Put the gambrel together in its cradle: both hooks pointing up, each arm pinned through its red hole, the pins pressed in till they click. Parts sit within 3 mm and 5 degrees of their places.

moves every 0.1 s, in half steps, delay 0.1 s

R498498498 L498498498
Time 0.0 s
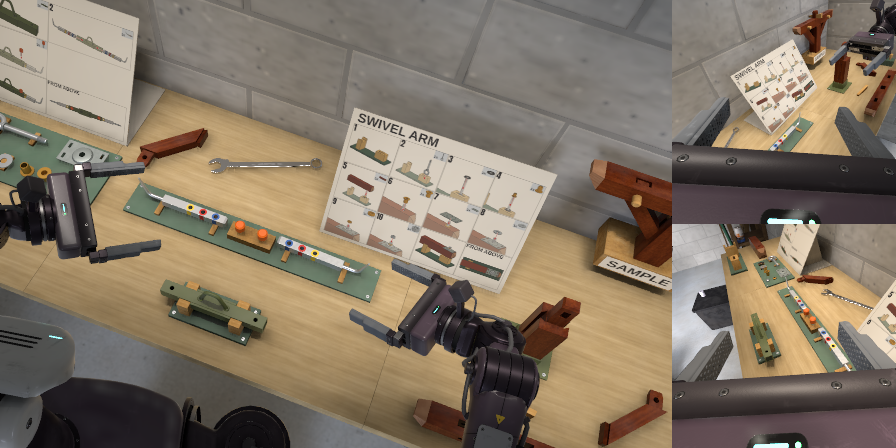C559 R540730356424533556561508579110e556712243 L455699371591523533529521407110e341735346

B500501495
B500502482
B501504465
B501505450
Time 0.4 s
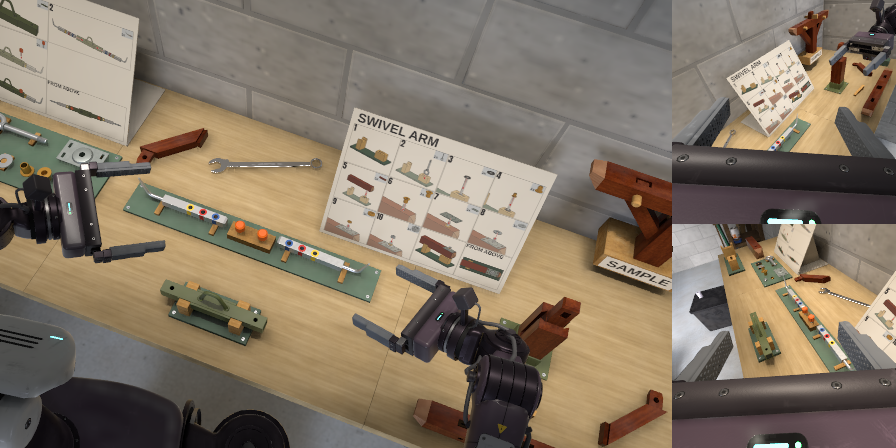C559 R543730352426533558564508577110e555711241 L458699370592524530525521406110e342735348

B502506440
B502507436
B501507438
B501506446
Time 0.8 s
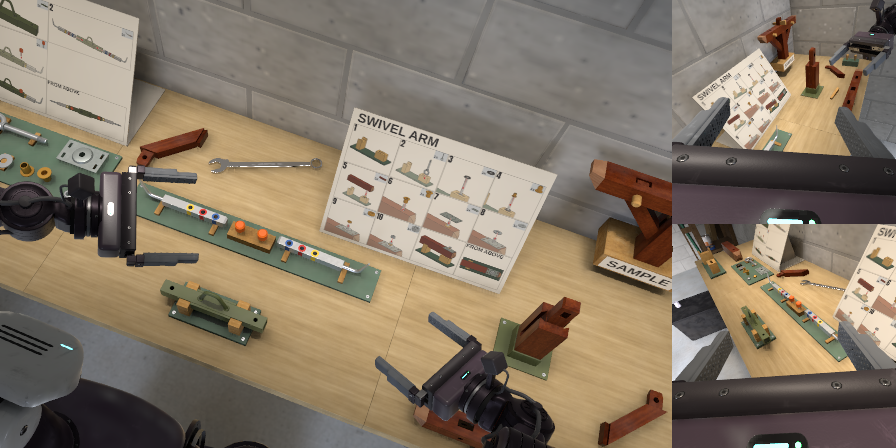C559 R553730332438533571577508563110e545711222 L474699366596524513507521403110e354735365

B501505457
B501503473
L496500500 B500501489
hold
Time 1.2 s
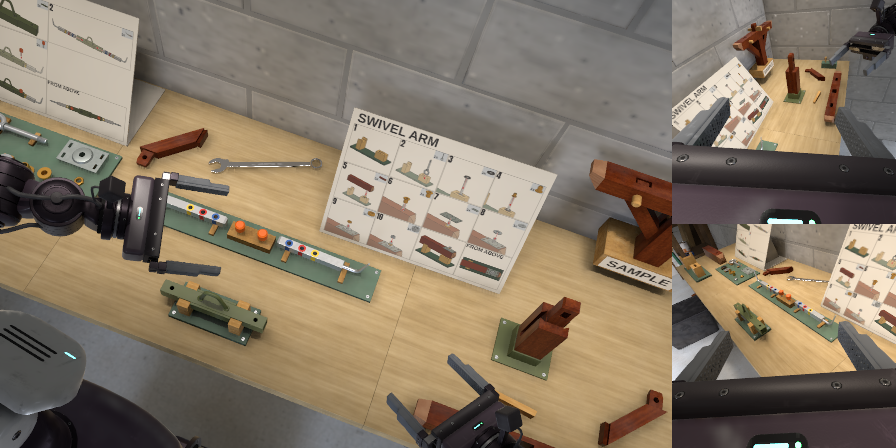C559 R557730319446533578584508554110e536712209 L482699362597524502496521402110e366735376

hold
hold
hold
R496500502500500498460 L494502502500500500460
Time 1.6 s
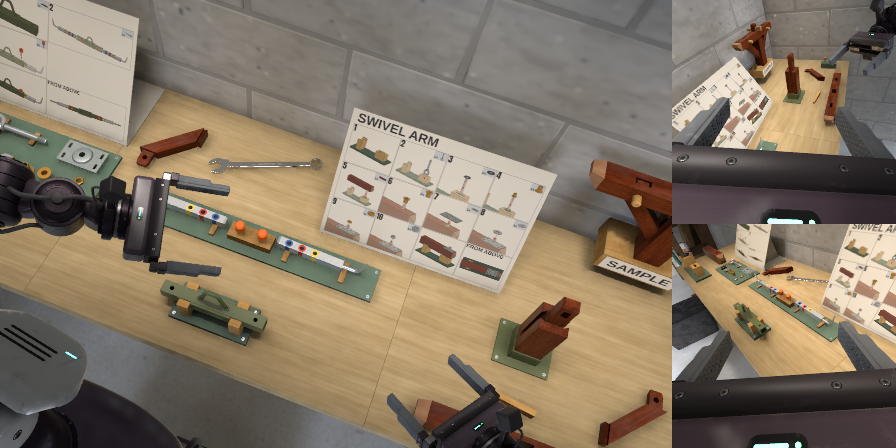C559 R557730319446533578583508555110e536712208 L482699362597524502497521402110e366735376

R488506520496496494460 L486514520500502506460
R476514544494490490460 L474530540500504514460
R466524566492486486500 L464546560500504520500
R462530578488484482500 L458558572500504522500
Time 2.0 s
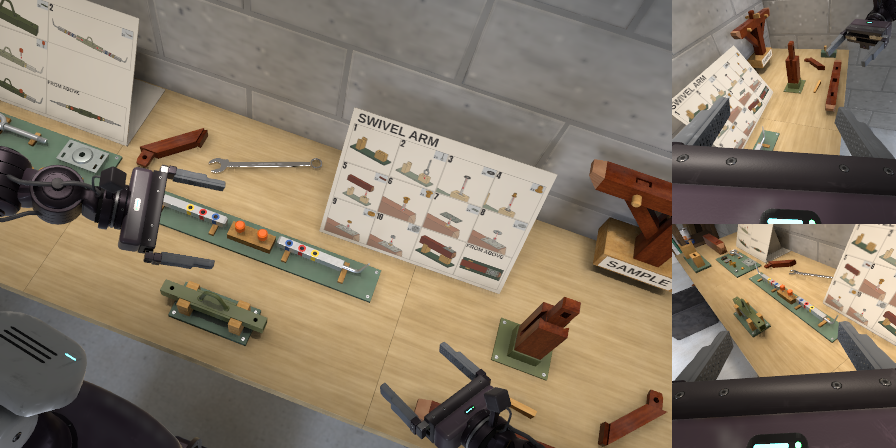C559 R554733326444538574581506559110e539710211 L479704368595531500493521402106e362735375

R462532580488482480500 L456564574498506524460e454474488
R460534578488482480500 L456566572498506526466e458464492
R462536578488484480500 L456568570500506526500e464462494
R462538578488484480460 L458572566500506526500e476464498
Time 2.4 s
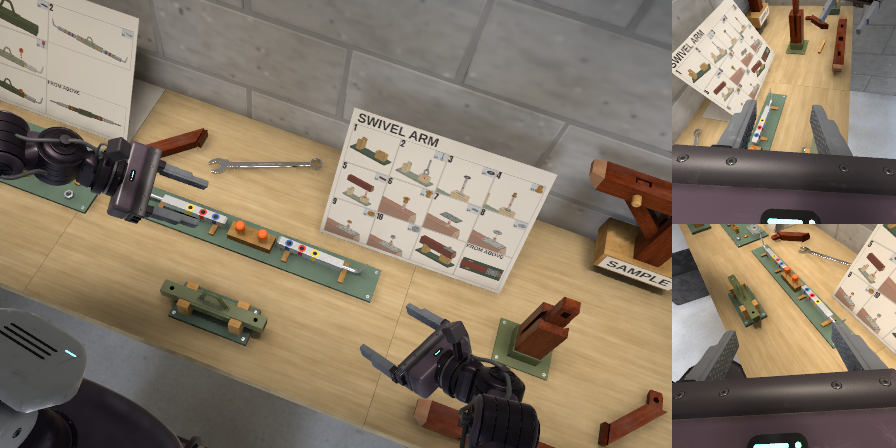C559 R546741344441553561572501569090e554707226 L470718385588548495485518403050e353731372

R462540576488482482467 L460574564500504526500e486462502
R464542576488482480500 L460576562500504526500e492460504
R464546576488482480500 L460580562500506526500e500462506
R464548574488482480500 L460582558500506524500e506456512
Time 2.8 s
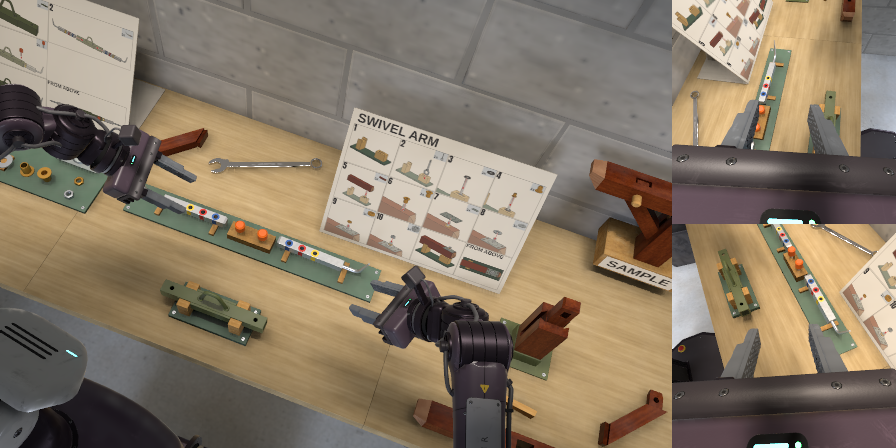C559 R537752364442568545560498580050e566710257 L460738401575566491477513404050e349720372

R466550572488484480500 L462584556500504524500e514464514
R466552570488484480500 L464584552500504526500e526466518
R468556566488482480500 L466588548500506526500e534466522
R470558566488482480500 L468588548500506526500e542468522
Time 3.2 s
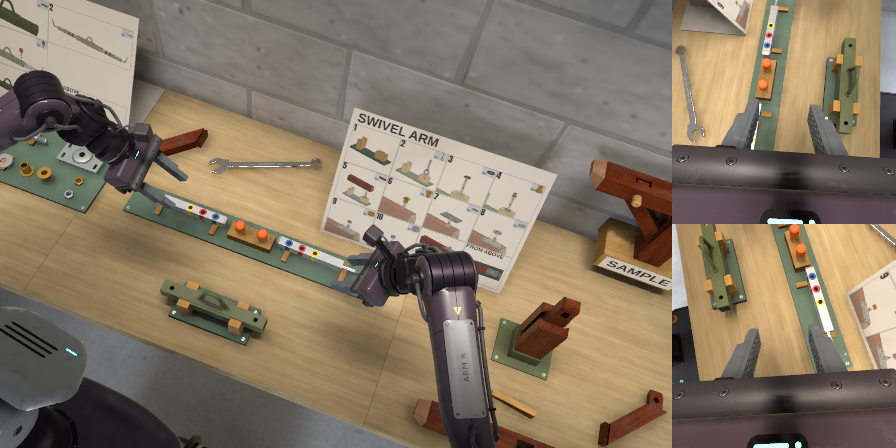C559 R531763378447578532550498587050e567711277 L453755412562577488471508404050e351714374

R470562564490484480500e467488616 L468590544500504526500e546476522
R472562558490484482500e459472608 L470586540502504524500e550486520
R480548546492486484500e456474592 L474574530502504520500e548486516
R486540532494490488500e462486570 L480558522500504516500
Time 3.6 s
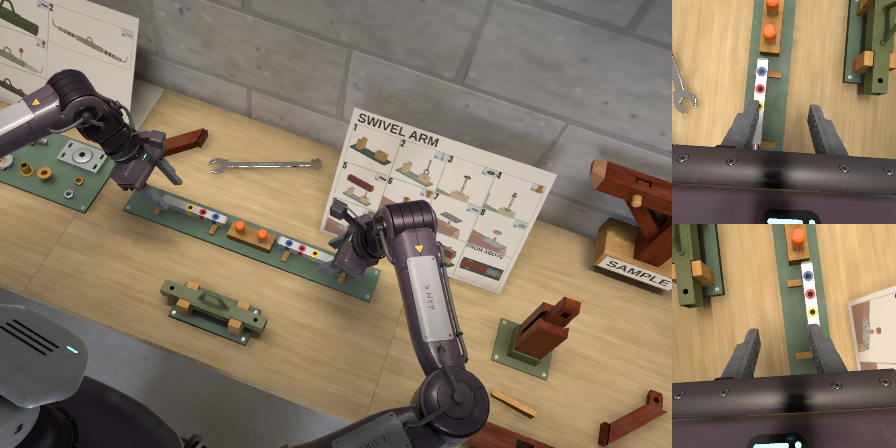C559 R525776392455587519537499593050e561709302 L447775422547587485467502406050e360709378

R492520516498496492500 L490528510
R498506502
R500498496500500500500 L498500496
hold
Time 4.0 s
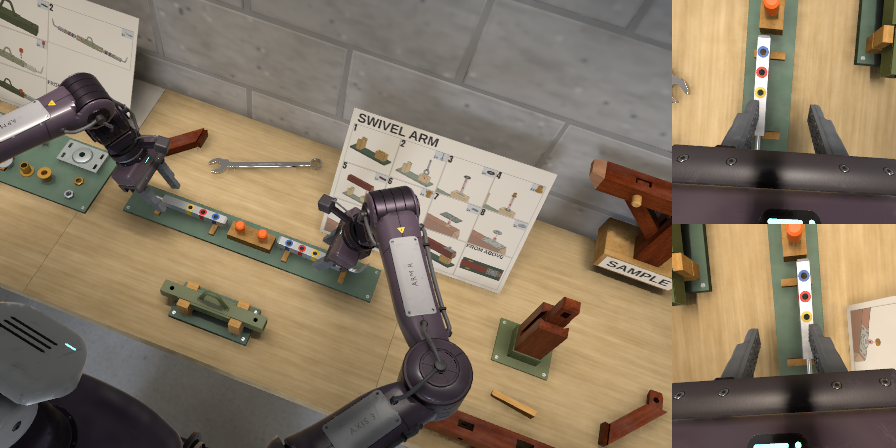C559 R523781396459590515534500594050e556707310 L445781424542589484465500406050e365707380

hold
hold
hold
R498498496 L500496494
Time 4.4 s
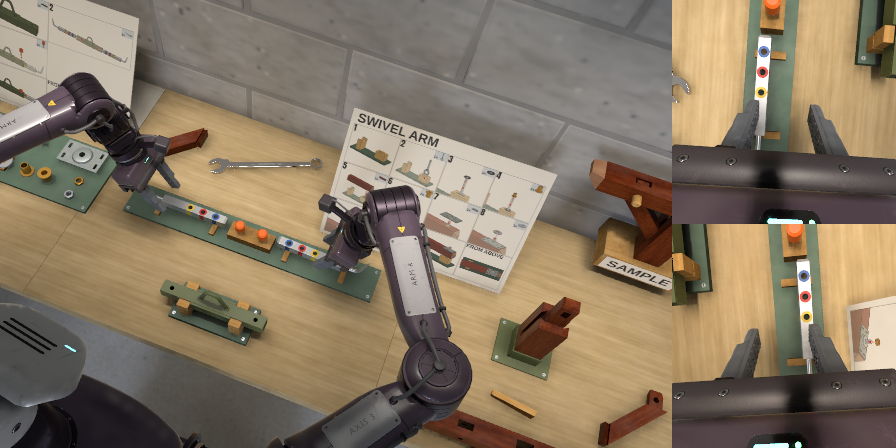C559 R523780396459590515534500594050e556707311 L445781424542589484465500406050e365707380

hold
R498498496
hold
hold
R500518512500500500496 L508518508500500502496
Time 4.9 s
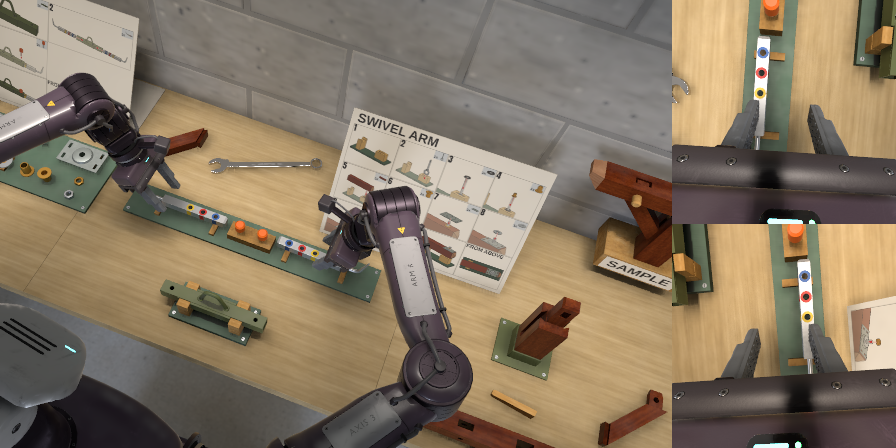C559 R523780396459590515534500594050e556707310 L445780424542589484465500406050e365707380

R502538526 L518538520
R504554534 L524554528502500502500
R504558534 L522560528
R500558522 L514558516
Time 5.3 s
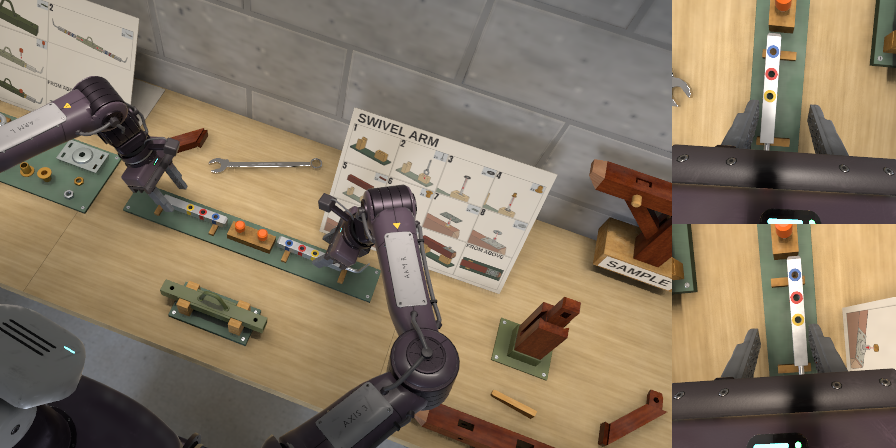C559 R524788401458590515534500594050e552710316 L448788428541590485465500406050e372710382

R498552510 L506552506
R498546502 L502546500
R500538498 L500538498
R500522496 L498522498
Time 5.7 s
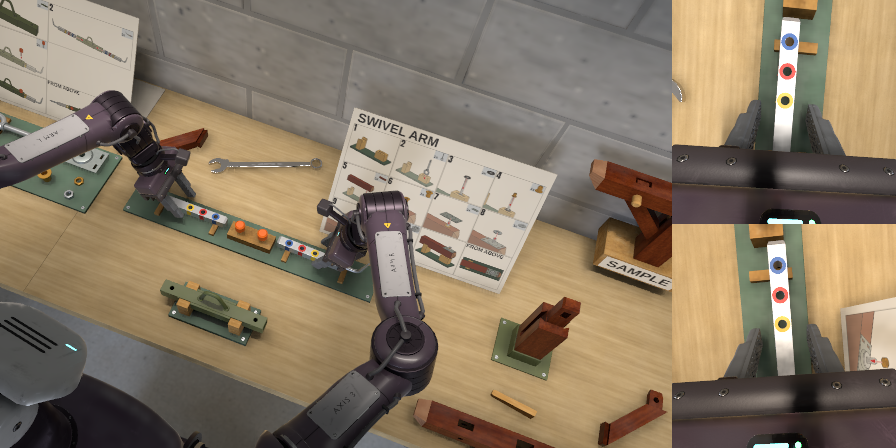C559 R524800405458590515534500594046e547715321 L451800431541590485465500406046e379715383

hold
hold
R498498496500500500460 L498498496500500500460
R498498496500500500460 L498498496500500500460
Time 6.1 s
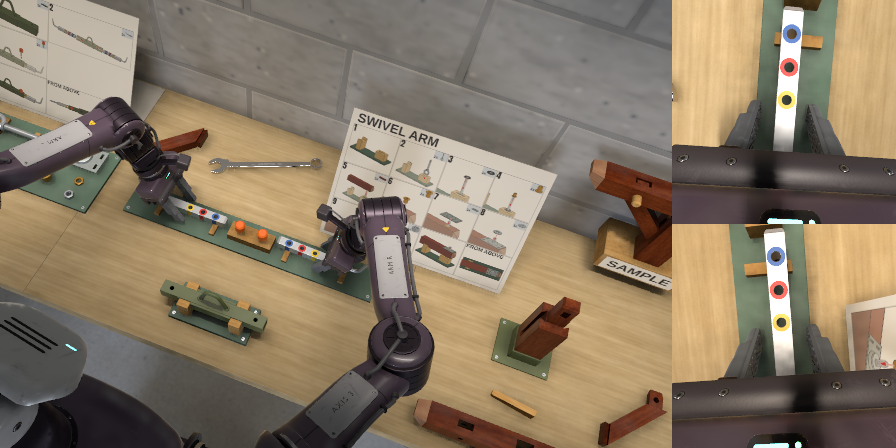C559 R524803405459590515534500594039e546717322 L450803431541590485465500406046e380717383

R498498498500500500468 L500498496500500500460
R500498498
L500498498500500500468
hold
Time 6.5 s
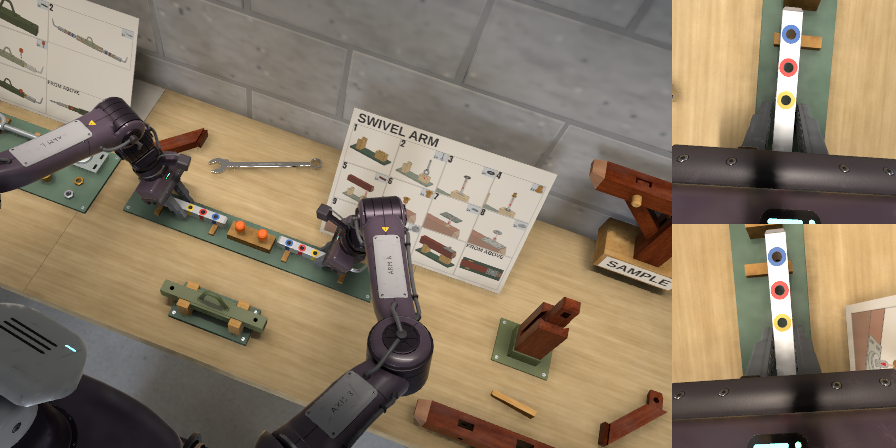C559 R524803405459590515534500594018e546717322 L450803431541590485465500406018e380717383

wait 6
R498498496
hold
hold
R498472494 L496474494
R498448486 L490452488
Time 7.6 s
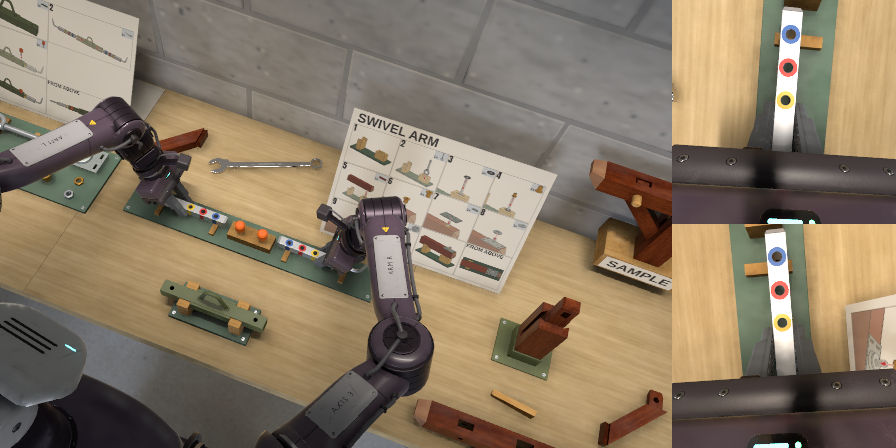C559 R524803405459590515534500594018e546717322 L451803431541590485465500406019e380717383

R500450460 L472454466
R502468428500500498500 L452474442
R502486406500500498500 L438488428
R502498396498500498500 L432500422
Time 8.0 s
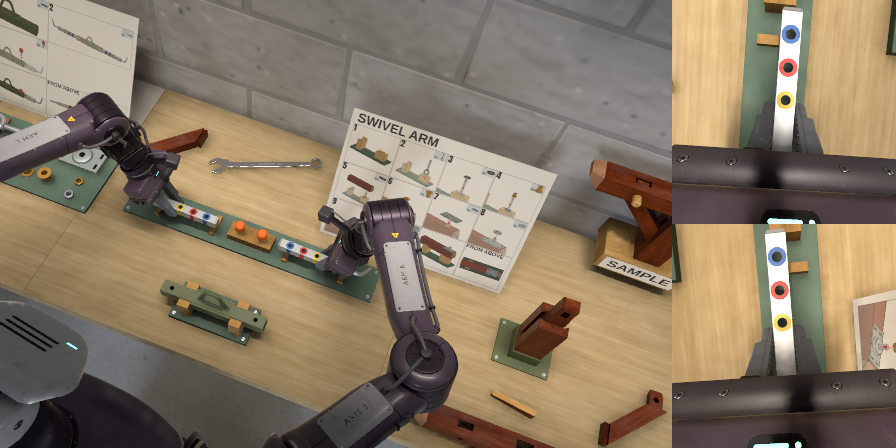C559 R525794394460590515534499594018e558713307 L443795423540590486466500406019e361714379

R504506394498500498500 L432506424
R504506398498498496500 L436506426
R498504410 L446504432
R494504424 L456504438
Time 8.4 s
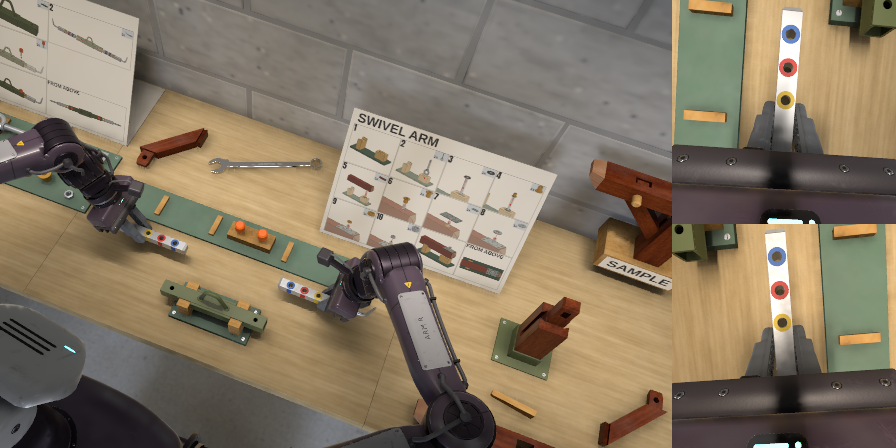C559 R526795374462591514534499594018e564713292 L430796408541590486466500406019e346714371

R488506432 L466506442
R484506436 L472506444500498498500
R484504446 L478504450
R486502460 L486502460
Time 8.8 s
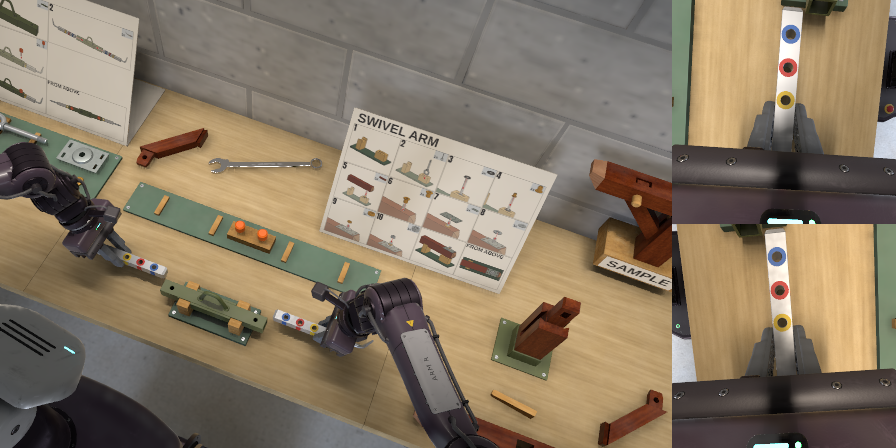C559 R523797357462592514534500594018e567713276 L422798394541590486467500406019e334715361

R490500480 L494500480
R496500494
hold
R500498498
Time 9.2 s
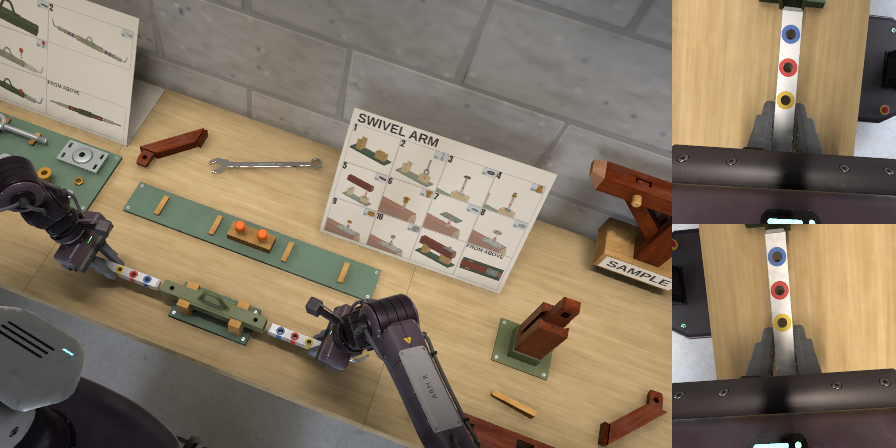C559 R522797353462592514534500594018e567713274 L421798390541590486466501406019e332715360

L500496496
R496496500 L506496494500502500500
R492498504500502500500 L512498494
R488500506 L516498494
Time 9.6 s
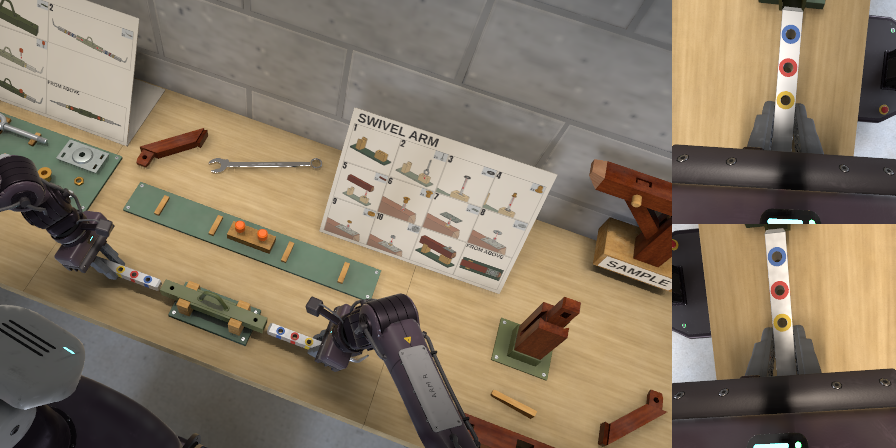C559 R521797353462592514534500594018e567713275 L421798390541590485466500406019e333715360

R484500506 L518498492
R480498506 L522498490
R476496506 L528498488
R464496510 L536498484
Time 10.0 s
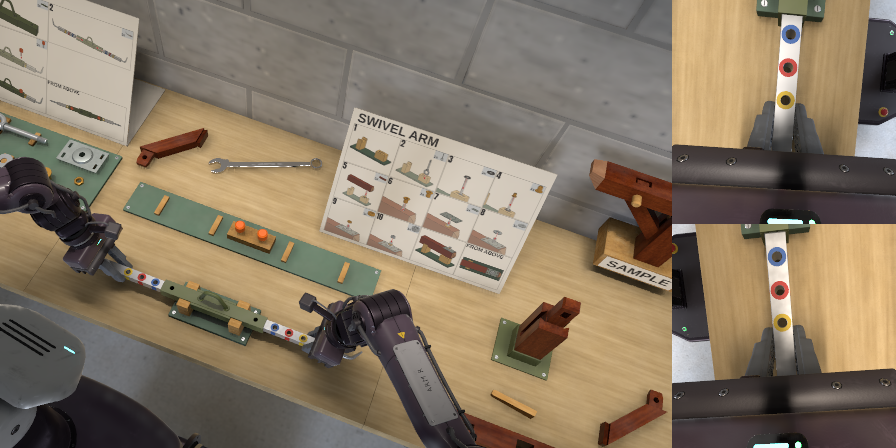C559 R518798355463592514535500594018e567714277 L425798389541590485466500406019e335715362

R454498514 L542496482
R448498518 L546496482
R450498516e492500540 L544498482e532498526
R458498514 L534498484e530502522
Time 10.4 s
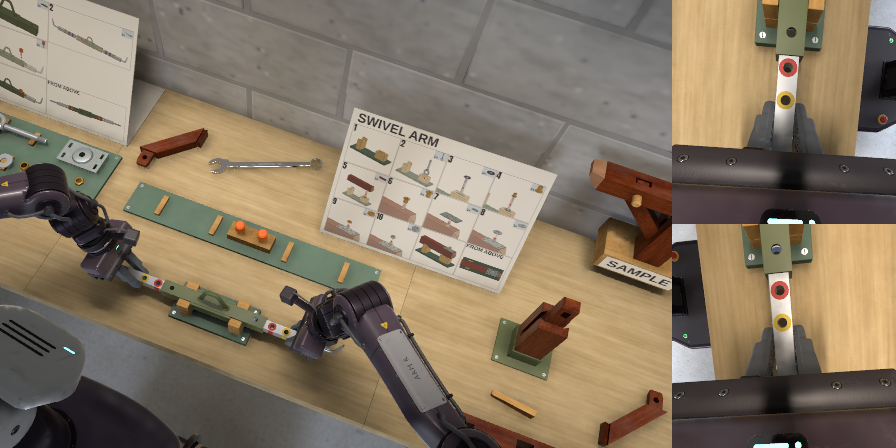C559 R509798358463592514535500594018e566715284 L435798385541590485466500406019e340717367

R470496508 L522496490500500500500e520502514
R484496504 L510498492e512502508
L504498496
R500498498
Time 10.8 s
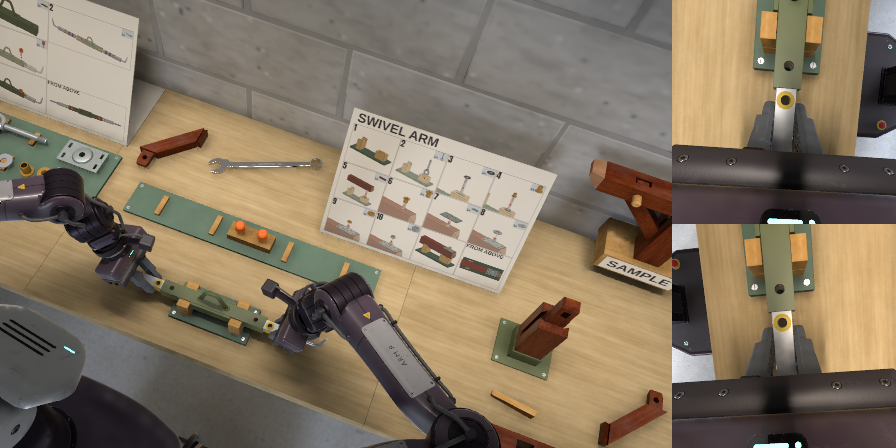C559 R502798361463592514535500594018e565715289 L440798383540590485466500406019e344717369

hold
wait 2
L498498500
hold
hold
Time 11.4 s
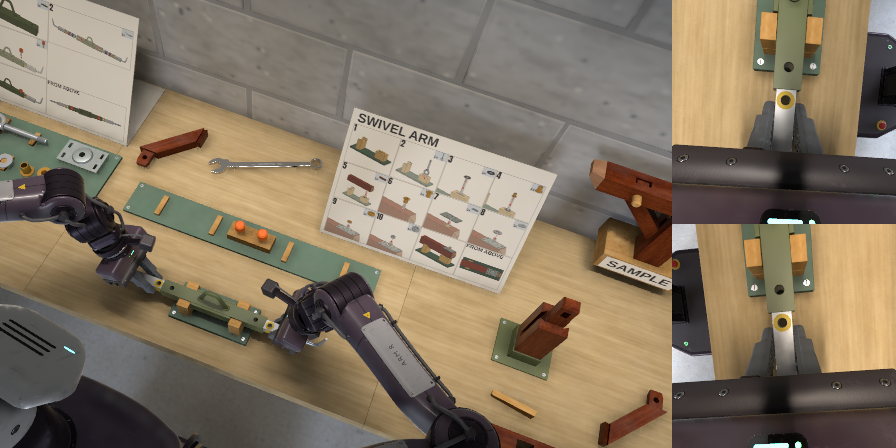C559 R502798361462592514535500594018e565715289 L440798383541590485465500406019e344717370

L498498498
hold
hold
R498498498500500500520 L500498498500500500520
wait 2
R500498498
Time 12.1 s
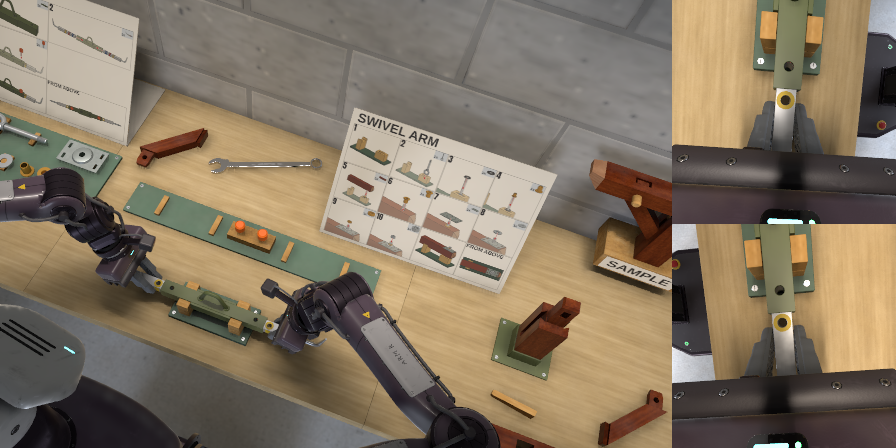C559 R502798361463592514535500594027e565715289 L440798383540590485466500406019e344717370

hold
L498498498
hold
hold
R500486498 L500486498
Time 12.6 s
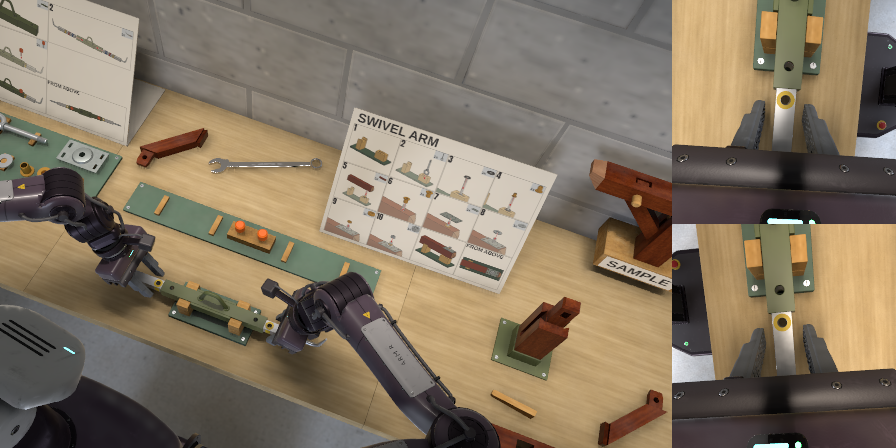C559 R502797361462592514535500594038e565715289 L440798383541590485465500406039e344717369

R500464498 L500464498
R498446506 L504446504
R496438518 L514438514
R494450544502504502500 L532450528500498500500
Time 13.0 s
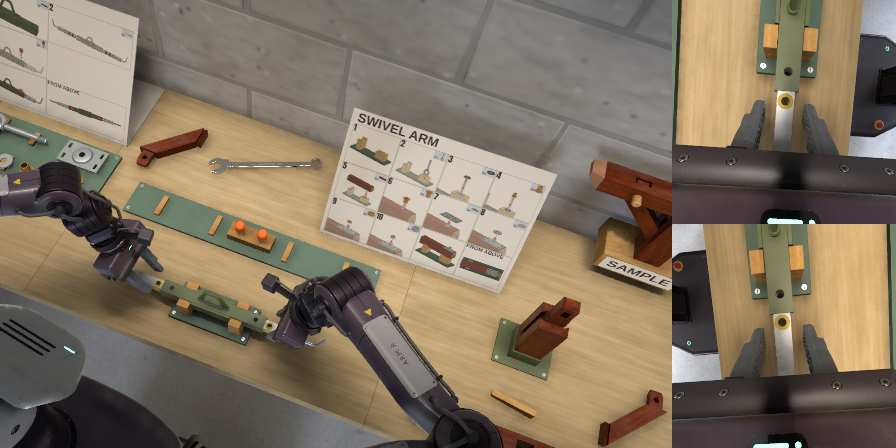C559 R502791361463592514535500594038e565713289 L441791384541590485466500406039e344715369

R492478572502510504500 L552476548500492498500
R490496588502512506500 L564494562498486496500
R490502594504514506500 L568500566498484496500
R490502592504516504500 L568500564500484494500
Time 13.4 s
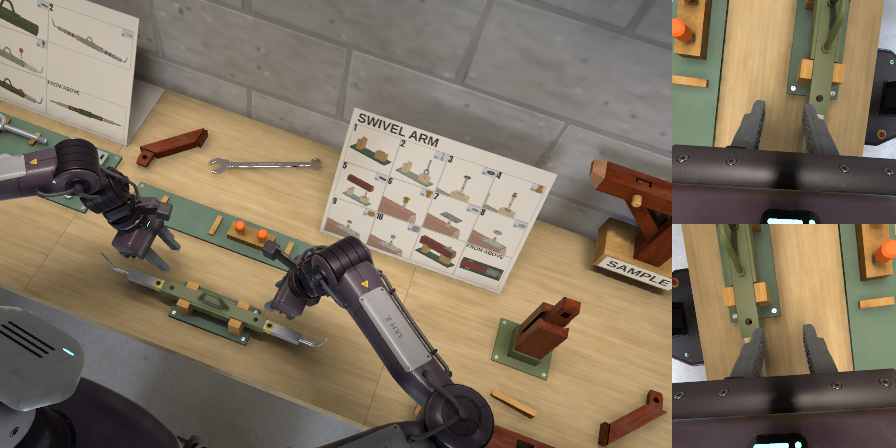C559 R500784376461590517540500592038e562712299 L451785394543589487471500404039e353713375

R490500590504516504500 L566498562502484494500
R490498590506516506500 L564498560500484496500
R490500588506516506500 L564500560500484496500
R492502576504512504500 L556500554502486496500
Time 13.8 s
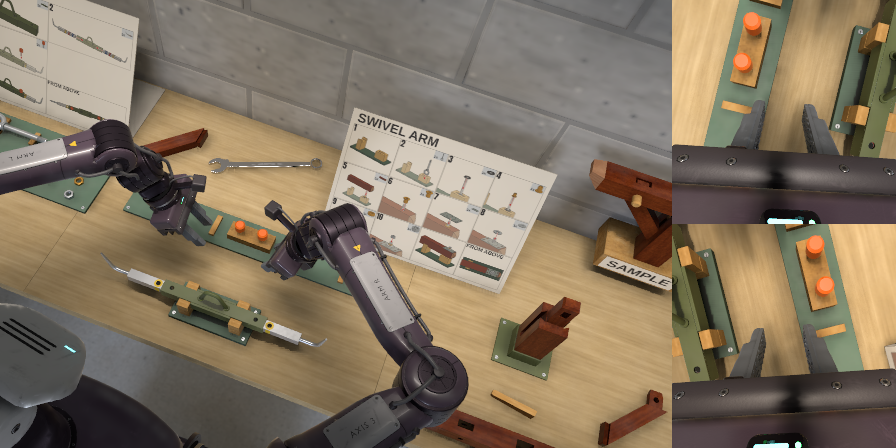C559 R498785397459588524551500586038e555714311 L466785408547588491483499402039e367715381

R494500558502510504500 L542498540502490496500
R496498534502506502500 L524498522500494498500
R498498512 L508498506
hold
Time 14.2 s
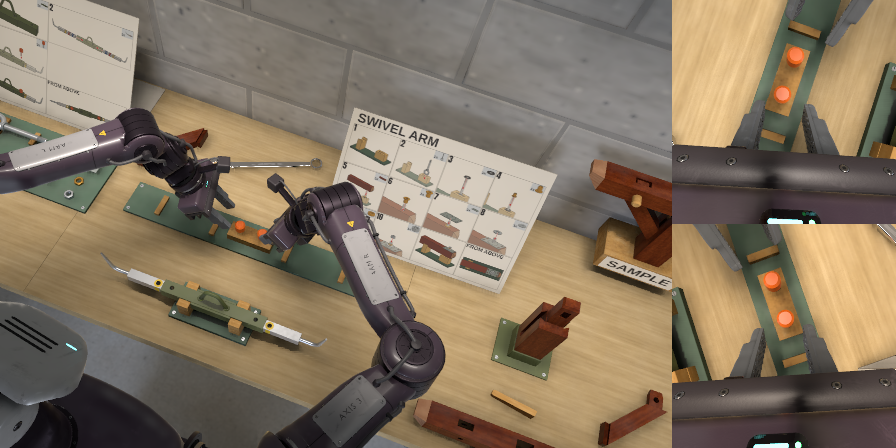C559 R497786410459587528557501582038e549715320 L476786418549587495490499400039e378715383

L498498498502498498500
hold
L498498498500500500500
L500498498
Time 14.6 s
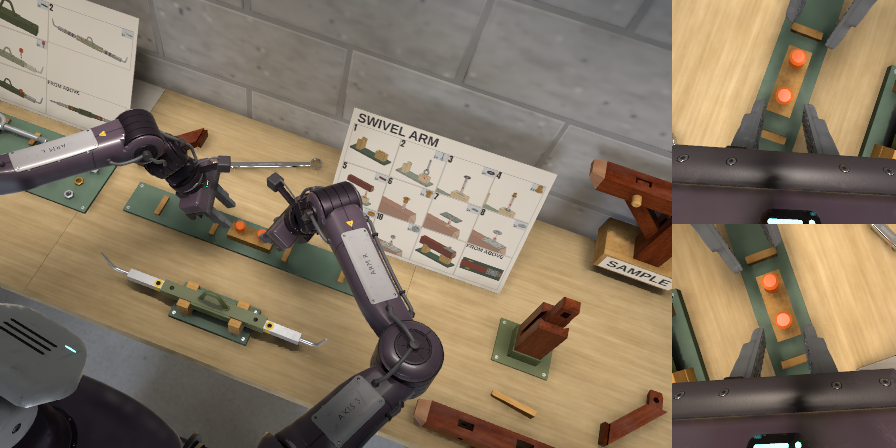C559 R497785411459587529557500582038e548715320 L476786418550586496491500400039e377715382

R496500498 L502500498
R488512504500502500500 L512512496
R478524512 L524524494
R478530512 L524530496
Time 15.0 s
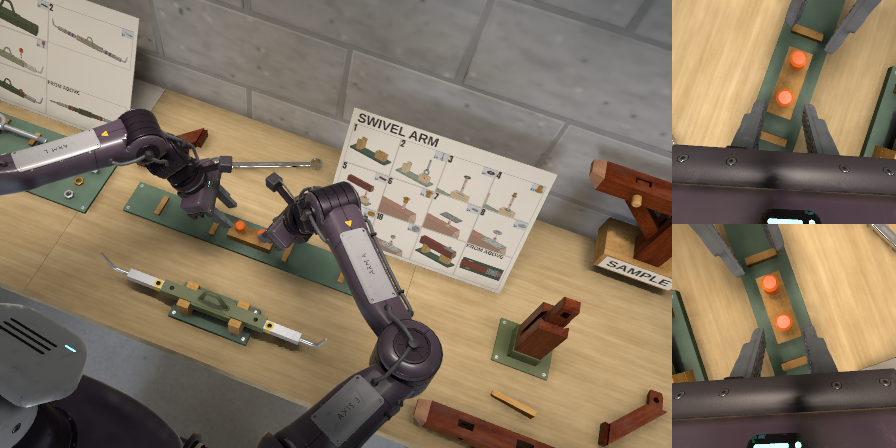C559 R496787411459586529557500582038e548715321 L477787418550587495491500400039e379716383

R484530510 L520532496
R490528504 L510528496
R494522498 L504522498
R498512496 L500512496
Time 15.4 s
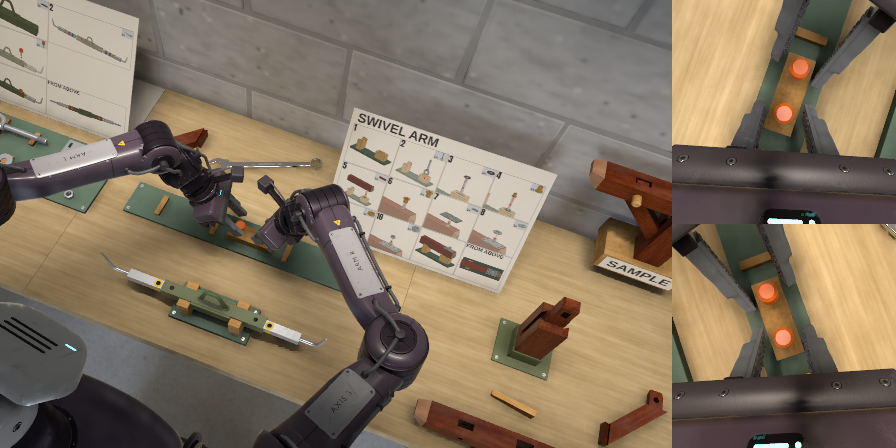C559 R492794414459587529558500582038e544719324 L482794418550587495491500400039e384719383

hold
L498498498
R500498498500500500462 L498498498500500500462
hold
hold
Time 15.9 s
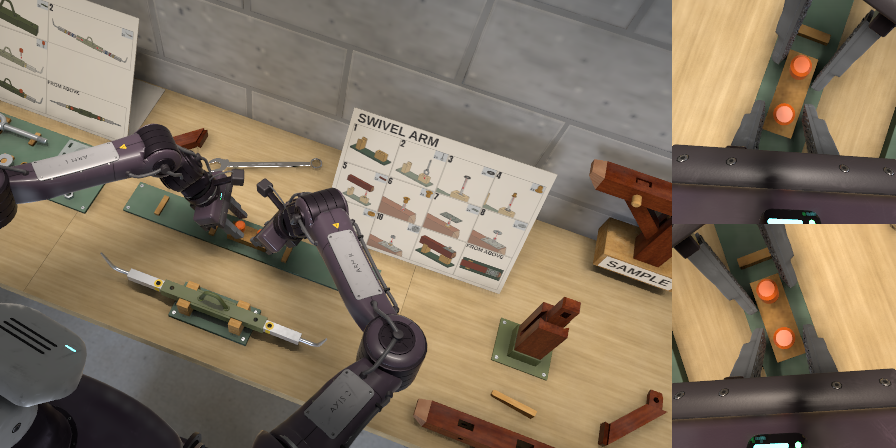C559 R492795414459587529558500582038e544719324 L482795418550587495491500400039e384720382

hold
hold
hold
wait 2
R500476498 L500476498
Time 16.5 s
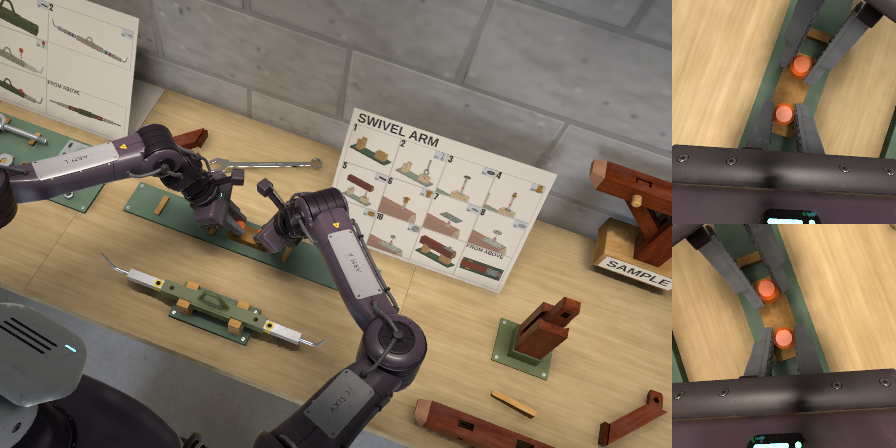C559 R492795414459587529558500582020e544719324 L482795418550587495491500400020e384720382

R500452496 L498452498
R500434488 L492434490
R500430474 L482430480
R500448448 L464450462
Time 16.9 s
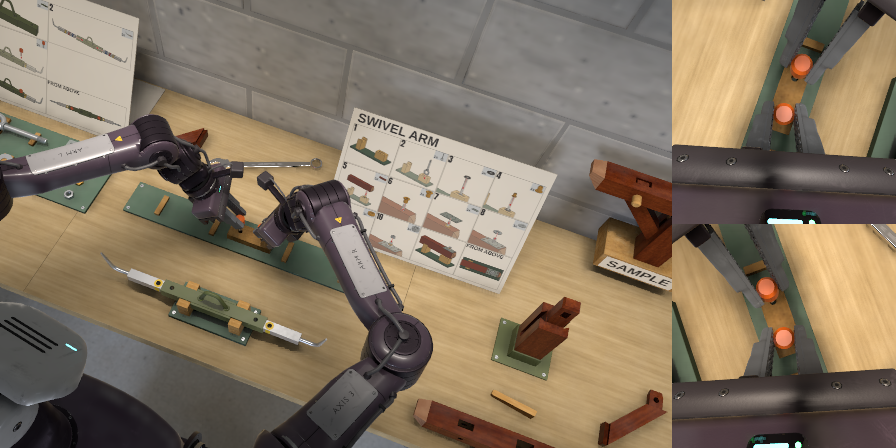C559 R492785412459586529558500582020e547714321 L481785417550587496491500400020e380714383

R504474424 L446472446
R504488410e546496438 L436490434e426496486
R504496404 L434496430
R504500406 L436500430
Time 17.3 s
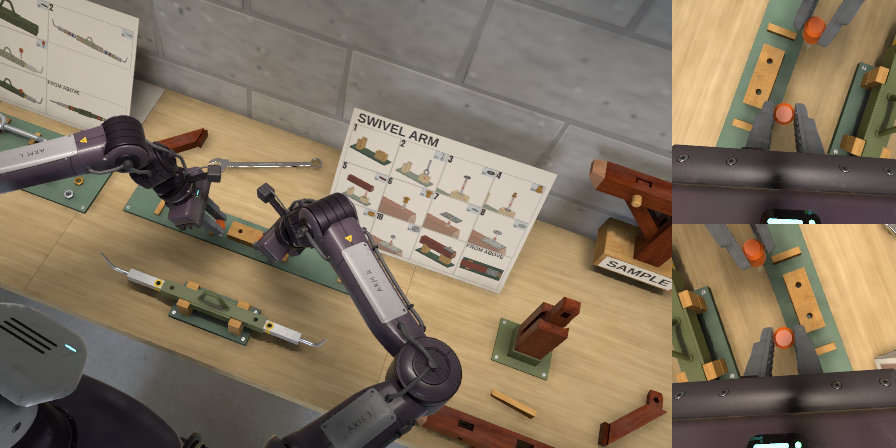C559 R493779398459587529558500582020e555713311 L471779407550587496491500400020e367713381

R504502410 L440502434
R500504422 L450502442
R496504434 L458504448
R492506440 L466506448500500500500
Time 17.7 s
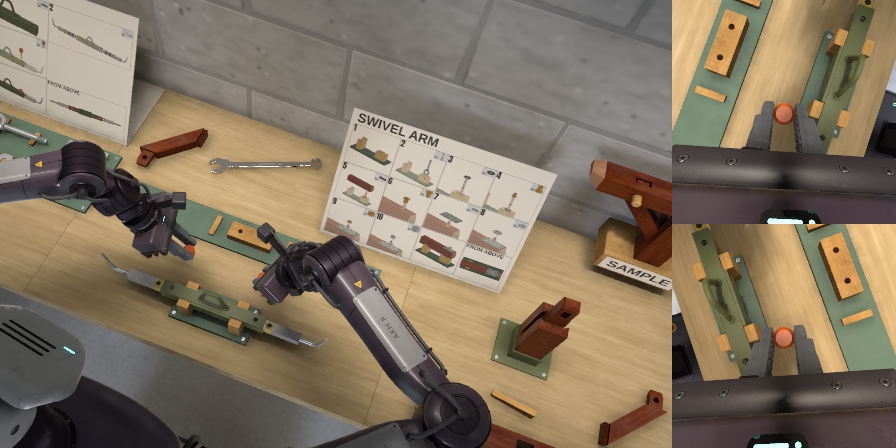C559 R494780379459586529558500582020e563714296 L458779392550587496491500400020e352714375

R488506444 L472506450
R488506454 L478506456
R490504466 L484506466
R492504480 L492504482
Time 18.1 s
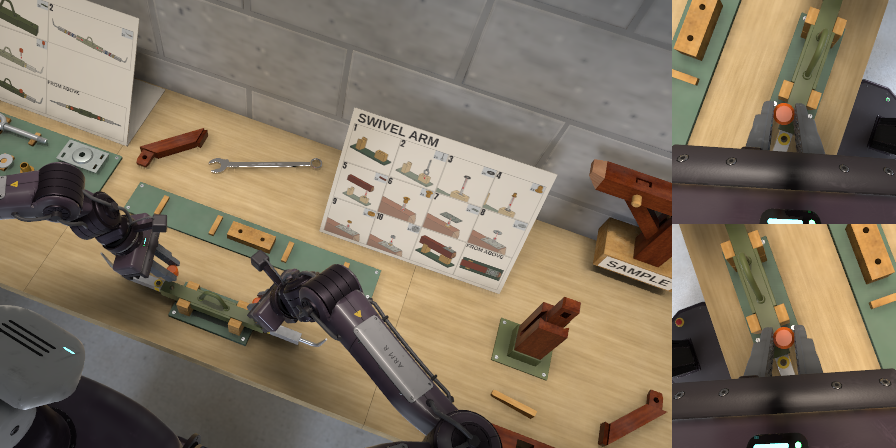C559 R492781367459587529558500582020e565715288 L452781382550586496491501400020e344715370

hold
hold
hold
R500502498 L500502498
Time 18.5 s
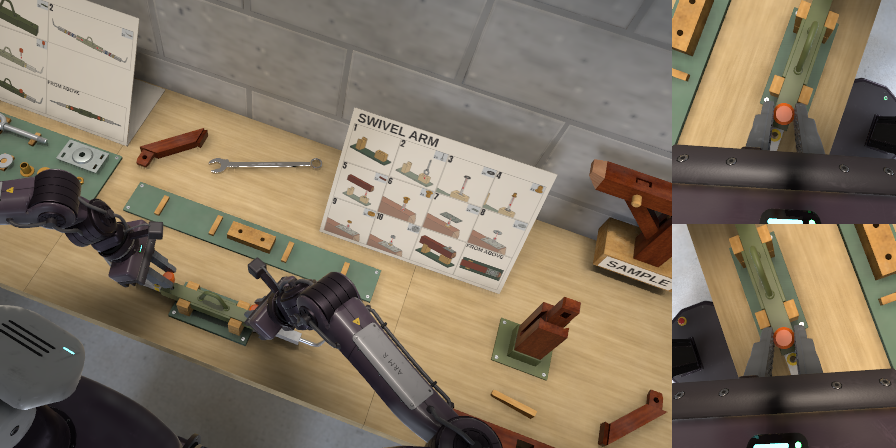C559 R491782365459587529558500582020e565715287 L451782380550587496491500400020e343716369

R500508498502500500500 L500508496500500498500
R500512498 L500512496
R500510498 L498512498
R500510498 L498512500
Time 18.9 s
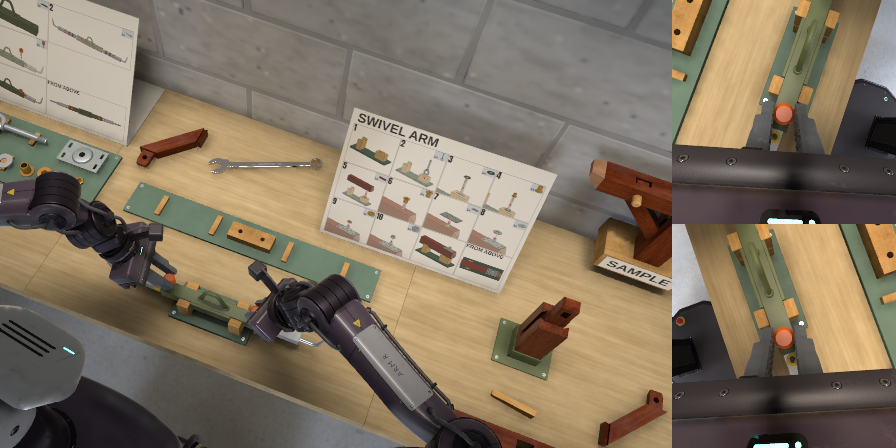C559 R491784365459586529558500582020e566716286 L451783380551586496491500400020e343716369

R498514498 L500514498
R500518498 L500516498
R500520498 L500520498
R500524498 L500524498
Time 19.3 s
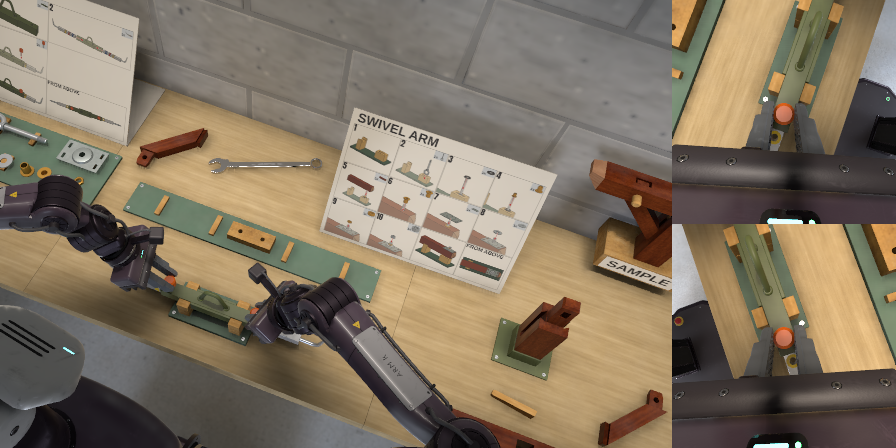C559 R491787365459586530558499582020e565717286 L451787380551586496491500400020e343718369

R500524498 L500524498
R500528498 L500528498
R500528500 L500526498
L500518498
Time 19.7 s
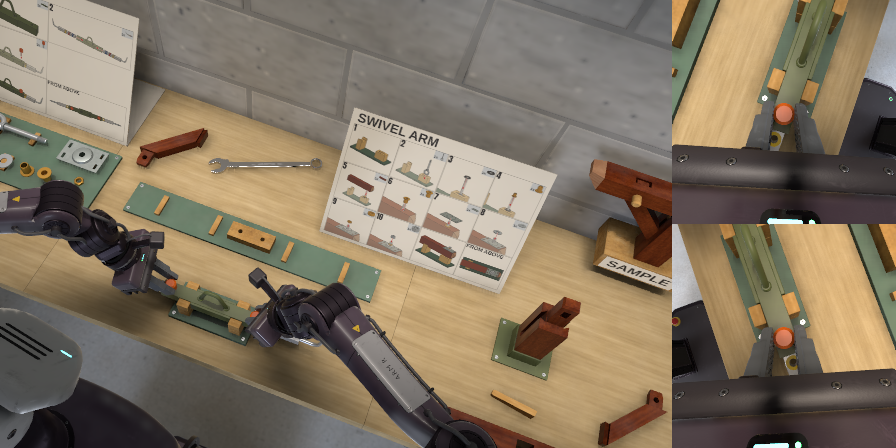C559 R491791365459586530558499582020e565718286 L451790380551586496491501400020e343719369

R500514498 L500514498
hold
hold
R500504498 L500504498
R500496498 L500496498
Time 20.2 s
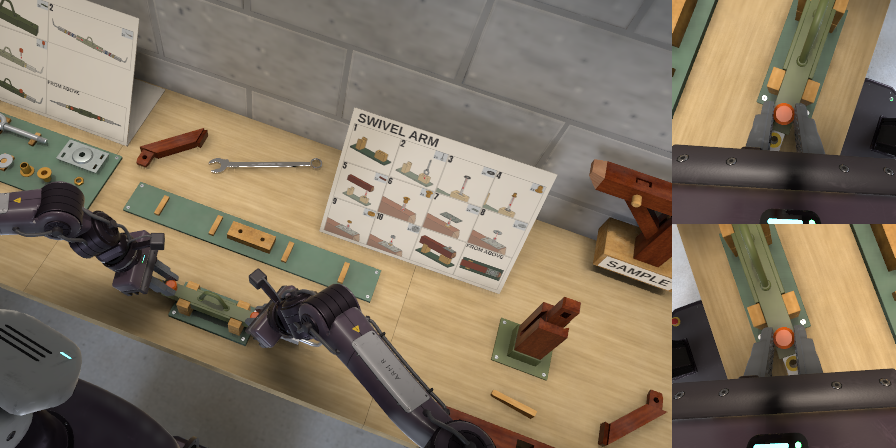C559 R491791365459586530558499582020e565719287 L451791380551586496491501400020e343719369

L500494498
R500494498
hold
hold
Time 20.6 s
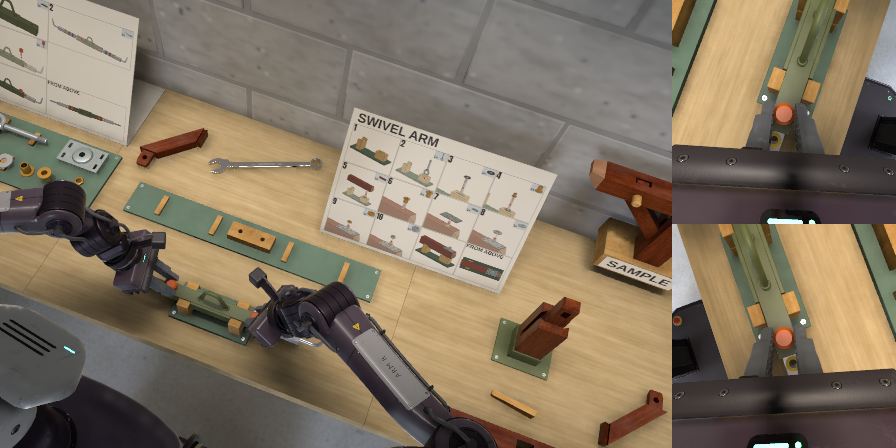C559 R491791365459586529558500582020e565719287 L451791380550586496491500400020e343719369

R498498496 L498498496
hold
hold
hold
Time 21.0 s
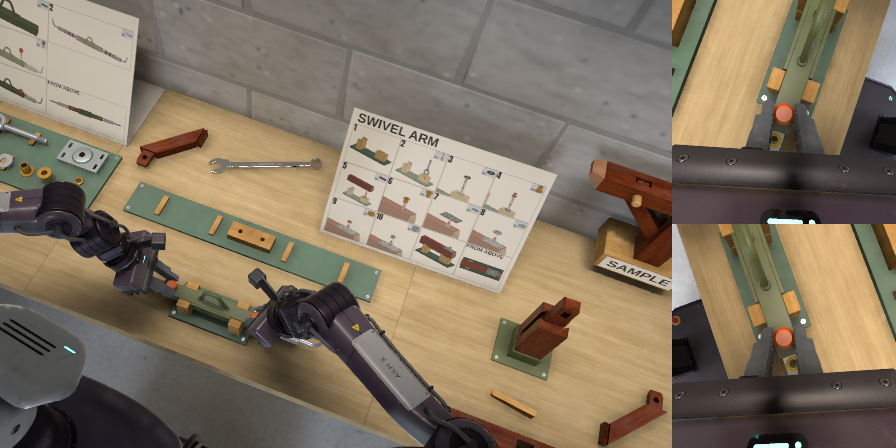C559 R491791365459586529558499582020e565718287 L451791380551586496491500400020e343719369

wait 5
R500498498500500500518 L498498498500500500518
hold
hold
hold
hold
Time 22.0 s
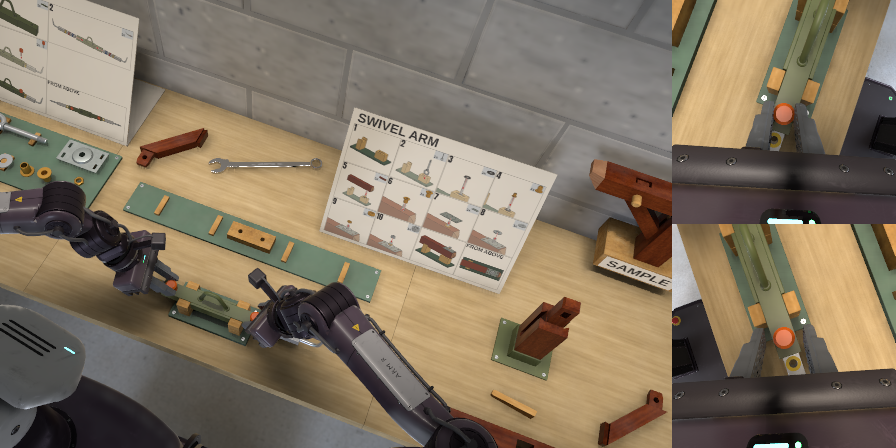C559 R491791365459586529558499582038e565718287 L451791380551586496491500400027e343719369

hold
R500486498 L500486498
R500462498 L500462498
R506440494500500500522 L492440498500500500522
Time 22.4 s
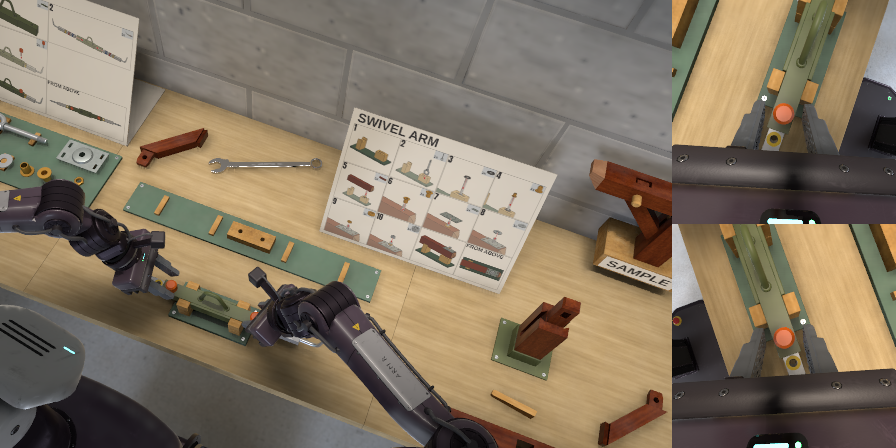C559 R491789365459586529558500582038e565718286 L451789380551586496491500400038e343719369

R514430486 L480428498
R524426476 L466426496
R534424466 L452426498
R534432464 L450432498
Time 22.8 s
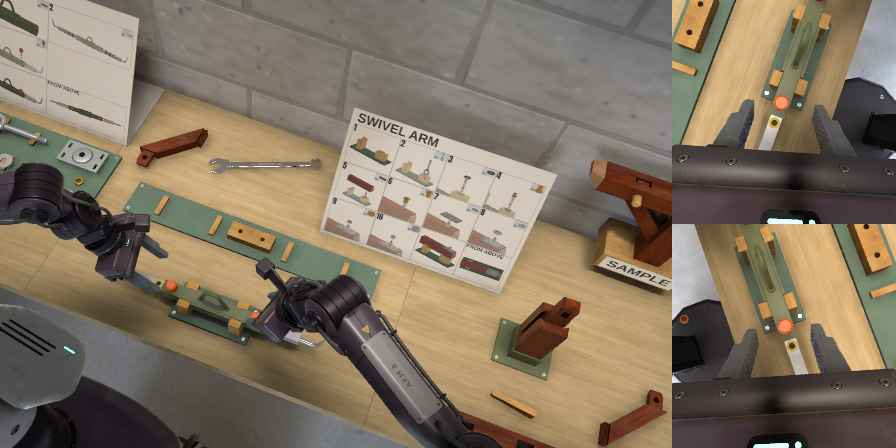C559 R496773361459586530558499582060e567713281 L445773379551586496492500400060e339714366

R530446470 L458444496
R520464482 L472464498
R508484492
L498498500
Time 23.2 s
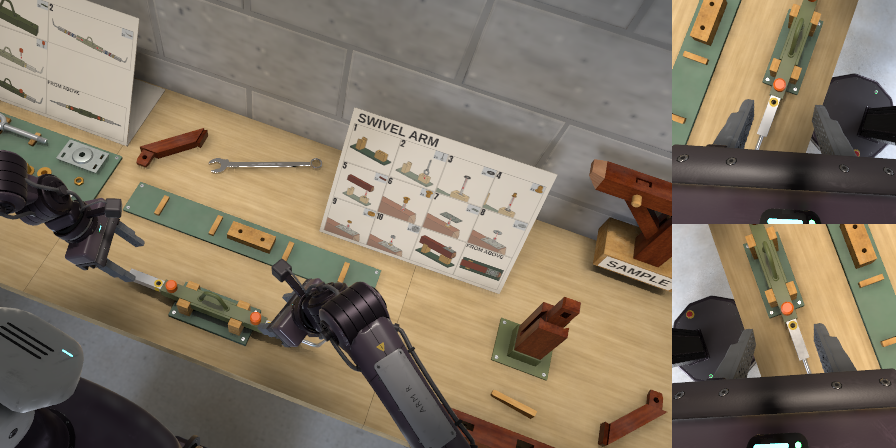C559 R501763356459586530558499582060e568709272 L437763379551586496492501400060e332709360

hold
hold
hold
hold
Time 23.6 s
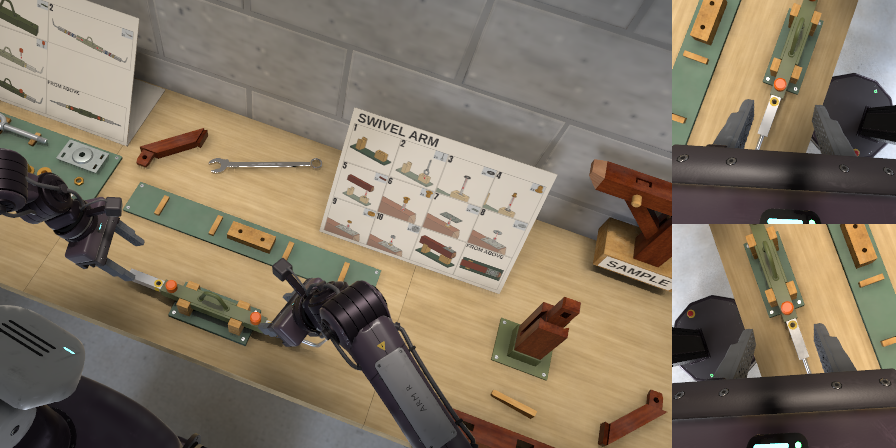C559 R501763356459586529558500582060e568709272 L437763379551586496491500400060e332709360

hold
hold
hold
hold
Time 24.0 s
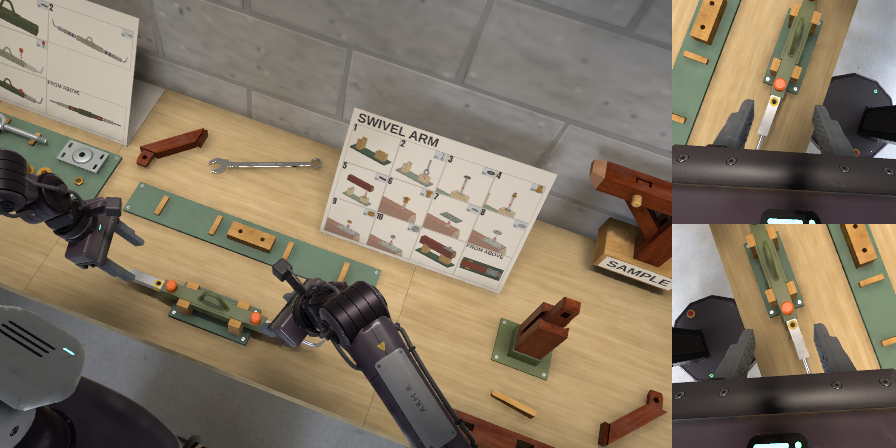C559 R502763356459586529558500582060e568709272 L437763379551586496491500400060e332709360

hold
hold
hold
hold
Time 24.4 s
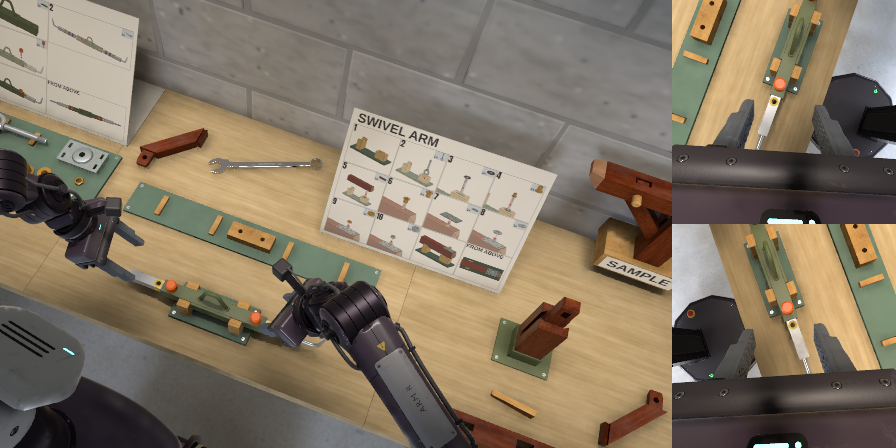C559 R501763356459586529558500582060e568709272 L437763379551586496491500400060e332709360

done
